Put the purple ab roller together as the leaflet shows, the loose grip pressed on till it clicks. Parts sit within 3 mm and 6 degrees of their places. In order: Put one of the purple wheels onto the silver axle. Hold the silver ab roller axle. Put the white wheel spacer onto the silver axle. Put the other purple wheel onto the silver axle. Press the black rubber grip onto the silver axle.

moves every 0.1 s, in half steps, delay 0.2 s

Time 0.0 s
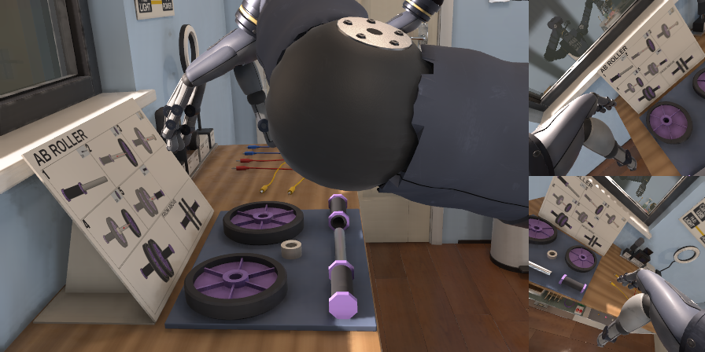C519 R557543508500600500403500526096t515488623i521606624m504606625r487607622l472604602e659508493 L484540405500600500597500474096t515512623i521394624m504394625r487393622l472396602e509516321

hold
B495500500
B483500500
B473500500
B473500500
B483500500
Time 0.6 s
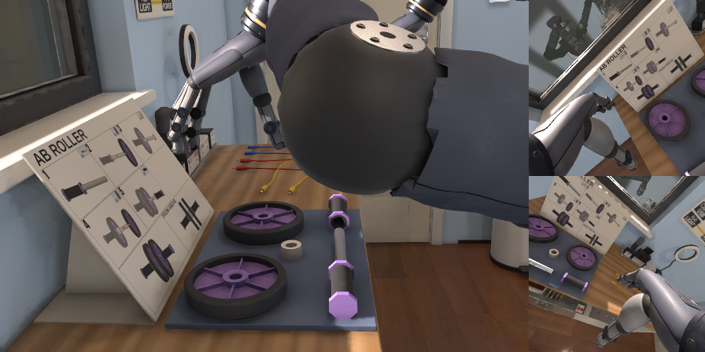C519 R562543506500600500403501526096t515488623i521606624m504606625r487607622l472604602e665508491 L490541404501600500597499474096t515512623i521394624m504394625r487393622l472396602e515516319

hold
hold
hold
hold
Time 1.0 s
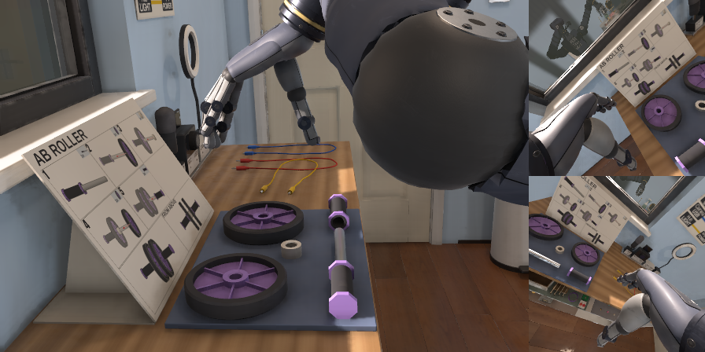C519 R567543505500600500403500526096t515488623i521606624m504606625r487607622l472604602e669508490 L494541403500600500597500474096t515512623i521394624m504394625r487393622l472396602e519516318

hold
hold
hold
hold
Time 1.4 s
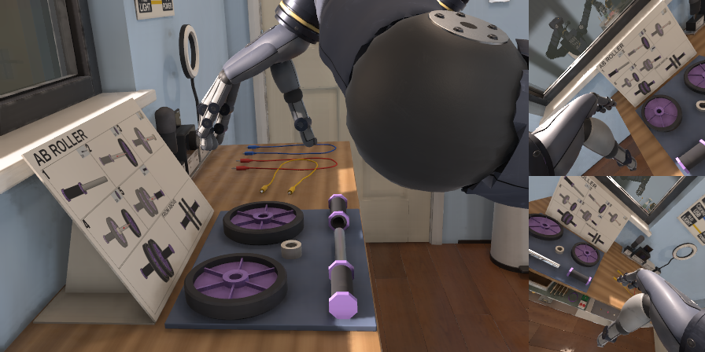C519 R568543505500600500403500526096t515488623i521606624m504606625r487607622l472604602e669508490 L495540402500600500597500474096t515512623i521394624m504394625r487393622l472396602e519516318

hold
hold
Rm500497500
Ri498500500m500480498r500487501l500497502
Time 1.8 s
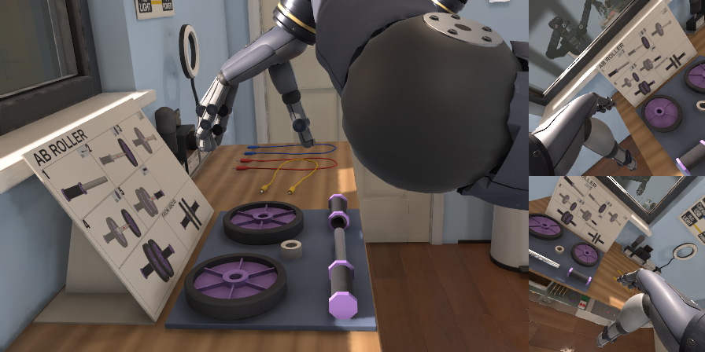C519 R567543505500600500403500526096t515488623i521606624m504606625r487607622l472604602e669508490 L495540402500600500597500474096t515512623i521394624m504394625r487393622l472396602e519516318

Ri496500500m501453483r500460494l502476507
Ri495500500m502445459r502439468l506444494
Rm502461454r503450451l507440465
Ri498500500m501485468r502477453l504463454
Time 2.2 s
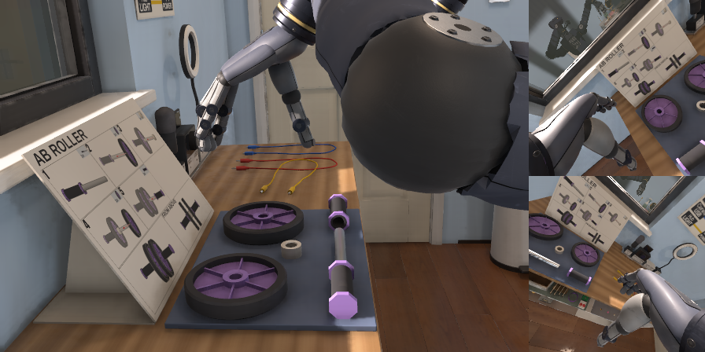C519 R567543505500600500403500526079t515488623i517606624m505558607r487563613l474575609e669508490 L495540402500600500597500474096t515512623i521394624m504394625r487393622l472396602e519516318

Rr501496475l501492467
Rm500500496r500500491l500501486
Rt500501500i500498500l501501494 Lt500499500i500501500m500502500r500502500l500501501
R495506497496498502500t500510501i500490501l501500497 L503504502t500490501i500510501m500510500r500510500l500507504
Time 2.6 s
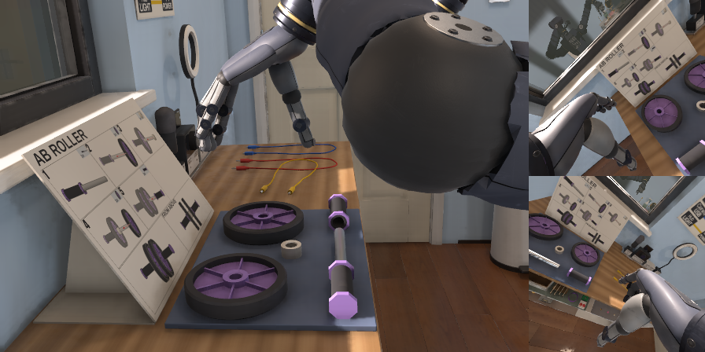C519 R567543505500600500403500526072t515488623i515605624m506544575r490540567l478539563e669508490 L495540402500600500597500474096t515512623i521394624m504394625r487393622l472396602e519516318

R485516493489498507500t500513501i500487501 L508510503t500488501i500513501m500512500r500512500l500508504
R472528487481496512500t500515501i500485501 L513518506498498499500t500485501i500514501m500512500r500512500l501508504
R464538482476492516500t500513500i500486500 L514524509t500487500i500512500m500512500r500512500l501508503
R457546478472492518500t500506500i500497500 L517530511497498501500t500488500i500511500m500512500r500512500l500508503
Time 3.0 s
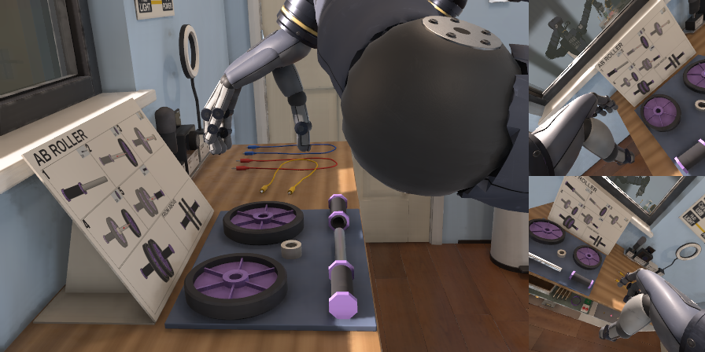C519 R563547502494599489403497523048t515503624i516589625m506544574r490540566l479539560e668511492 L497543403500600499597499475074t515497625i521410626m504407625r488407622l472405607e519517319

R453550473469492519500t500513500i500488500m500500499r500500498l500500499 L521534511497496501500t500495500i500509500m500512500r500512500l500509502
R448552470467492519500t500505500i500496500m500499500r500500499l500499500 L525536513497496501500t500495500i500505500m500505500r500505500l500507501
R443554467468492517500t500511499i500488499m500500499l500500499 L525540516497496501500t500496500i500503500m500504500r500504500l500505500
R437556461469492519500t500499500i500502500m501500500l501500500 L524544518497496501500l500504500
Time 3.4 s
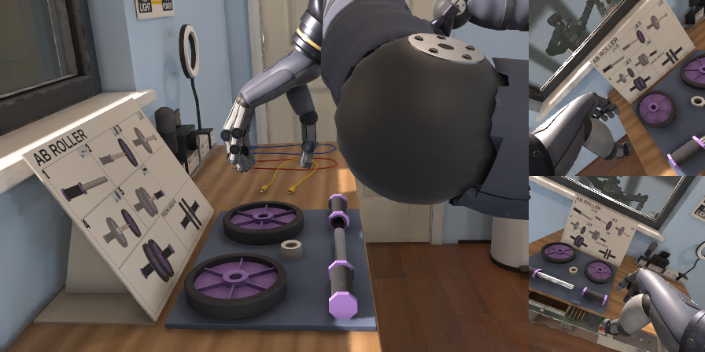C519 R553557496483593468402489519033t515513624i516579625m506544574r490540565l479539559e664520497 L501550406500600498597499477054t515489624i521420626m504419625r488419622l473415609e519519322

R433558453470492517500m500500501r500500501 L525544516496496500500i500503500
R430558449472492515500m500500501l500500501 L525544516t500501500i500501500l500500499
R427556447475494513500 L524544515497496501500t500499500l500501500e502508523
R426552444479496511500 L523544517496496502500i500499500e503508525
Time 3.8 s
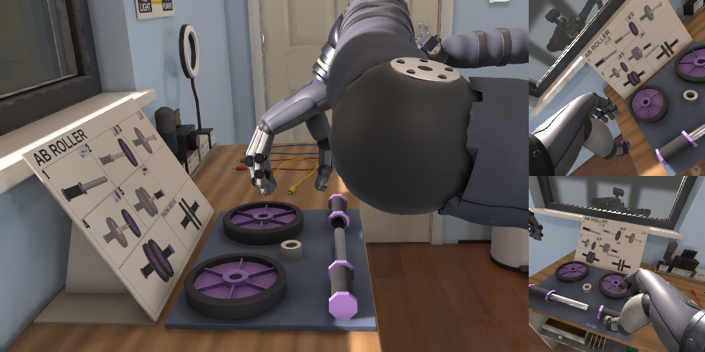C519 R536571484475579445403481516034t515513624i515580625m506543574r490540566l479539560e653531503 L507561410500600495598499480050t515486624i521422626m504421625r488421622l473418609e518523327

R427548440481496507500 L524542518496496502500
R426542437485496505500 L524544518496498500500
R426538434490498501500 L523544517496498500500
R425534431494498498500 L523544517497496501500l500499500
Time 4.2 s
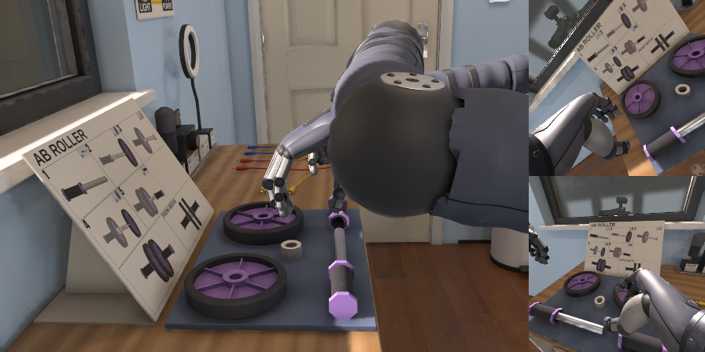C519 R522579472474571435404479516034t515513624i515581625m506544574r490540566l479539560e637545507 L512569413499600492598499482049t515485624i521422626m504421625r488421622l473419609e519526333

R424528429499498497500 L523544517497496501500
R425524427503500492500 L523544517497496501500
R425520424506502490500e402516483 L523544517497498501500
R426516423510502488500e396504477 L518540516496498502500
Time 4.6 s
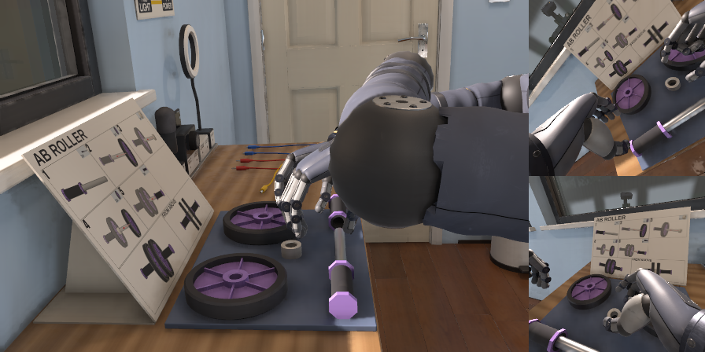C519 R503587454478571433402484514034t515513624i515581625m506544574r490540566l479539560e617556505 L517580418499599489599499486049t515485624i521422626m504421625r488421622l472418609e520531340

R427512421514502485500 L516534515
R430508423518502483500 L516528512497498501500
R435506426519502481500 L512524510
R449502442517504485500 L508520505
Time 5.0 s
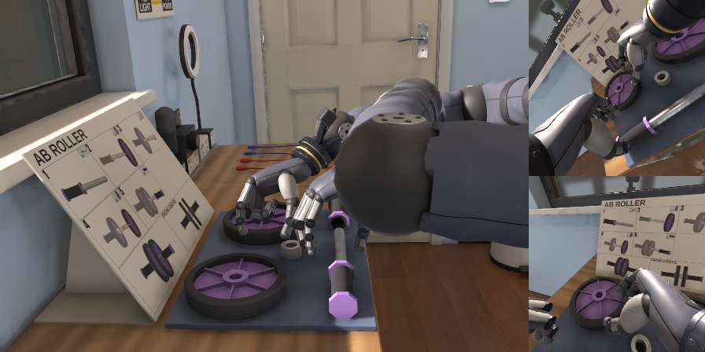C519 R490590439486579440401492514034t515513624i516581625m506544574r490540566l479539560e594557498 L520587420498599487599500487049t515485624i521422626m504421625r488421622l472418609e522535346

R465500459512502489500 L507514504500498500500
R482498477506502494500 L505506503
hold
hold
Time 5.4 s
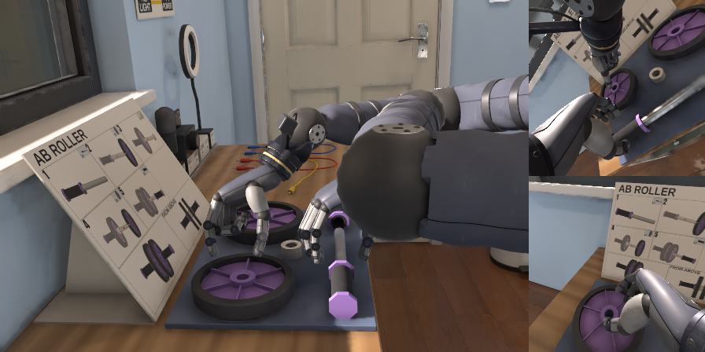C519 R482590429492585447401500515034t515513624i516581625m506544574r490540566l479539560e580556490 L522590421498599487599500488049t515485624i521422626m504421625r488421622l472418609e523537348

hold
R518502495 L506500490
R537506490 L513500480
R552512488 L518498471e493488481
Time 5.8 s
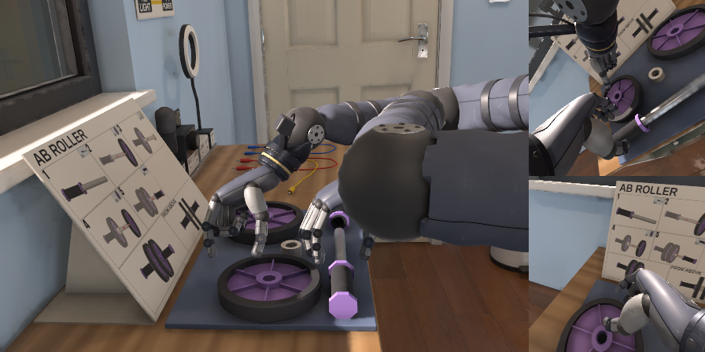C519 R484591429492585447401500515034t515513624i516581625m506544574r490540566l479539560e581556491 L522590420499599487599500488049t515485624i521422626m504421625r488421622l472418609e522537347

R555518487 L522498464e492478479
R538530488 L521500463499502502500e494470480
R518540495t500505500i500496500 L519500467e496468483
R506538499t500506500i500495500 L514500474e497478486
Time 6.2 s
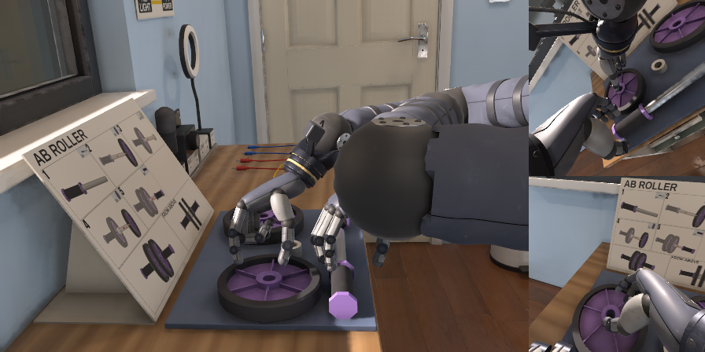C519 R493595427491585447401500515034t515513624i516581625m506544574r490540566l479539560e588558494 L527590414498599487599501487049t515485624i521421626m504421625r488421622l472418609e521533343

R500526500500498500500t500506500 L511500483e498490492
R501514498t500505500i500495500 L505500492
Rt499500500i499495500
Rt499499500i499495500
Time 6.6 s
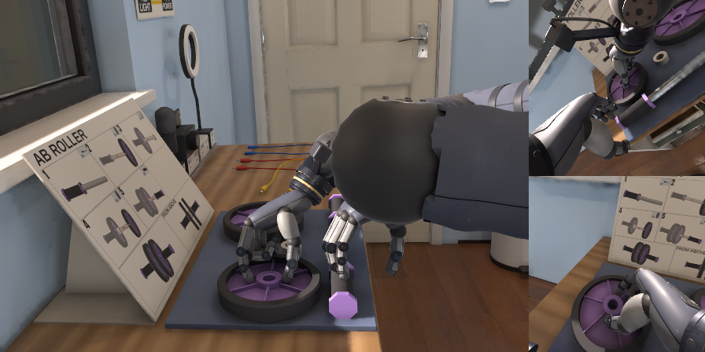C519 R494600426492585447401500514026t516518625i516575625m506544574r490540566l479539560e589560494 L529590410497599487599501487049t515485624i521421626m504421625r488421622l472418609e520530341

Ri499495500
Ri500494500
Ri500494500
Rt500507499i501493498
Rt501522495i503480493m500500497r500501498l500500498
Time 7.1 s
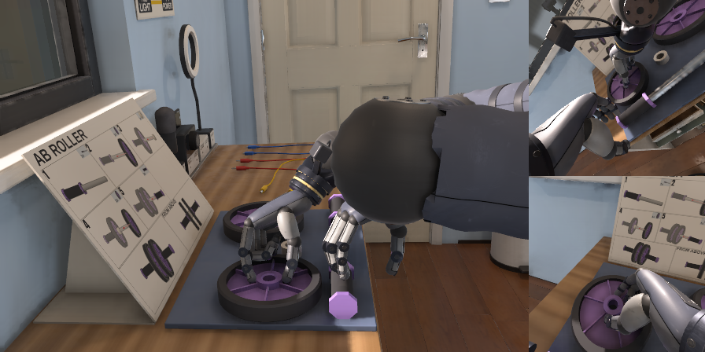C519 R494600426492585447401499514024t516518625i515570626m506544574r490540566l479539560e589560494 L529590410498599486599501487049t515485624i521421626m504421625r488421622l472418609e520530341

Rt502535490i505467487r500500497l501500497
Rt503538487i506464484m500500497r500500497
R501498498i505463484m500500497r500500497l501501497
R498482499m500500497r500500497 L497500505
R494462501m500500497r500500497l501500498 L493502512
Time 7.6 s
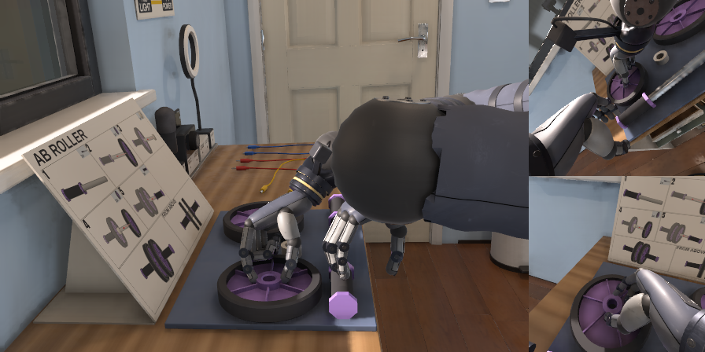C519 R494600426493585447401500515020t516521624i516568625m506544570r490540562l479540556e589560494 L529590410498599486599501487049t515485624i521421626m504421625r488421622l472418609e520530341

R475446513t503533489i505467486m500500497r500500497l500500498 L489502517
R455438526t504537487i505464484m500500497l500500498 L487504520
R439440537i506464484m500500497r500501497l500500498e465466488 L484504525
R431444542m500500497l500501498 L481506530e505516518
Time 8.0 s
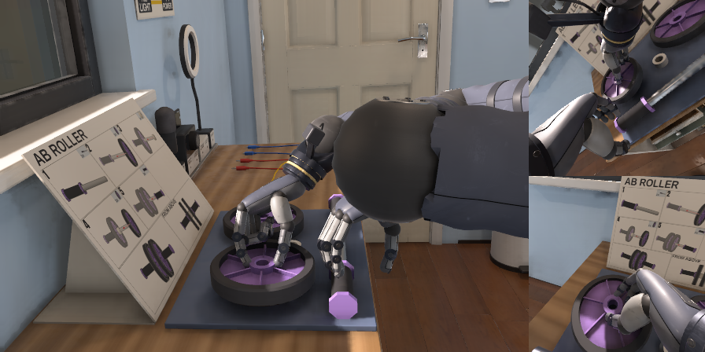C519 R487589430492585447401500514020t515521624i516568625m506544566r490540559l479540553e586556493 L526591414498599486599500487049t515485624i521421626m504421625r488421622l472418609e521531343

R435438544t505537487 L482508529e503530514
R445430543 L486510526e505528518
R456420541t506537486m500501499r499501499l500501499 L488514519500498500500
R464416539 L493520512
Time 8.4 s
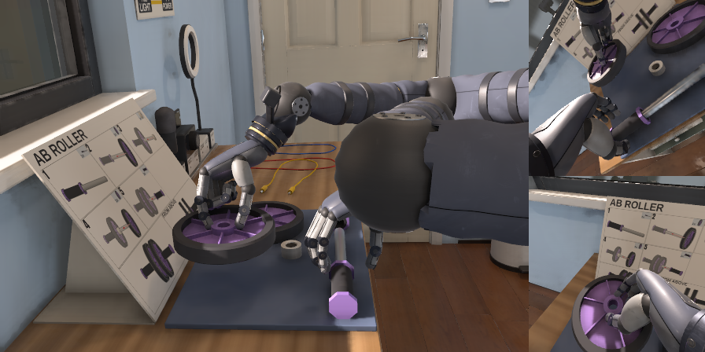C519 R474577439493585447401500514020t514521624i515568625m506544564r490541557l479541552e577549489 L522592419498599486599500487049t515485624i521421626m504421625r488421622l472418609e522536347

R472410537 L496522507
R478410536500498500500r500502499 L501522503e499526497
R483406534 L500522500e499532494
R486408534 L500522500e501530498
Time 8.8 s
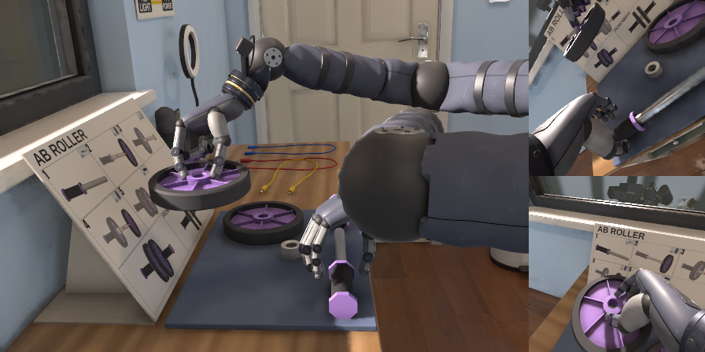C519 R468558447493584447401500513021t515521624i515568625m506545563r490542556l478542551e571540485 L522597421498599486599500488049t515485624i521421626m504421625r488421622l472418609e523540348

R488414530 L500518500
R490424527 L503514499t500496500i500505500m500504500r500504500l500503500
R492442521 L501510498t500495500m500505500r500505500l500504500
R494462513 L500508500i500506500m500505500r500505500l500504500
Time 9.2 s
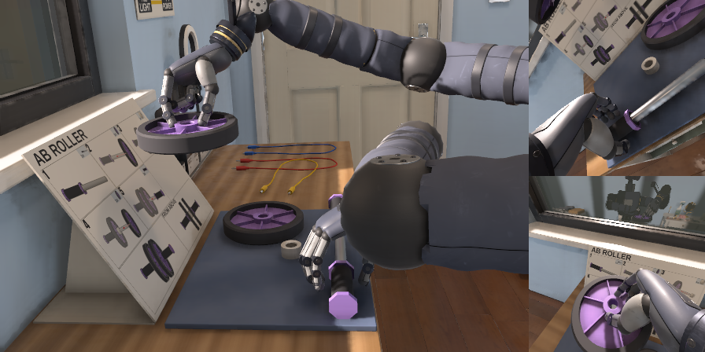C519 R465540454493584447401500513021t515521624i515568625m506545563r490543556l478542551e567530479 L521601421498599486599500488047t515484624i521422626m504422625r488422622l472419609e523544348

R497482505 L500506500t500496500i500506500m500505500r500505500l500504500
Lt500496500i500506500m500505500r500505500l500504500
Lt500496500i500506500m500505500r500505500l500504500
Lt500496500i500506500m500505500r500505500l500504500
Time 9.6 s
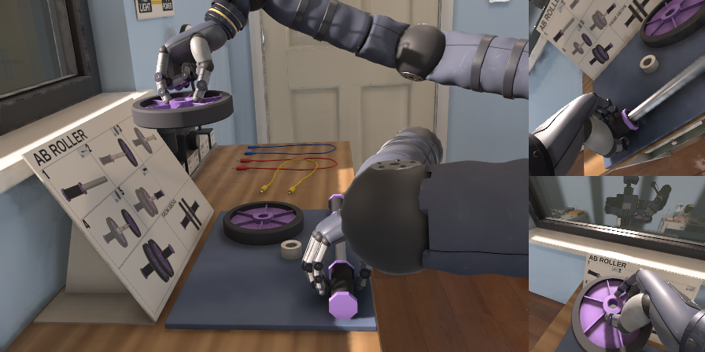C519 R464535455493584447401500513021t515521624i515568625m506545563r490543556l478542551e565526477 L521603421498599486599500488033t516478624i521431626m504430625r488429622l472425609e523545348

Lt499496500i500506500m500505500r500505500l500505500
Lt499496500i500501500m500505500r500505500l500505500
Lt499500500m500505500r500505500l500505500
Lt501486496i500510497m500503498r500506500l500509500
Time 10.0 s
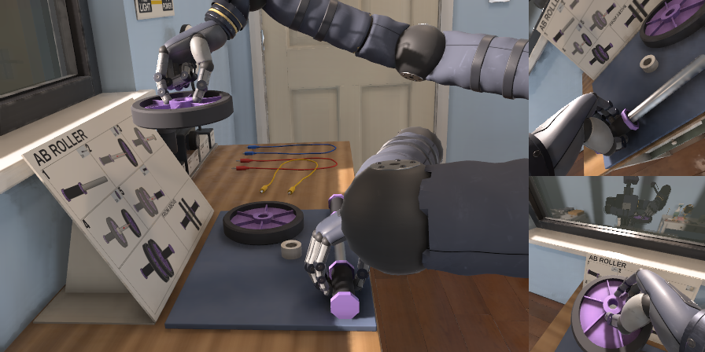C519 R464535455493585447401500513021t515521624i515568625m506545563r490543556l478542551e565526477 L521603421498599486599500488027t515476625i521434626m504434626r488435622l472430609e523545348

Lt503472491i499518495m500506497r500504499
Lt504461484i499522492m500508496r500505498
Lr501506498
Lt504462484i499522491m501509496l500501500
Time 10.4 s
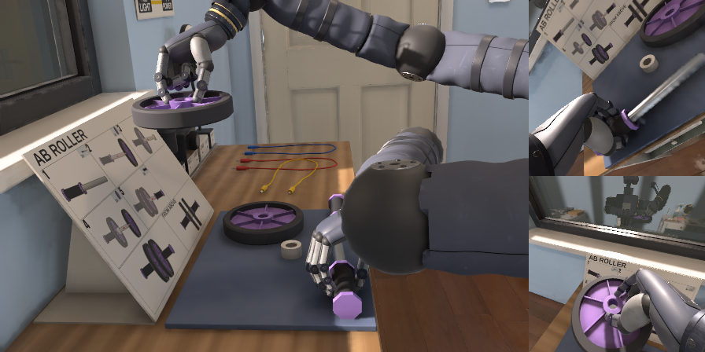C519 R464535455493585447401500513021t515521624i515568625m506545563r490543556l478542551e565526477 L521603421498599486599500488023t516474624i521436626m504436625r487437622l472439609e523545348

L498496499503500499500
L496482500507500500500i500523491
L494466498514502497500t502463484r500505498
L486464500524502496500
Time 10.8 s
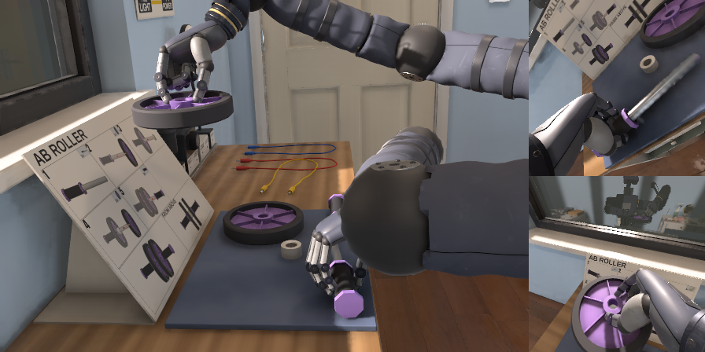C519 R464535456493584447401500513021t515521624i515568625m506545563r490543556l478542551e565526477 L521600422499599490599500487023t518474624i521435626m505436625r488438622l472440609e523545347

R501496498 L476468501532502494500
L468472501536504495500
L468474501538504496500
L468476501538504493500e488514433
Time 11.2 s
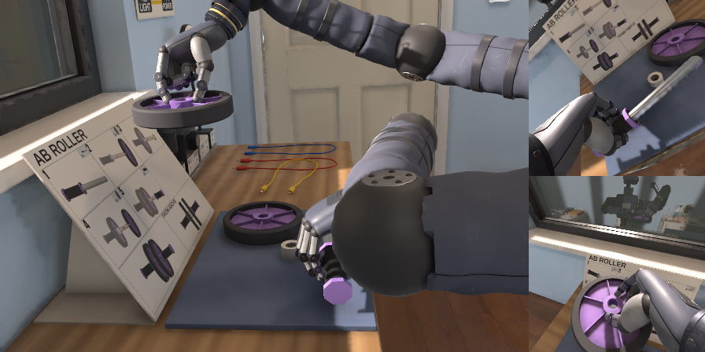C519 R464535455493584447401500513021t515521624i515568625m506545563r490543556l478542551e565526477 L516594423502599510599499485023t517474624i522435626m505436625r487438622l472440609e519545336

L467478503538504493500e491514435
L466482502539502494500
L466486502539502494500
L465488504536504495500t500463484m500509497
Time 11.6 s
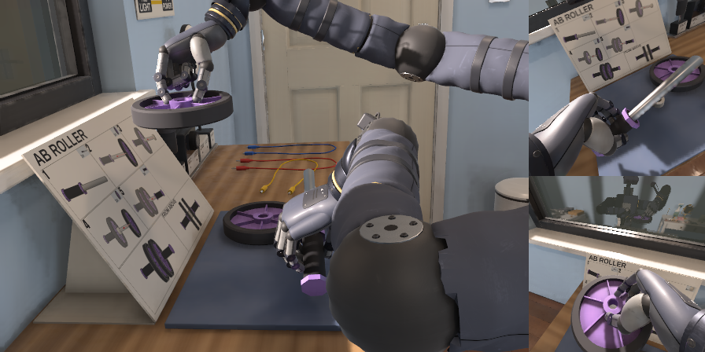C519 R464535456493585447401500513021t515521624i515568625m506545563r490543556l478542551e565526477 L509590424507592538598500483023t517474624i522435626m505436625r487438622l472440609e517549322

L462490504536504495500
L461492506538502493500
L461494506539502494500
L462498504539504494500e514538466
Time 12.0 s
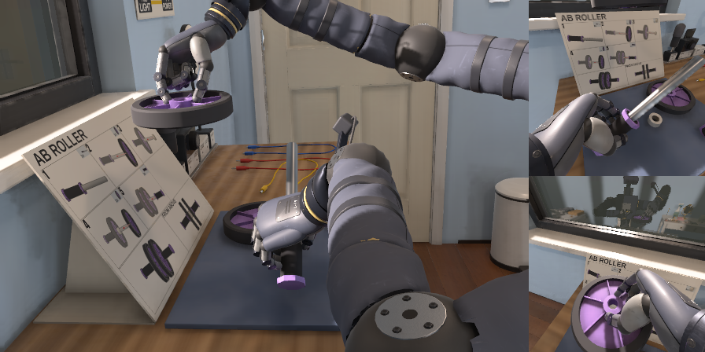C519 R464535455493585447401500513021t515521624i515568625m506545563r490543556l478542551e565526477 L501587427512578562598500480023t516474624i522435626m505436625r487437622l472440609e519558311

L462500504538504493500e514534471
L461500506536502495500
L462504507538502496500
L465506506539504494500
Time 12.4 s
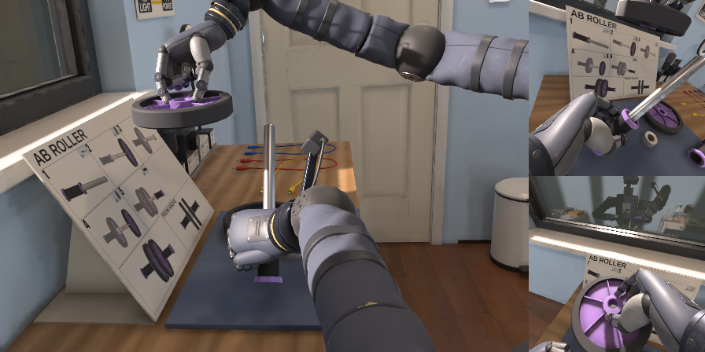C519 R464535455493585447401500513021t515521624i515568625m506545563r490543556l478542551e565527477 L491586429518554582597503477023t516474624i522435626m505436625r487437622l472440609e522566305

L466510505538504493500
L470512507538502493500
L471514508536502495500
L478516505528502496500
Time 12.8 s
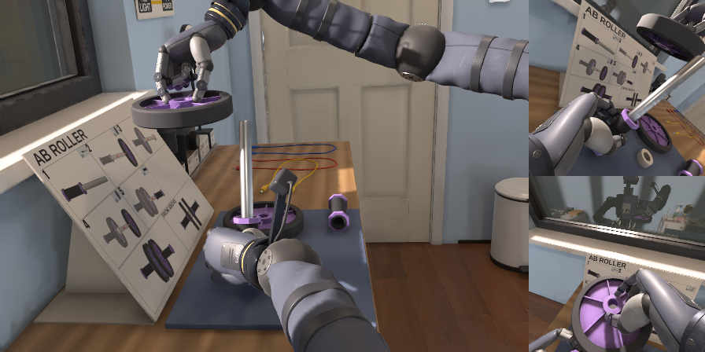C519 R464535455493585447401500513021t515521624i515568625m506545563r490543556l478542551e565526477 L485588431522531593597504476023t516474624i522436626m505436625r487437622l472440609e526576305

L483514504521502497500
L492516502513500499500
L497514501506500499500
L500510500
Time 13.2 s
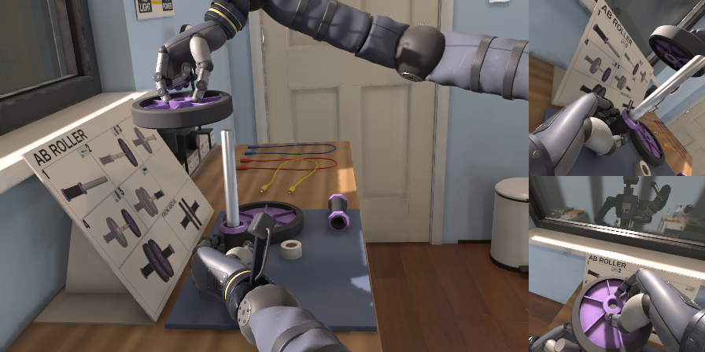C519 R464535455493585447401500513021t515521624i515568625m506545563r490543556l478542551e565526477 L481591432524515596597506475023t516474624i522436626m505436625r487437622l472440609e528581309

hold
hold
R515498484499500502500
R532496464497500501500
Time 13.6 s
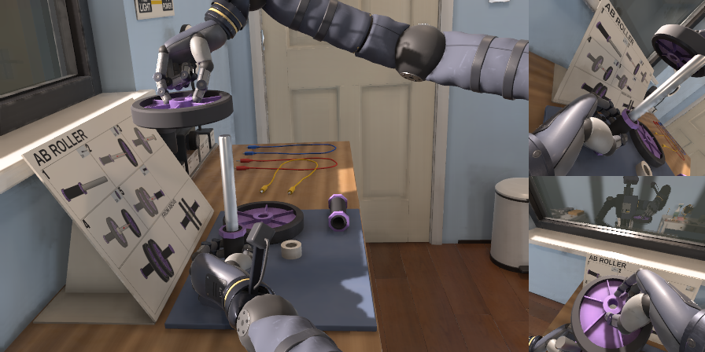C519 R464535455493584447401500513021t515521624i515568625m506545563r490543556l478542551e565526477 L481592432524514596597506475023t516474624i522435626m505436625r487437622l472440609e529581309

R551494445494500501500e541514544
R560494431e540508542 Li498524491m500509497r501507497
R559498433496498500500
R548500443496498500500
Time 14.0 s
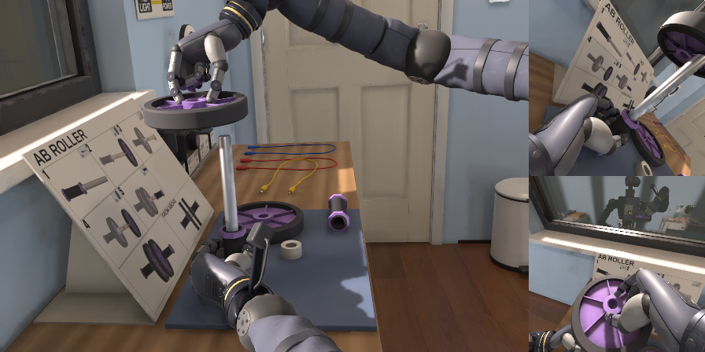C519 R474534444492583445401499514021t516521624i515568625m506545563r490543556l478542551e572529485 L481592432524514596597506475023t516474624i522436626m505436625r487437622l472440609e529581309

R531508463
R517516480497500501500
R507520493
R501518498
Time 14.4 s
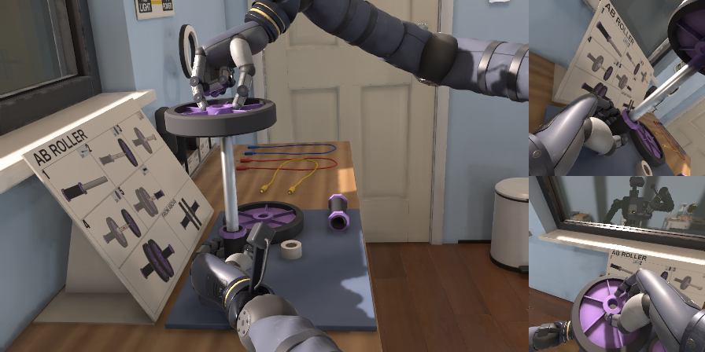C519 R481536435492582443401499513021t516521624i515568625m506545563r490543556l478542551e576532489 L481592432524514596597506475023t516474624i523436626m505436625r488437622l472440609e529581309

R500516500
R500520500
R500534500
R500550500
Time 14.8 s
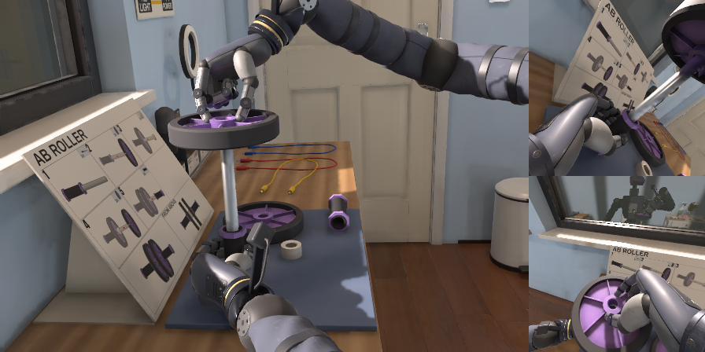C519 R481541435492582443401499513021t516521624i515568625m506545563r490543556l478542551e577535490 L481592432524514596597506475023t516474624i523436626m505436625r488437622l472440609e529581309

R500566500t503537486e509524508
R498574499
R499578497
R501578498
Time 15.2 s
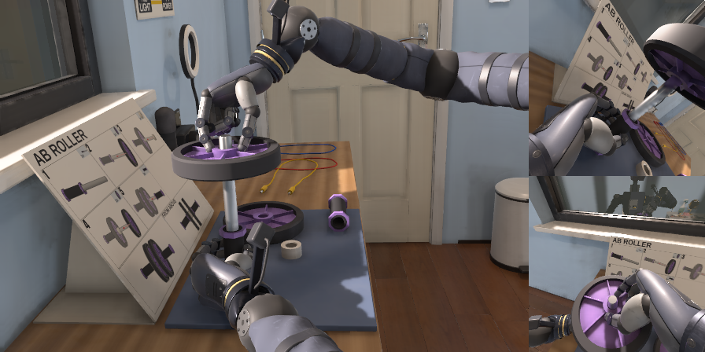C519 R481554434492582443401499513021t515521624i515568625m506545563r490543556l478542551e579540491 L481592432524514596597506475023t516474624i523436626m505436625r488437622l472440609e529581309

R500574500
R500568500t503528492i505472490
R501552498t501510498i502490498
R501532498t500499500i500501500
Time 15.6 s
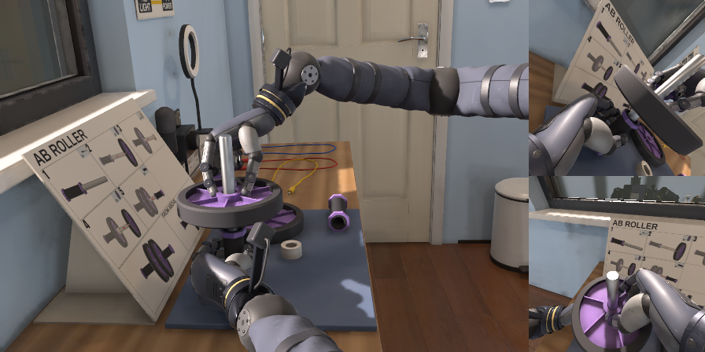C519 R481571434492582443401499513021t515521624i515568625m506545563r490543556l478542551e581548492 L481592432524514596597506475023t516474624i523436626m505436625r488437622l472440609e529581309

R500510500t500498500i499502500
R500498500t500497500i499503500
Rt500497500i500503500
Rt500491500i500511500m500499505r500498504l501498502
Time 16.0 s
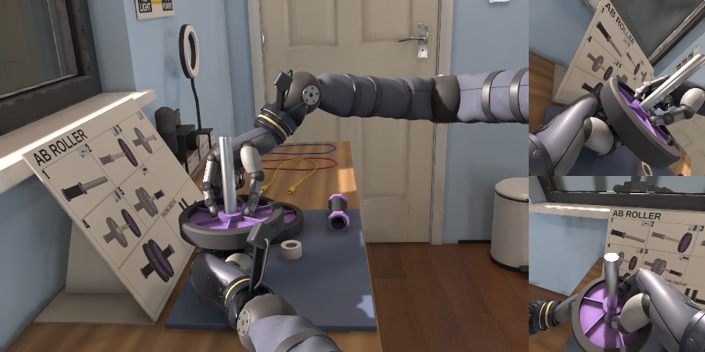C519 R481575434492582443401499513025t515518624i514571626m506545563r490543556l478542551e582550492 L481592432524514596597506475023t516474624i523436626m505436625r488437622l472440609e529581309

Ri500511500m500498507r500499503l501498505 Lt502463485i497525490
Rt500495500i500508500m500498507r500498507l500499504
Rm500500506r500500504l500499503
R499496502t500498500i500503500m500501504r500500504l500500502
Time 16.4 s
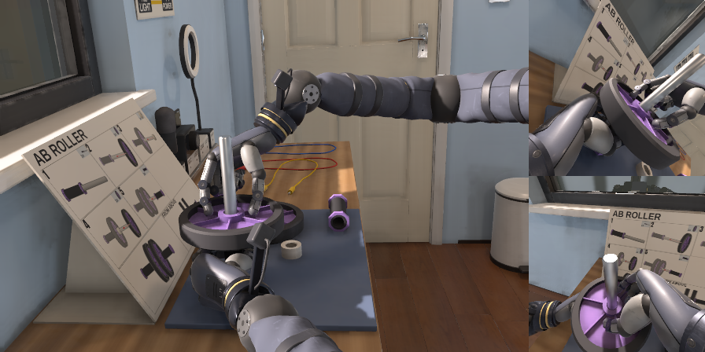C519 R481575434492582443401499513038t515510624i514582626m506543570r490542560l479540555e582550492 L481592432524514596597506475023t516474624i522436626m505436625r488437622l472440609e529581309

R502480508r500500502
R504462519r500500502l500500502e505474508
R507456542m500500501e511474512
R512460564503500499500r500499501l500500502
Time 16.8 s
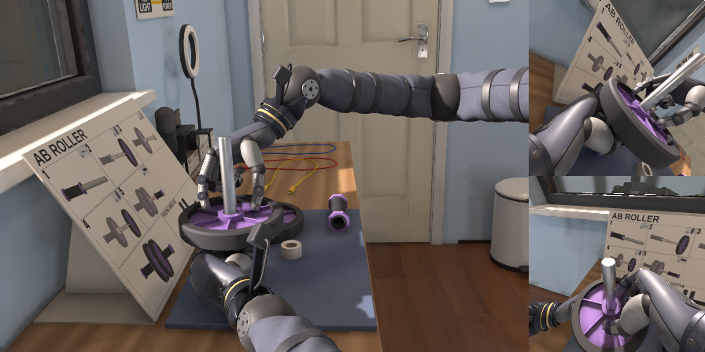C519 R481571436492582443401499513041t515508624i514585626m506544573r490541564l478540557e582548493 L481592432524514596597506475023t516474624i522436626m505436625r488437622l472440609e529581309

R524478579506502499500r500499501
R538498586508504498500r500499501l501500501
R559520575508504498500
R571538556511504497500t500504500i500497500
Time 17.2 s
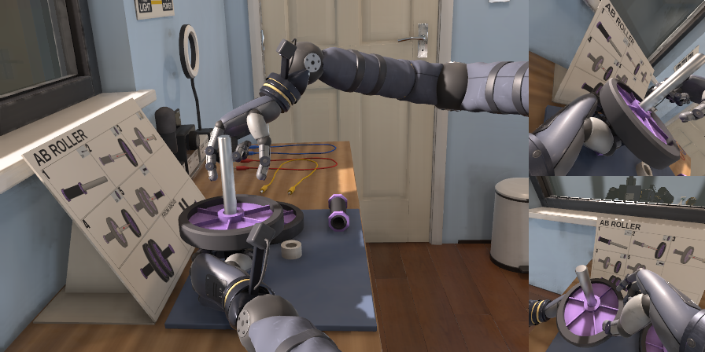C519 R486566452491584446401499515042t515508624i514585626m506543574r490540565l478539559e590545498 L481592432524514596597506475023t516474624i522436626m505436625r488437622l472440609e529581309

R566560530511504497500t500505500
R554578508509504496500i500496500e558512517
R539586491507502497500t500504500i500496500e539510510
R525582483506502499500i501496500
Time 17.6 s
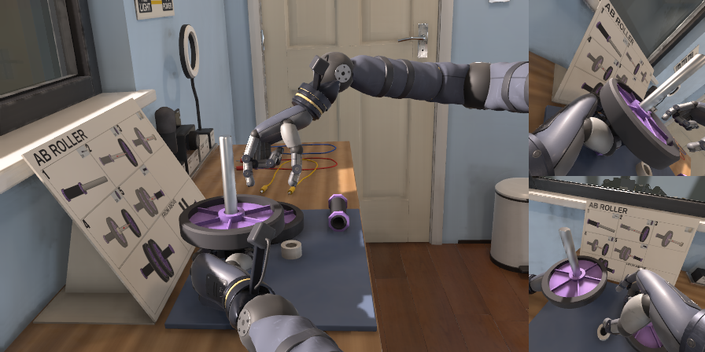C519 R500578460491588453402500518036t515512624i514582626m506543574r490540566l479539559e605548503 L481592432524514596597506475023t516474624i522436626m505436625r488437622l472440609e529581309

R516564482506502499500t501515498i502485498m500500498r500500498l500500498
R509542486t501503500i501495500m499500500r500501500l500499500
R504520493t500498500i499503500m500500501r500500501l500500501
Ri499508501m500500501
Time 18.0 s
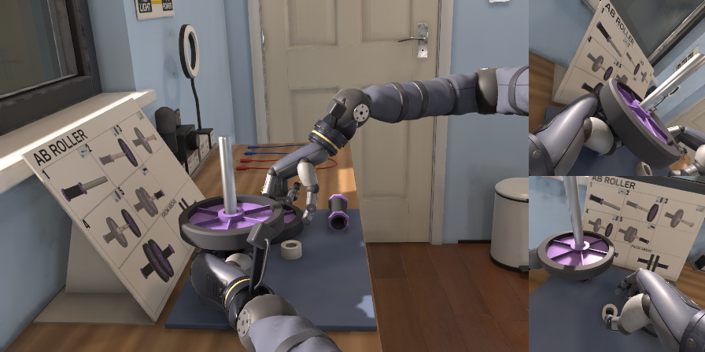C519 R504592457491590456402500519021t515522624i516571625m506543573r490540565l479539558e608551504 L481592432524514596597506475023t516474624i522436626m505436625r488437622l472440609e529581309

R500500500
hold
R500502500
R500516500
R498530499
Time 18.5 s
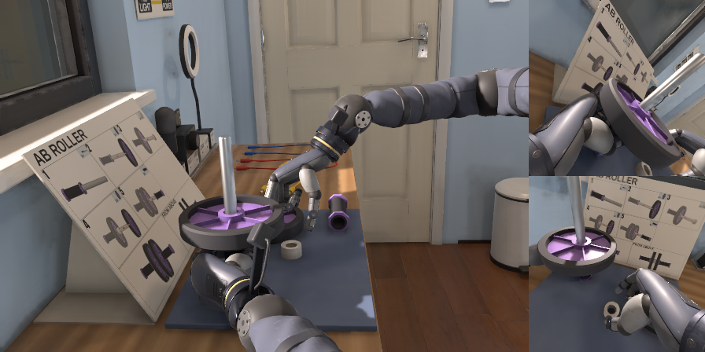C519 R505593457491590456402500519031t515515624i515579626m506544574r490540566l479539560e608551504 L481592432524514596597506475023t516474624i522436626m505436625r488437622l472440609e529581309

R498538499
R499538502t500505500i500495499
R499530502t500506500i500494499
R500520500i500495500
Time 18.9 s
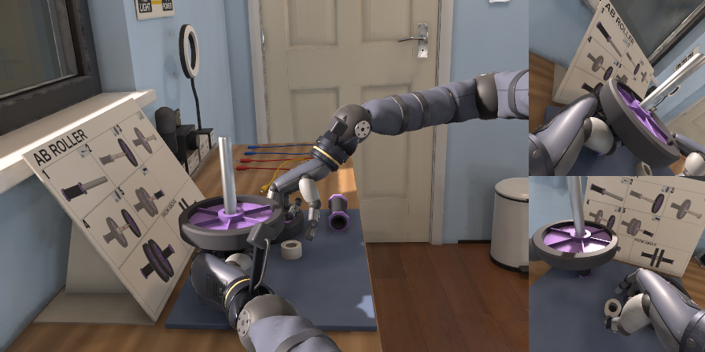C519 R504600457492590456402500519031t515515624i515579626m506544574r490540566l479539560e608554503 L481592432524514596597506475023t516474624i522436626m505436625r488437622l472440609e529581309

R501512498t500504500i500496500
R500504500t500503500i500496500
Rt500503500i500495500
Rt500503500i500496500
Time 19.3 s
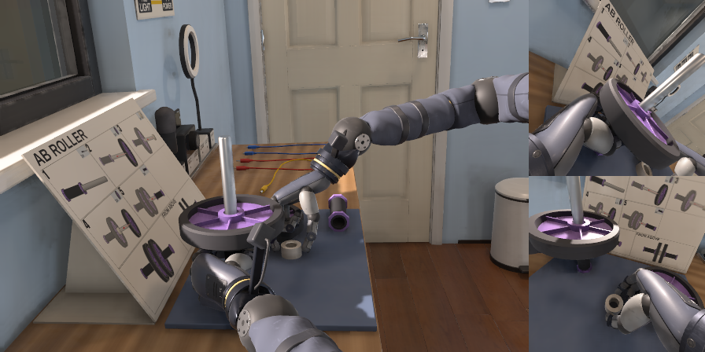C519 R504603457491590456402500519021t515521624i515572625m506543574r490540566l479539560e607555503 L481592432524514596597506475023t516474624i522436626m505436625r488437622l472440609e529581309

Rt501506499i501494499
Rt502520495i503481495m500500497r500500498l500500498
Rt503533489i505469488r500500497l501500497
Rt504535486i505466485m500500497r500500497
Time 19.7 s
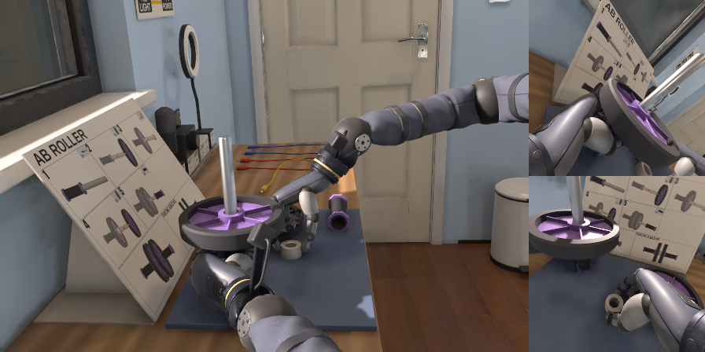C519 R504603457491590457402500519017t515524624i516569625m506543573r490540566l479539559e607555503 L481592432524514596597506475023t516474624i522436626m505436625r488437622l472440609e529581309

R500498500t504535486i501465484m500500497r500500497l501501497
R500480500t507534486i497465484m500500497r500500497
R500458500t509531488i502468486m500500497r500500497l500500498
R500432500t509524492i501476491m500500497r500500497l500500498
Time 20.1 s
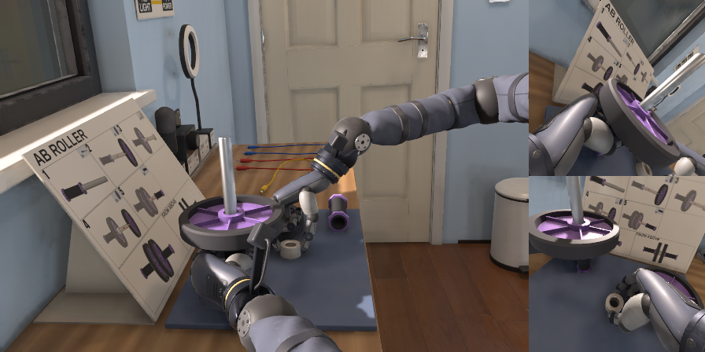C519 R504601457491590456402500519015t512526624i517568625m506543569r490540561l479540555e607554503 L481592432524514596597506475023t516474624i522436626m505436625r488437621l472440609e529581309

R502414501t507516496i501484496m500500497l500500498
R502404501t504516496i503485496m500500497r500501497l500501498
R500400500t501516496m500500497l500501498e493464503
R495398497m500501498l500501498e486462500
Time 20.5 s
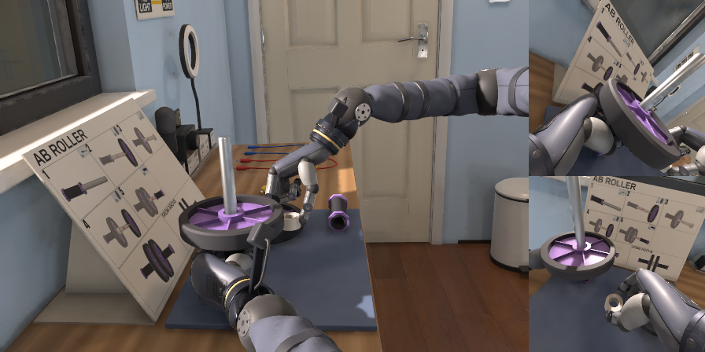C519 R505585457491590456402500519016t518525624i515569625m506544565r490540559l479540553e608549504 L481592432524514596597506475023t516474624i522436626m505436625r488437621l472440609e529581309

R491398492m500501498r500501499
R483402482
R475406475
R467410465m500501500r499501499
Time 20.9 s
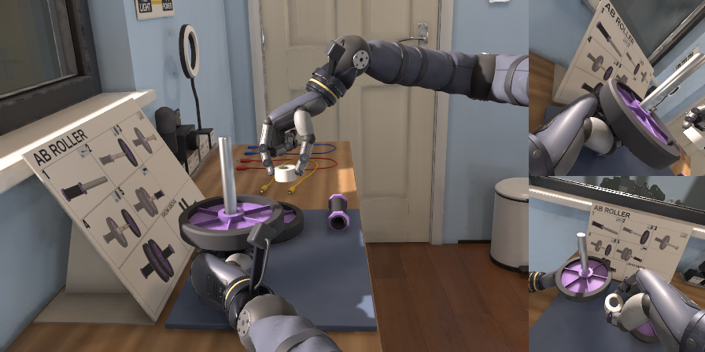C519 R503562455491589456402500519017t517524624i516569625m506545563r490541557l478541551e602542503 L481592432524514596597506475023t516474624i522436626m505436625r488437621l472440609e529581309

R462416459
R454426452
R449436446e433456460
R444456443e435464457
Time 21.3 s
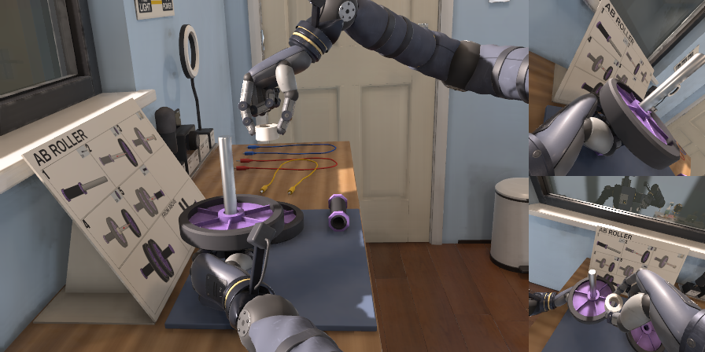C519 R494544446492590456402500519017t517524624i516569625m506545563r490542556l478541551e588535497 L481592432524514596597506475023t516474624i522436626m505436625r488437621l472440609e529581309

R445478444
R457496456
R471504470t500516496r500501500
R487504487
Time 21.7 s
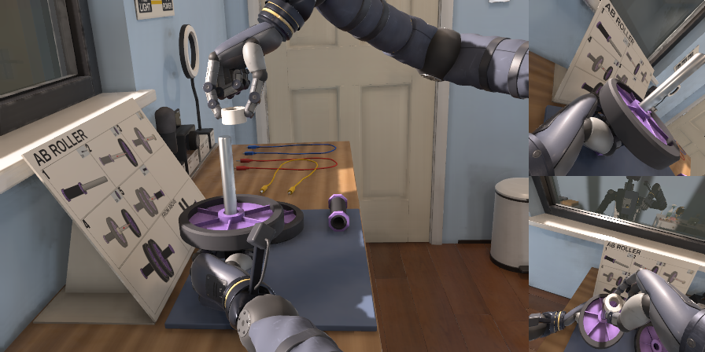C519 R483538435492590456402500519017t517524624i516569625m506545563r490542556l478541551e575529488 L481592432524514596597506475023t516474624i522436626m505436625r488437621l472440609e529581309

hold
hold
hold
R500510500
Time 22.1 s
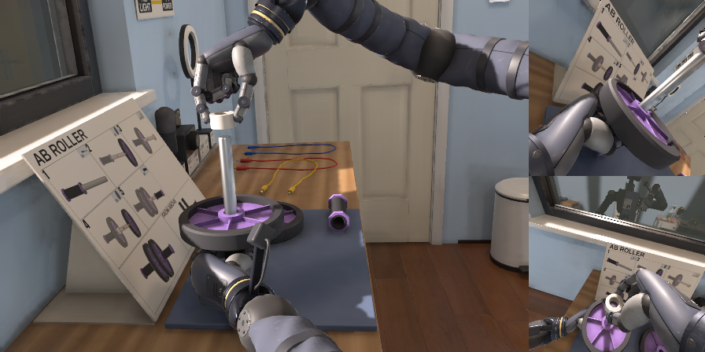C519 R482538433491590456402500519017t515525624i516569625m506545563r490543556l478541551e574529486 L481592432524514596597506475023t516474624i522436626m505436625r488437621l472440609e529581309

R500520500
R499522502498500499500
R499518502
R500520500
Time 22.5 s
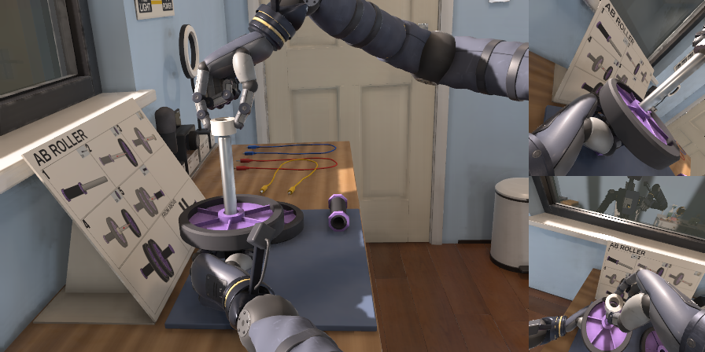C519 R482542433492589456402500519017t515525624i516569625m506545563r490543556l478541551e574531487 L481592432524514596597506475023t516474624i522436626m505436625r488437621l472440609e529581309

R501526498
R500544500
R500562500
R500572500e508528510
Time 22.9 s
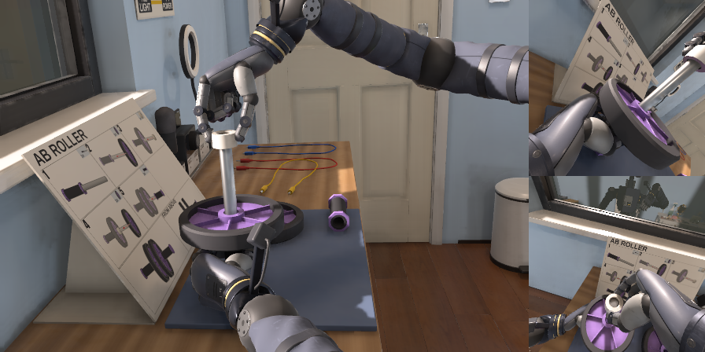C519 R482548433492589456402500519017t515525624i516569625m506545563r490543556l478541551e575534488 L481592432524514596597506475023t516474624i522436626m505436625r488437621l472440609e529581309

R500574500
R500572500
R500566500t502512497i501488497 Lt501463485i498526489m500508497r502507498
R499548502t500504499i500496499
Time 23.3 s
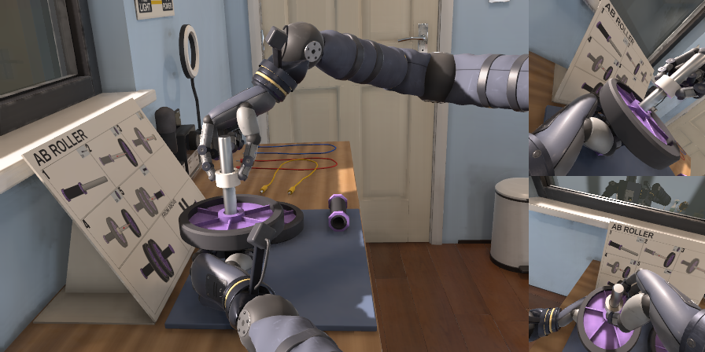C519 R482564433492589456402500519017t515525624i516569625m506545563r490543556l478541551e577542490 L481592432524514596597506475023t516474624i522436626m505436625r488437621l472440609e529581309

R500530500t500499500i500501500
R500514500t500498500i500503500 Li494527488r500506498
Rt500498500i500504500
R500500500t500497500i500504500
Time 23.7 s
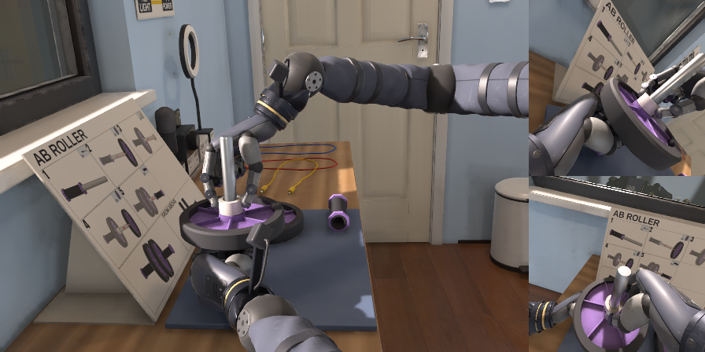C519 R481572433492589456402500519021t515522624i516570625m506545563r490543556l478541551e578545490 L481592432524514596597505475023t517475624i525436626m504436625r489437622l472440609e529581309

Rt500489500i500512500m500499505r500499502l500500503 Li498525489
Ri500510500m500498507r500498506l500499503
Rm500498507r500499504l501498506 Lt503463484i501523491
Rm500500506 Lt503463485i504520493
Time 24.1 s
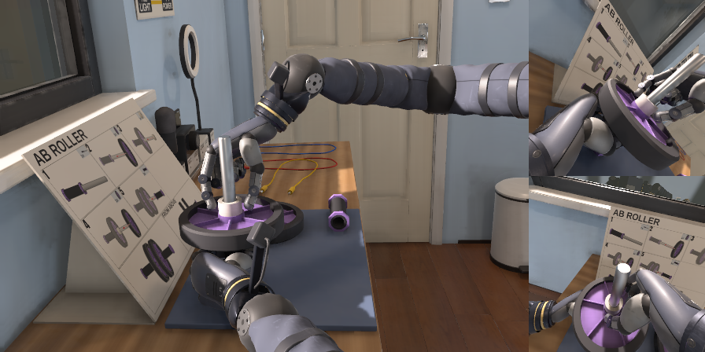C519 R481572433492589456402500519034t515513624i516581625m506544567r490541559l478541553e578545490 L481592432524514596597506475023t515474624i516436625m504436625r489437622l472440609e529581309

Rt500501500i500499500m500500504r500500502l500500503 Li503521492
R501488503t500497500i500503500m500500503l500500502 Li501523491
R501468510r500500502l500500502
R505456527m500500501r500500502
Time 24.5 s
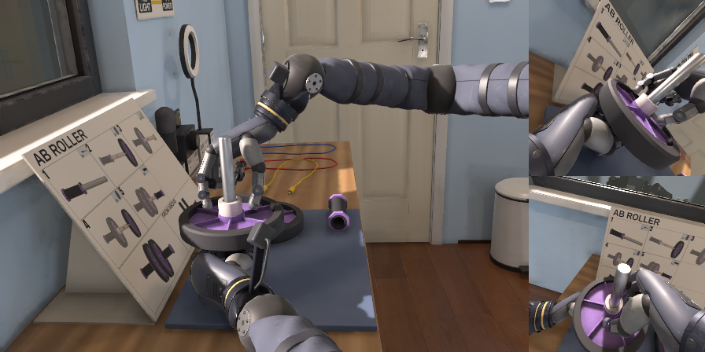C519 R481571433492589456402500519037t515511624i516582625m506543573r490541562l478540558e578545490 L481592432524514596597506475023t516474624i518436626m504436625r489437622l472440609e529581309

R509456546r500500502
R514468568r500500502e533486523
R517486589497498501500e540490527
R517508596496496500500r500499501
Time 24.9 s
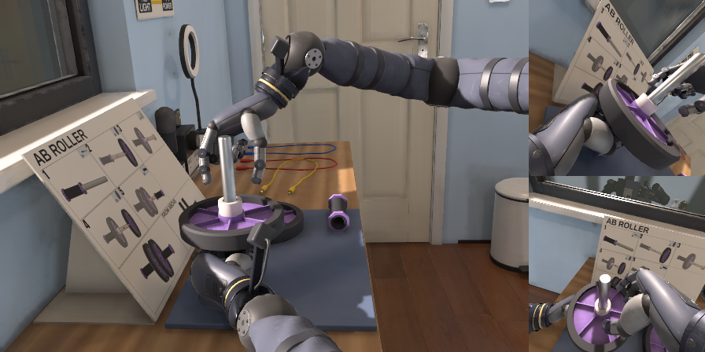C519 R483562443491589456402500519041t515508624i515585625m506543574r490541565l478539559e582541493 L481592432524514596597506475023t516474624i519436626m504436625r489437622l472440609e529581309

R516526595494496501500t500501500i500498500
R515546590494496501500t500505500i500495500
R513556584494496501500t501517499i501483499m500500498r500500498l501500498
R514562580494494501500t500506500i500494500m500501500r500501500l501500500
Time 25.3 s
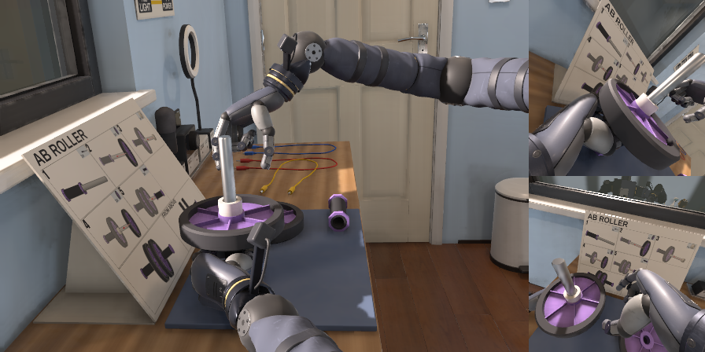C519 R487569466493587452401500516036t515511624i516582625m506543574r490540566l478539559e591545498 L481592432524514596597506475023t516474624i519436626m504436625r489437622l472440609e529581309

R516568576t501517498i501485498m500500498r500500498l500500499
R517568567497496501500t499494501i499508501m500500501r500500501l500500501
R517564560496496502500
R513552546497498501500t499489501
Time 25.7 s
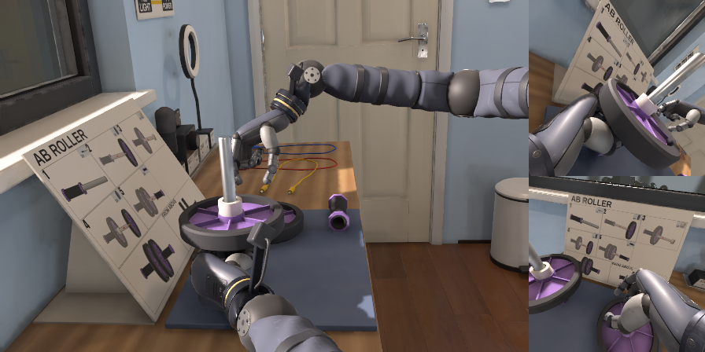C519 R490582480494586449401500513018t516523624i516570625m506544573r490540564l479539558e596552500 L481592432524514596597506475023t516474624i519436626m504436625r489437622l472440609e529581309

R510538532498498499500r500500501
R505520518e503502499
R503508507500500500500e502498501
Re502498501 Lt501463484
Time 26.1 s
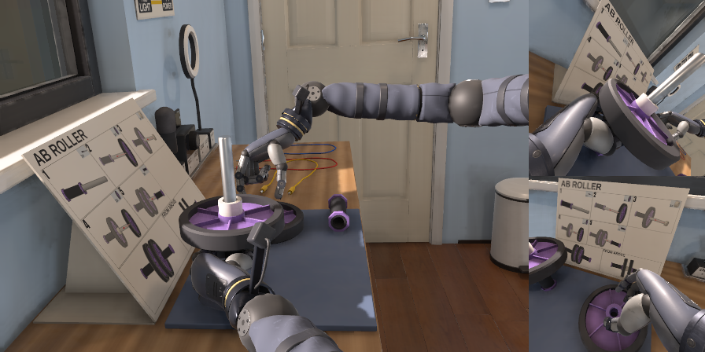C519 R492590487494585447401500511034t515513625i515581626m506544574r490540566l479539559e598555500 L481592432524514596597506475023t516474624i519436626m504436625r489437622l472440609e529581309

hold
hold
R498506499500496500500
R497518501500492500500
R497532501500492500500
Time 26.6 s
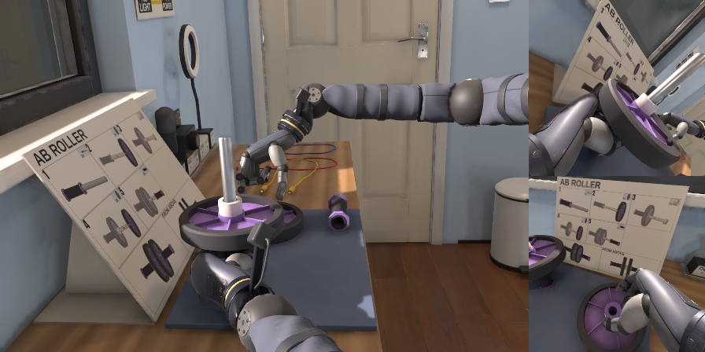C519 R492590488494585447401500511034t515513625i515581626m506544574r490540566l479539559e598555500 L481592432524514596597506475023t516474624i519436626m504436625r489437622l472440609e529581309

R498540499500494500500t500502500i500499500
R500538500t500506500i500495500
R500530500
R500516500t500505500i500495500
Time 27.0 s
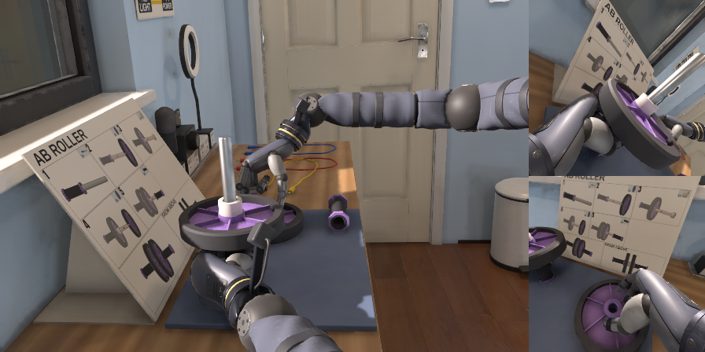C519 R492598488497585447400500505032t515515625i515580626m506544574r490540566l479539559e596558498 L481592432524514596597506475023t516474624i519436626m504436625r489437622l472440609e529581309

R500506500t500504500i500494500
R500504500t500504500i500494500
Rt500505500i500493500
Rt499505500i500498500
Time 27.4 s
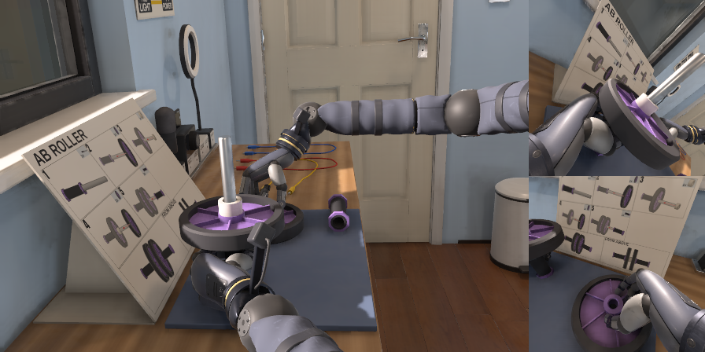C519 R492600488497585447400500505024t516519625i515573626m506544574r490540566l479539559e595559498 L481592432524514596597506475023t516474624i519436626m504436625r489437622l472440609e529581309

Rt500508498i501490498
Rt501523494i503476493m500500497r500500497l500500498
Rt502535487i505465485
Rt503538486i506463484m500500497r500500497l501500497
Ri505462483m500500497r500500497
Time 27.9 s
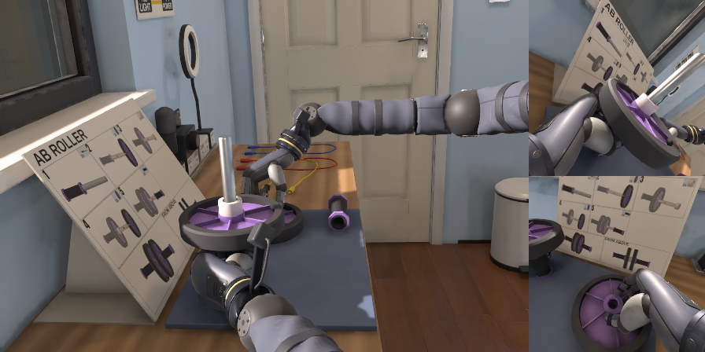C519 R492600488497585447400500505020t516522624i516570626m506544572r490540564l478539558e595559498 L481592432524514596597506475023t516474624i519436626m504436625r489437622l472440609e529581309

Rm500500497r500500497l501501498 Lt500463485r499506498
R500490500t504537486m500500497r500500497l500500498
R500468500m500500497r500500497l500500498
R499436494
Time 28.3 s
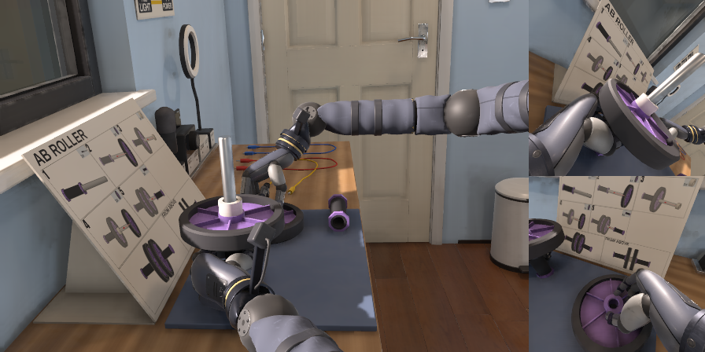C519 R492600488498585447400501505019t515522624i516569625m506544568r490540561l479540555e595559498 L481592432524514596597506475023t515474624i519436626m504436625r488437622l472440609e529581309

R497410486i505463484m500500497r500501497l500501498e501460510
R496398481500502500500
R497396479
R496396476t505538485m500501498r500501499l500501498
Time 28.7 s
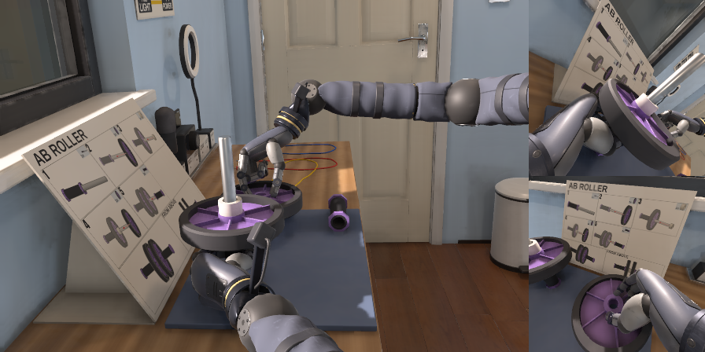C519 R492580485497585447400500506019t515522624i516569625m506544564r490541557l479541552e596552500 L481592432524514596597506475023t515474624i519436626m504436625r488437622l472440609e529581309

R494394472500502500500
R492396467
R493398462r499501499e483454494
R491404454
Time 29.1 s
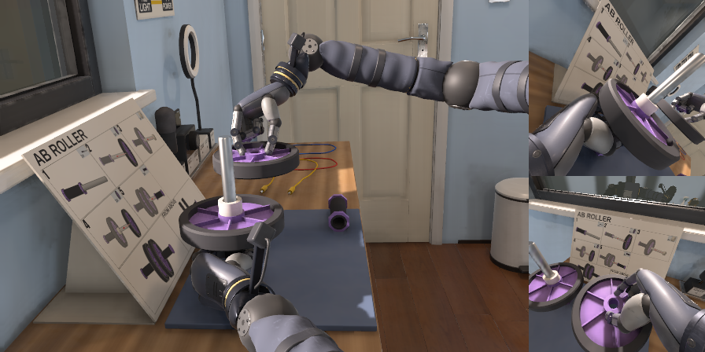C519 R491560479496585447400500507019t516523624i516569625m506545563r490542557l478542551e593544499 L481592432524514596597506475023t515474624i519436626m504436625r488437622l472440609e529581309

R489408446500502500500
R485422434
R483436418
R480456407500502500500
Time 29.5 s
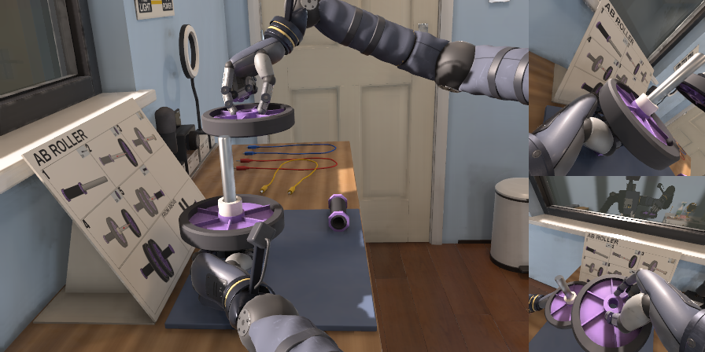C519 R488540467496585447400500508019t516523624i516569625m506545563r490542556l478542551e587534496 L481592432524514596597506475023t515474624i519436626m504436625r488437622l472440609e529581309

R479474402e467476477
R479490402
R481500406500502500500
R485506422
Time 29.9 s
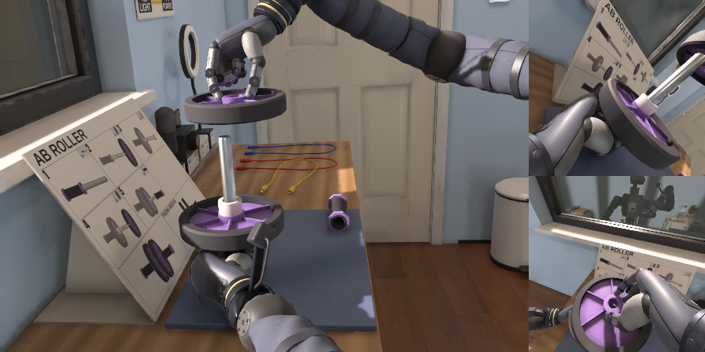C519 R484534444495585448400500510019t516523624i516569625m506545563r490542556l478542551e579530491 L481592432524514596597506475023t515474624i519436626m504436625r488437622l472440609e529581309

R489506446
R494504472
Lt499463485
R500498500
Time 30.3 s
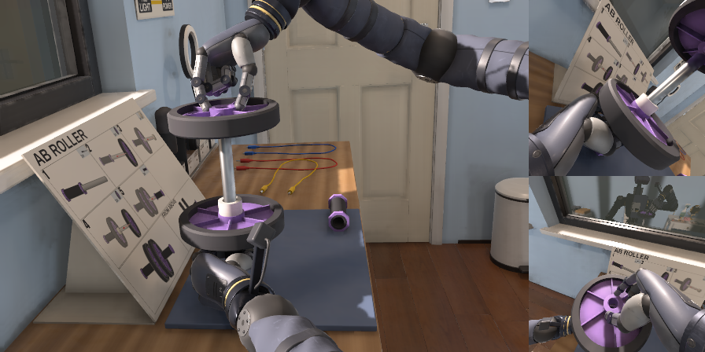C519 R482535433495585448401501510019t517523624i516569625m506545563r490542556l478542551e574530487 L481592432524514596597506475023t515474624i519436626m504436625r488437622l472440609e529581309

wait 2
R500506500
R499516502502500501500
R499520502
R500518500
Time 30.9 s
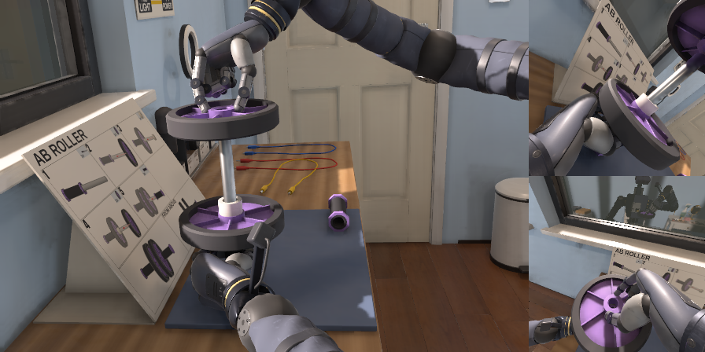C519 R481537433495585448401500510019t517523624i516569625m506545563r490542556l478542551e575531487 L481592432524514596597506475023t515474624i519436626m504436625r488437622l472440609e529581309

R500520500
R500528500
R500546500e511520509
R500564500e511528512
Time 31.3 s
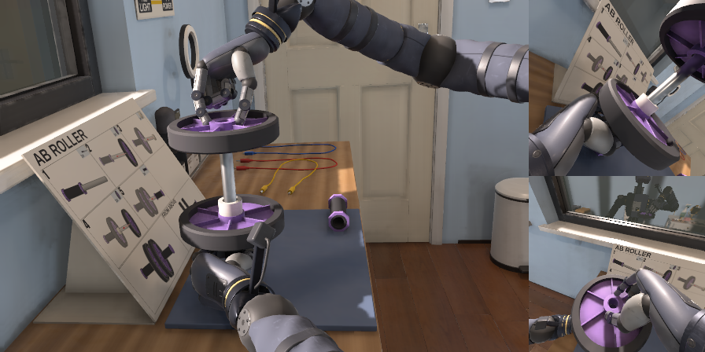C519 R481541433495585448401500510019t517523624i516569625m506545563r490542556l478542551e575533488 L481592432524514596597506475023t515474624i519436626m504436625r488437622l472440609e529581309

R499574502e511530512
R500572500t502536487i505465485r500501500
R500562500t501518495i502482495
R500540500t500499500i499500500r500499500
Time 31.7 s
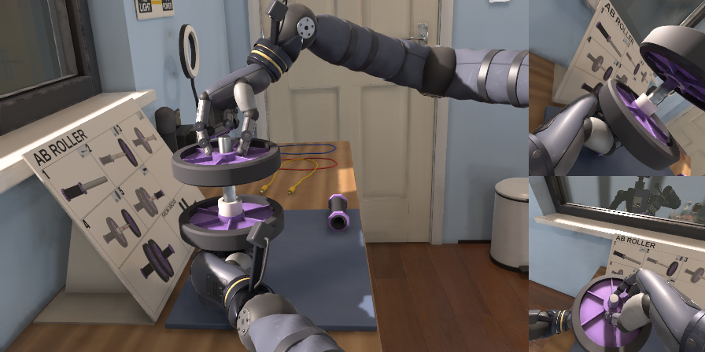C519 R481556433495585448401500510019t517523624i516569625m506545563r490542556l478542551e578540490 L481592432524514596597506475023t515474624i519436626m504436625r488437622l472440609e529581309

R502520501t500498500i500502500r500499500
R500502500t500498500i500503500
Rt501498500i501503500
R500498500t500492500i500508500m500499503r500499502l500499502
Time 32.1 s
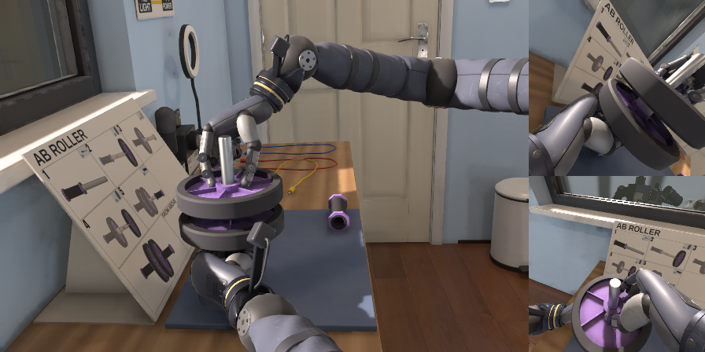C519 R481563433494585448401500510024t516520625i515572626m506545563r490542556l478542551e579542491 L481592432524514596597506475023t515474624i519436626m504436625r488437622l472440609e529581309

Rt499489500i500510500m500499507r500499504l500499503
Rt499492500m500499509l501498506
Rt499497500r500499506l500500504
Rm500500504l500500502
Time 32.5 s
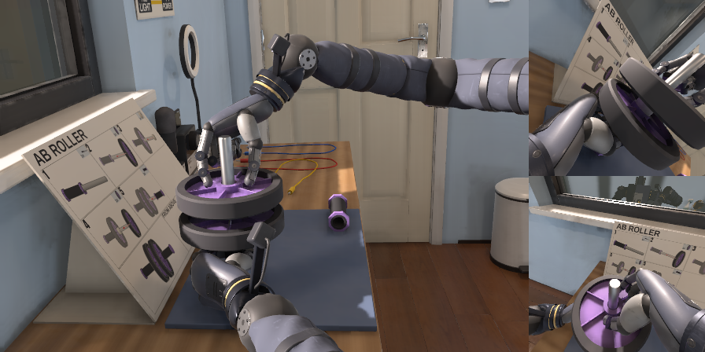C519 R481563434495585448401500510036t516511625i515581626m506543568r490541559l478540553e579542491 L481592432524514596597506475023t515474624i519436626m504436625r488437622l472440609e529581309

R500486504t500499500i500503500m500500502r500500504l500500502
R501468513m500500502r500500502
R502458530t500499500r500500502
R506456551503500499500l501500501
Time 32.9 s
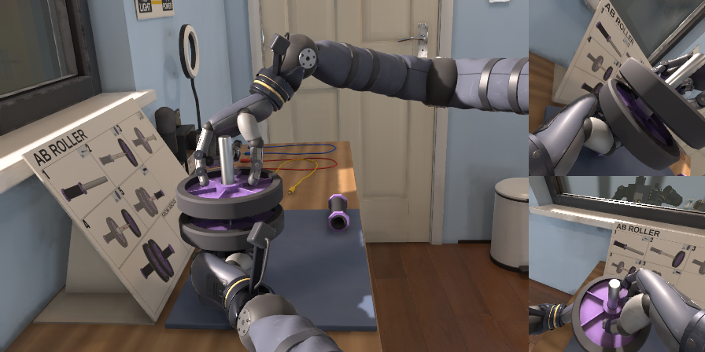C519 R481561434495585448401500510039t515509625i515584626m506543573r490540564l478540557e579541491 L481592432524514596597506475023t515474624i519436626m504436625r488437622l472440609e529581309

R512470574504500500500l501500501
R519486590504500500500
R534506588507500497500l500499501e547496530
R553518578511502497500i500499500
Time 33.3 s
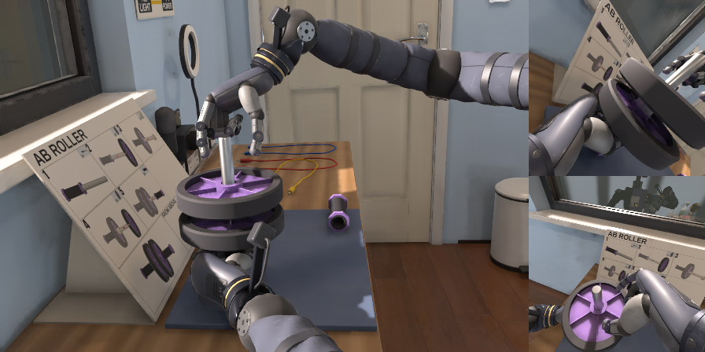C519 R484553450494587451401499510041t515508625i515585626m506543574r490540566l479540559e583539494 L481592432524514596597506475023t515474624i519436626m504436625r488437622l472440609e529581309

R568530564513502499500t500504500i500496500
R575542554510500499500
R572548550508500498500i500496500
R569552548508500498500t500503500i500496500
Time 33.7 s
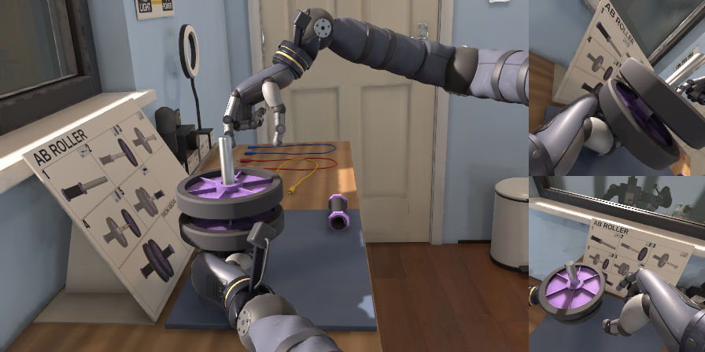C519 R498559465495590458401499511037t515511625i515582626m506543574r490540566l478539559e599540502 L481592432524514596597506475023t515474624i519436626m504436625r488437622l472440609e529581309

R567556547506500499500t500503500
R566560549506500499500t500503500
R565562550506500499500t500504499i500494499 Lt498463485
R563562549504500498500t500500499i500499500
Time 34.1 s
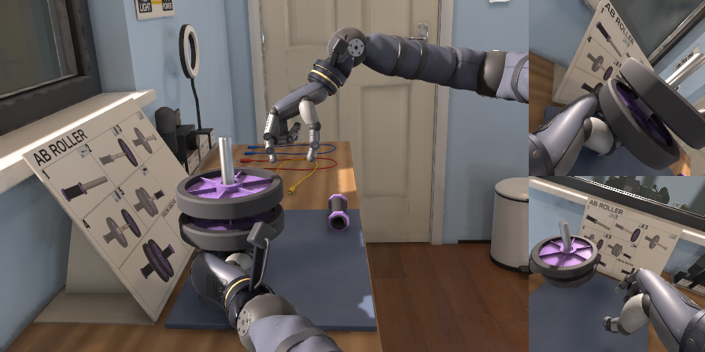C519 R513572476495593463401499512031t515514625i515579626m506543574r490540566l478539559e617543506 L481592432524514596597506475023t515474624i519436626m504436625r488437622l472440609e529581309

R558560546504500498500t500501500
R553556543t500499500
R542544534503500499500
R528530523
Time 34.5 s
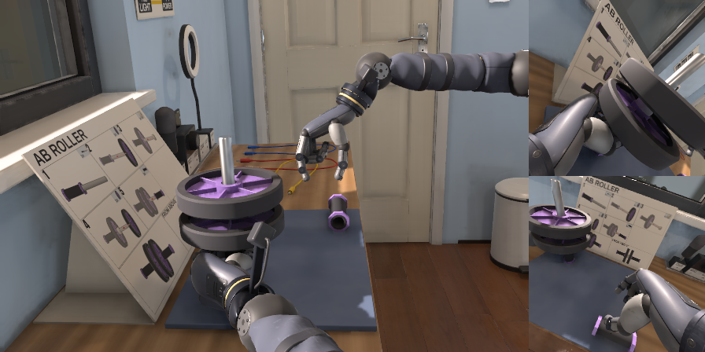C519 R525584486496594465401500512029t515516624i515577626m506543574r490540566l478539559e632543507 L481592432524514596597506475023t515474624i519436626m504436625r488437622l472440609e529581309

R516518512
hold
hold
R498518499
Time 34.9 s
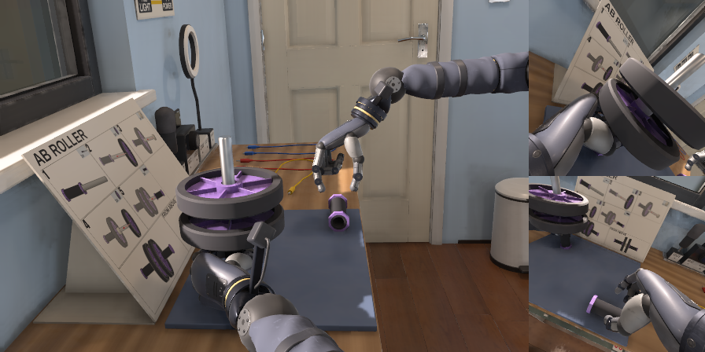C519 R530589490496594466401500512030t515515624i515577626m506543574r490540566l478539559e636542507 L481592432524514596597506475023t515474624i519436626m504436625r488437622l472440609e529581309

R498536499
R498546499
R497546501t500504501i500496500
R498538499t500505501i500495500
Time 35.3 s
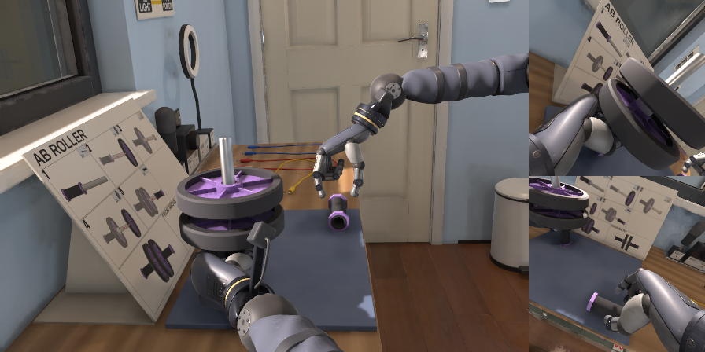C519 R530594490496594466401500512030t515515624i515577626m506543574r490540566l478539559e635543507 L481592432524514596597506475023t515474624i519436626m504436625r488437622l472440609e529581309

R500524500t500505500i500495500
R500512500t500505500i500495500
Rt500505500i500495500
Ri500494500
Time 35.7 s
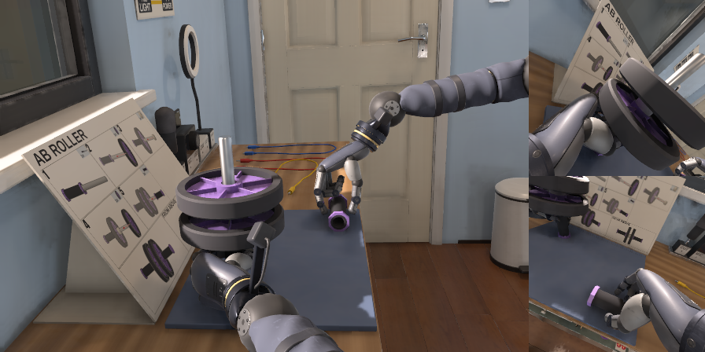C519 R530602490496594466401500512021t515521625i515572626m506543574r490540566l478539559e635544507 L481592432524514596597506475023t515474624i519436626m504436625r488437622l472440609e529581309

Rt500505500i500494500
Rt500505500i500494500
Rt500502499i500498499
Rt501515496i502485495m500500498r500500499l501501499
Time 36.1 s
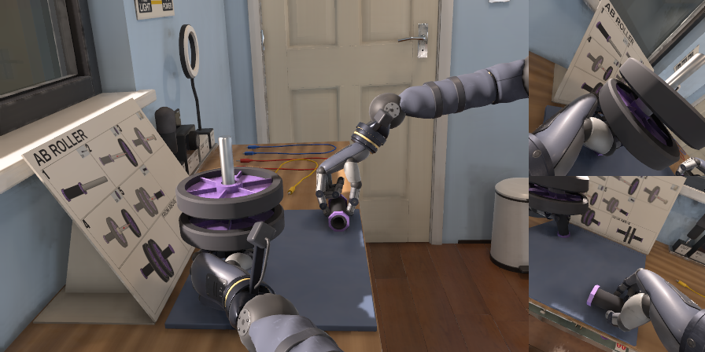C519 R530602490496594466401500512015t515525625i515567626m506543574r490540566l478539559e635544507 L481592432524514596597506475023t515474624i519436626m504436625r488437622l472440609e529581309

Rt502529489i504472488m500500497r500500497l501500497 Lm499507498r500507497
R500498500t504538484i506464483m500500497l501500497
R498480496503498502500i507465483m500500497r500500497l501500497
R492460490508496503500m500500497r500500497l501501498
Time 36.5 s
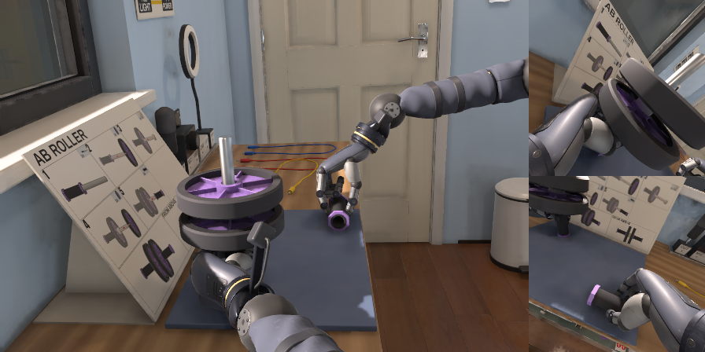C519 R530602490496594466401500512012t515527624i515565625m507543572r490540564l479539557e635544507 L481592432524514596597506475023t514474624i519436626m503436625r487437621l472440609e529581309

R481446481516490508500m500500497l500500498
R473442471523486512500m500500497r500500497l500500498 Li502523491r501506498
R472440466528484513500
R470440465529484514500i507464483m500500497r500501497l500501498e473494502
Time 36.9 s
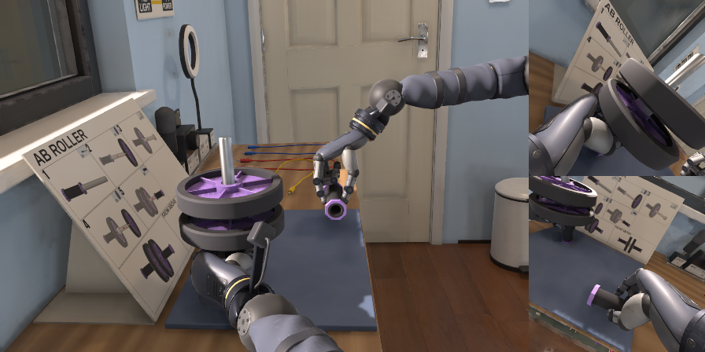C519 R526591486492597477400493505012t515527624i515565625m507544568r490540561l479539554e633543507 L481592432524514596597506475023t514474624i520436626m503436625r487437621l472440609e529581309

R470440465529482514500e468490501 Li498520493
R470440465529482514500m500500497r500501498l500501498
R470440465528484513500
R470440465528484513500
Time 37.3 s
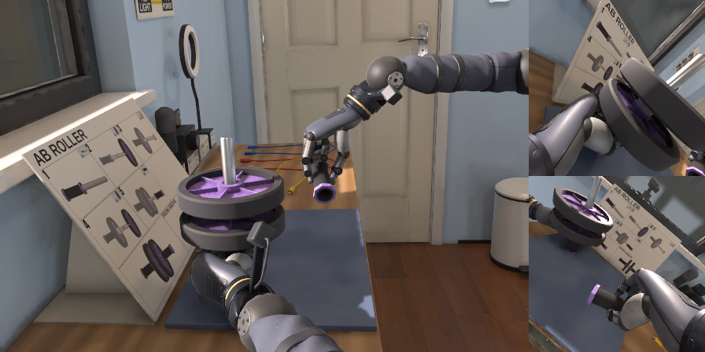C519 R520578479484599497402483489012t515527624i515565625m507544565r490541558l479540552e627542507 L481592432524514596597505475023t514474624i523436626m503436626r487437622l472440609e529581309

R470440465529482514500m500501499r499501499l500501499
R470440465529482514500
R470442465529484514500
R470442465528484515500r500502499
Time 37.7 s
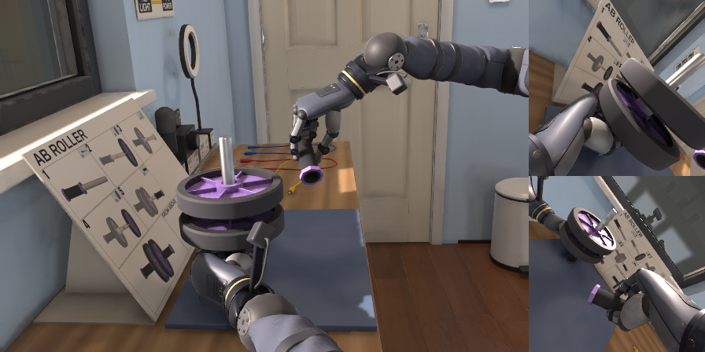C519 R513565472473595516407478472012t515527624i515565625m507544563r490541556l478542551e618541507 L481592432524514596597505475023t514474624i523436626m503436626r487437622l472440609e529581309

R470442465528482515500
R472442466529482514500
R471444463529482514500 Lt500463485i497521492m501507497
R472446461529484514500e458478488
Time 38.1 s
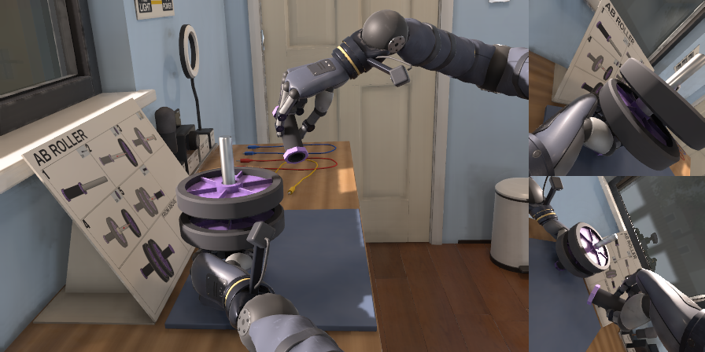C519 R506551465459586531414476455012t515527624i515565625m507545563r490543556l478542551e608539505 L481592432524514596597505475023t514474624i523436626m503436626r487437622l472440609e529581309

R473448460529484514500
R473450457529482514500
R473456452529482514500
R473458450528484515500
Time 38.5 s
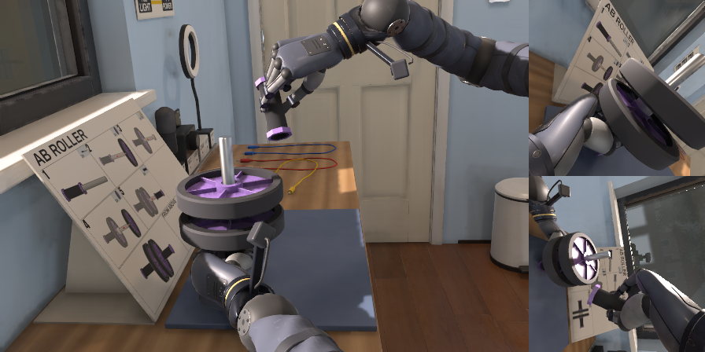C519 R499539457446573543423479439012t515527624i515565625m507545563r490543556l478542550e599535502 L481592432524514596597506475023t515474624i522436626m503436626r487437622l472440609e529581309

R472462447528484515500
R472470447529482514500
R470482446529482514500
R468490446528484515500
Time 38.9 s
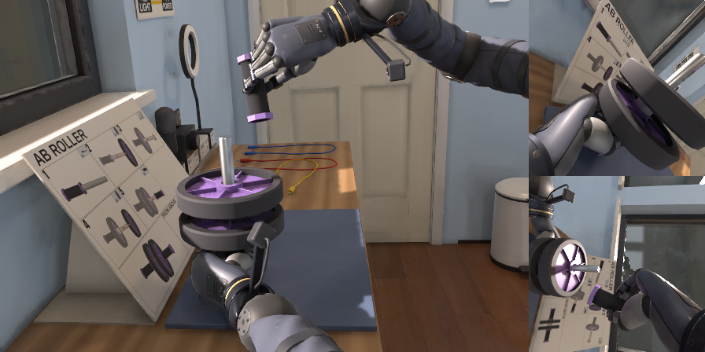C519 R493530445433556549434486426012t515527624i515565625m507545563r490543556l478542550e589531497 L481592432524514596597506475023t515474624i522436626m503436626r487437622l472440609e529581309

R465500450526484514500
R468508454524486510500e470498481
R475510465518488509500e477496483 Lt501463485i498522491m501508497
R483506478512492507500
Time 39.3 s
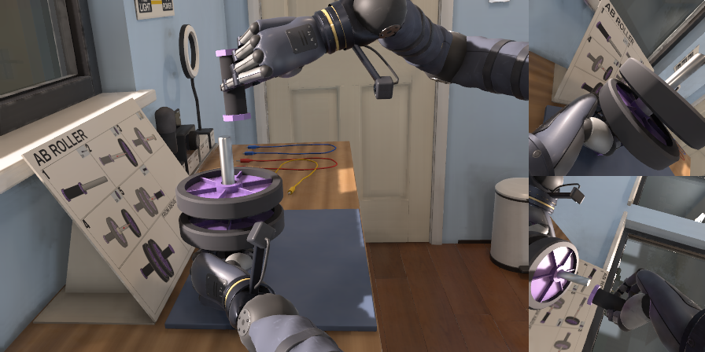C519 R485529434423538550444496417012t515527624i515565625m507545563r490543556l478542550e581531492 L481592432524514596597506475023t515474624i522436626m503436626r487437622l472440609e529581309

R492504490505496503500
hold
Rt503535485
hold
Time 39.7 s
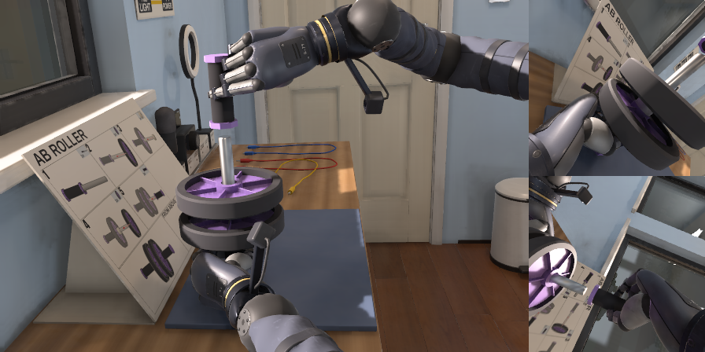C519 R483530431420533549447499415012t515527624i515565625m507545563r490543556l478542550e579531491 L481592432524514596597506475023t515474624i521436626m504436626r487437622l472440609e529581309

R500502500
R499512502502500501500
R499522502
R501522503502500501500
R500518500
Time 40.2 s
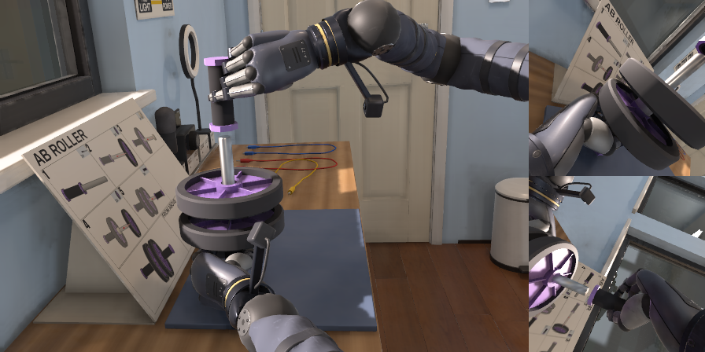C519 R483532431419532550447500415012t515527624i515565625m507545563r490543556l478542550e579532491 L481592432524514596597506475023t515474624i521436626m504436626r487437622l472440609e529581309

R500520500
R500528500
R499546502
R499562502
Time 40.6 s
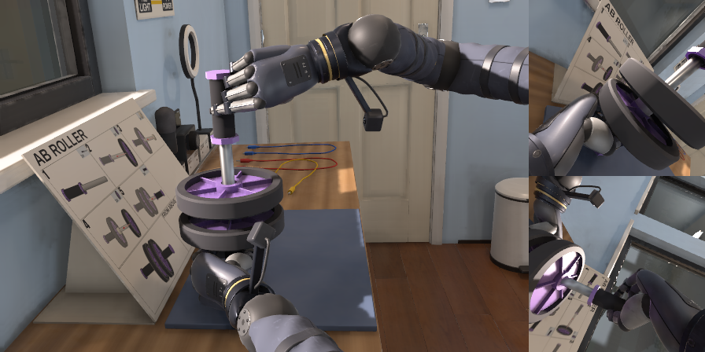C519 R483537431419532550447500415012t515527624i515565625m507545563r490543556l478542550e579535492 L481592432524514596597506475023t515474624i521436626m504436626r487437622l472440609e529581309

R500560500
R500548500
R500532500
R500522500
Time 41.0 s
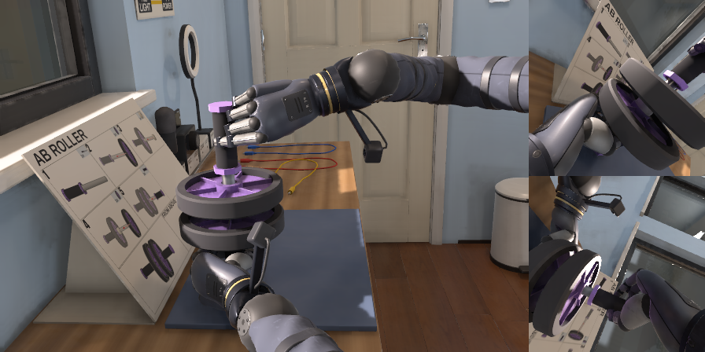C519 R483549432419532550447500415012t515527624i515565625m507545563r490543556l478542550e580543492 L481592432524514596597506475023t515474624i521436626m504436626r487437622l472440609e529581309

R500516500
R500520500
R499526502
R499530502
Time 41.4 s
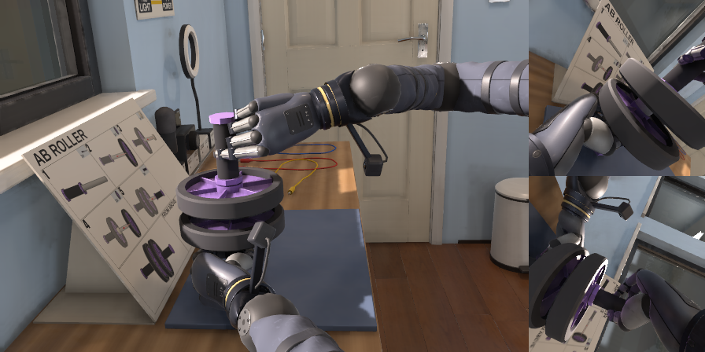C519 R483552431419530550447499415012t513528624i515565625m507545563r490543556l478542550e581545492 L481592432524514596597506475023t515474624i521436626m504436626r487437622l472440609e529581309

hold
R496524502
Rt510534486i508463482
hold
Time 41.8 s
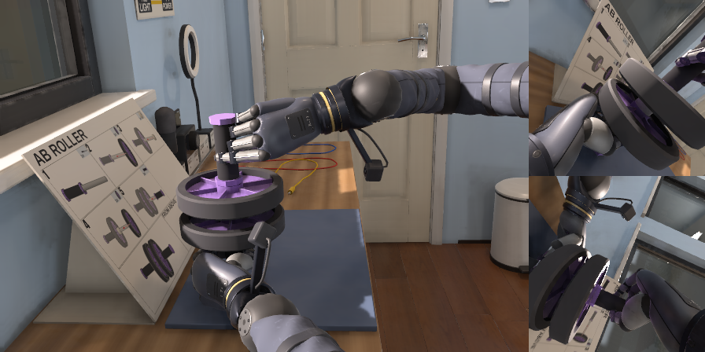C519 R483553431419530550447498415012t510528624i515566625m507545563r490543556l478542550e581546492 L481592432524514596597506475023t515474624i521436626m503436626r487437622l472440609e529581309

R498520503
R498516503t508535485i507464483 Lt502464485i499523491r500506498
R496510502
R496504502
R499500502
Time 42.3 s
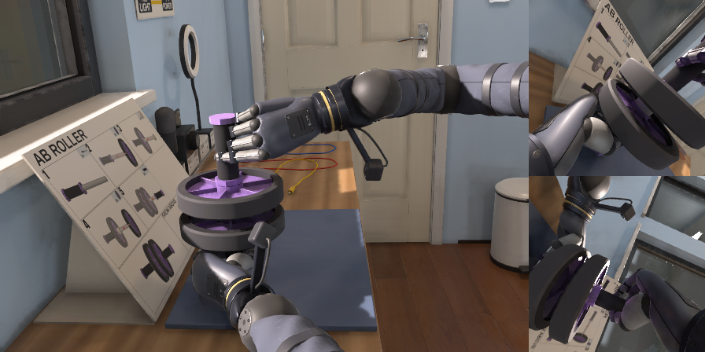C519 R483553431419531550447499415012t511528624i515566625m507545563r490543556l478542550e581546492 L481592432524514596597506475023t515474624i521436626m504436626r487437622l472440609e529581309

R499496502
R499492502e497482498
R499492502e498486499
hold
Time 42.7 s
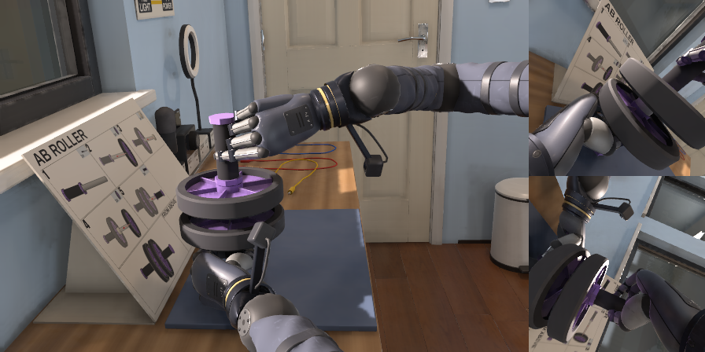C519 R483552432419532550447500415012t513528624i516566625m507545563r490543556l478542550e580544492 L481592432524514596597506475023t515474624i522436626m504436626r487437622l472440609e529581309

hold
hold
R501498498t502527490i504472489
R501502498t500510498i501490498
Rt500499500i499501500
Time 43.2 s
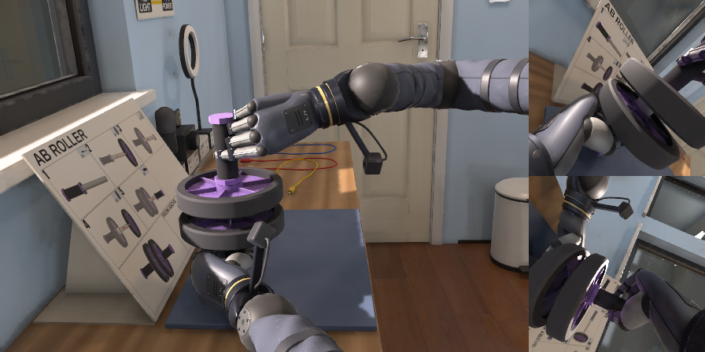C519 R483552432419532550447500415012t514528624i516566625m507545563r490543556l478542550e581543492 L481592432524514596597506475023t515474624i522436626m504436626r487437622l472440609e529581309

Rt499498500i498502500
Rt500497500i499503500
R501502498t500496500i499503500 Lt501472490i499517494m501507497r501504498
R513496491t501489500i499511499m500499505r500498504l500499504 Lt500490498i500506498m500502499r500502499
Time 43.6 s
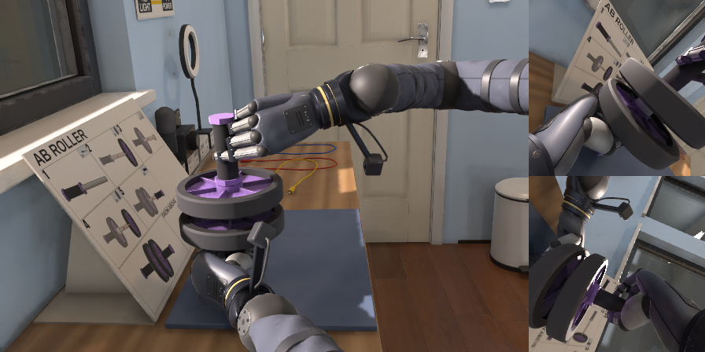C519 R483552432419532550447500415016t514526624i517569626m507545563r490543556l478542550e581544492 L481592432524514596597506475023t515474624i522436626m504436626r487437622l472440609e529581309

R528490482t501486500i499514499m500498507r500499504l500499503 Lt500501500i500499500m500499500r500499500l500499500
R539480475m500499508r500498507l501498506 Lt500502500i500498500m500498500r500498500l500497500
R547474470m499500506r500500504l500500503 Lt499503500i500497500m500497500r500496500l500496500
R556464464i500501500r500500503l500501503 Lt499503500i500496500m500496500r500496500l500495500
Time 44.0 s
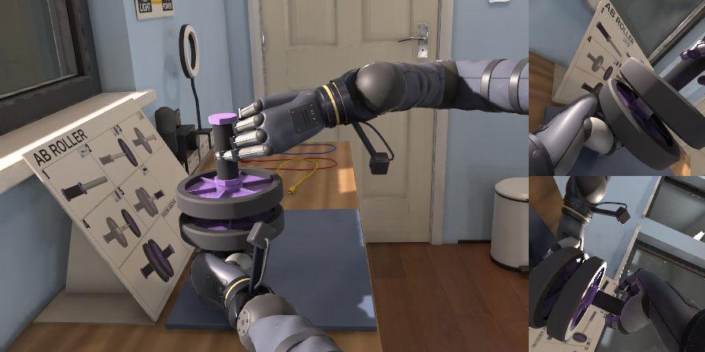C519 R487550429419532550447500415033t514514624i515581625m507543569r490542559l478541554e581543492 L481592432524514596597506475027t516476625i522434626m504435626r487436621l472439609e529581309

R561458460m500501502r500500502l500500502 Lt499509500i499489500m500489500r500489500l498484500
R558456464r500500502e486464491 Lt500515500i499483500m500484500r500484500l500478500e500502500
R551462468m500500501 Lt500514500i499484500m500484500r501486501l500479500
R537470476r500500502l501500501 Li500490499m500489499r501488500l502489499
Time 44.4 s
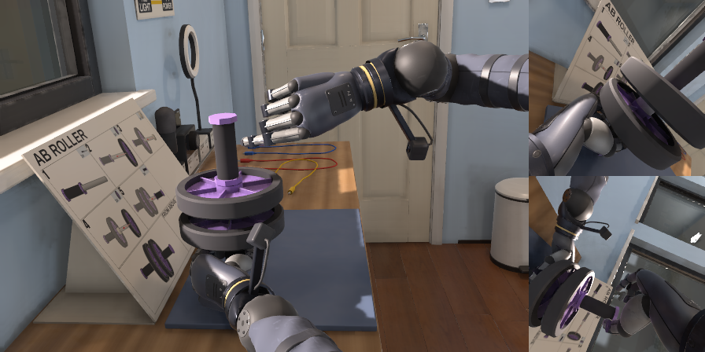C519 R499542421419532550448500415038t515510624i515583625m506544573r490541564l478540558e579537491 L481592432524514596597506475041t515483625i521426626m504427626r487427621l471427610e529581309

R524480484r500499501 L499500497
R511490493r500499501l500500501 L495500482t500501500m500498500l501499500
Rl500499501 L492500464
L488498448l500499500
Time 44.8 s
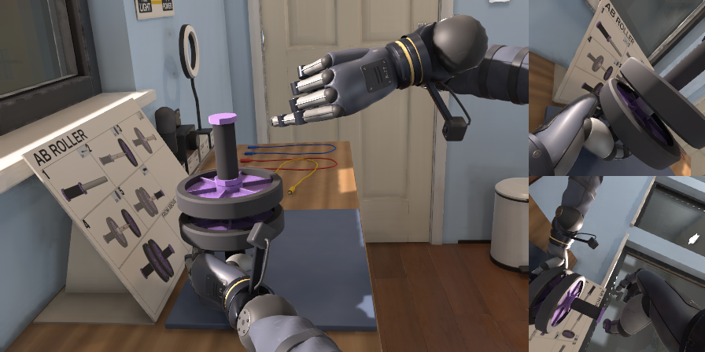C519 R507536417419532550447500415038t515510624i515583625m506543574r490540566l479540559e577533489 L480592430524514596597506475067t515494625i521413625m504413625r488413622l472411609e529581308

L484496435
L481494422t500499500
L479494413
L478494415
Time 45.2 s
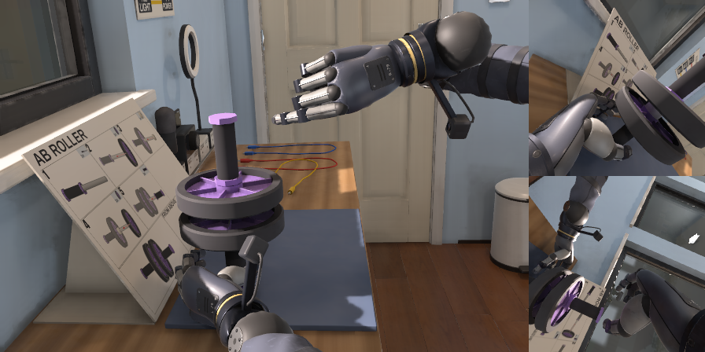C519 R507536417419532550447500415038t515510624i515583625m506543574r490540566l478539560e576533489 L478591419524514596597506475067t515494625i521413625m504412625r488412622l472410609e528575296

L480494426
L487494445
R502500501 L492496464
L495498482
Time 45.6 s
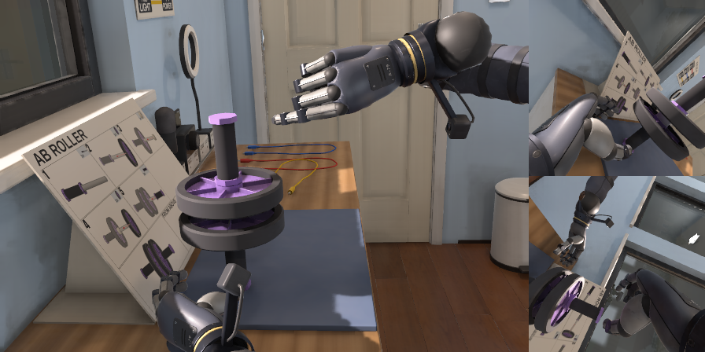C519 R507536417419532550447500415038t515510624i515583625m506543574r490540566l479539560e576533489 L473590401523514596597506476066t515494625i521413625m504412625r488412622l472410609e528567285

hold
hold
L500500500
hold
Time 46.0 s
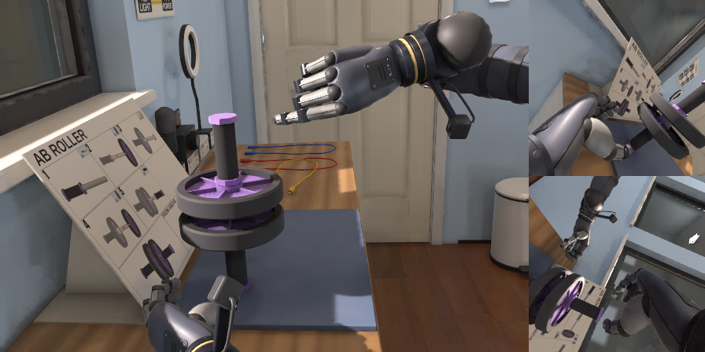C519 R507536417419532550447500415038t515510624i515583625m506543574r490540566l478539560e577533489 L472590398524514596597506475066t515494625i521413625m504412625r488412622l472410609e528566283

hold
hold
hold
hold
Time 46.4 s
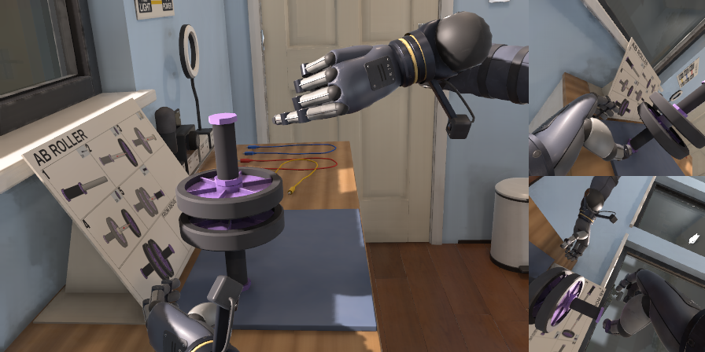C519 R507536417419532550447500415038t515510624i515583625m506543574r490540566l478539560e577533489 L472590398524514596597506475066t515494625i521413625m504412625r488412622l472410609e528566283

hold
hold
hold
hold
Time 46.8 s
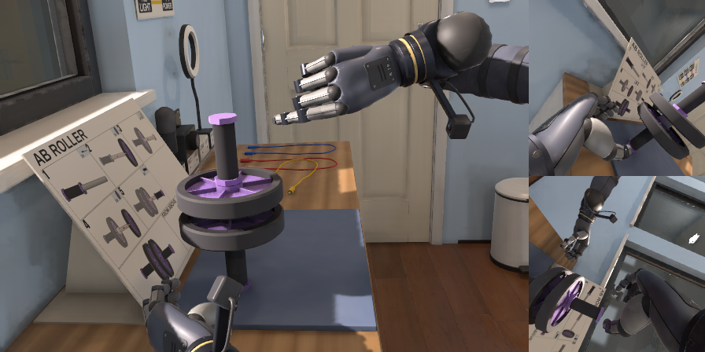C519 R507536417419532550447500415038t515510624i515583625m506543574r490540566l479539560e577533489 L472590398524514596597506475066t515494625i521413625m504412625r488412622l472410609e528566283

done
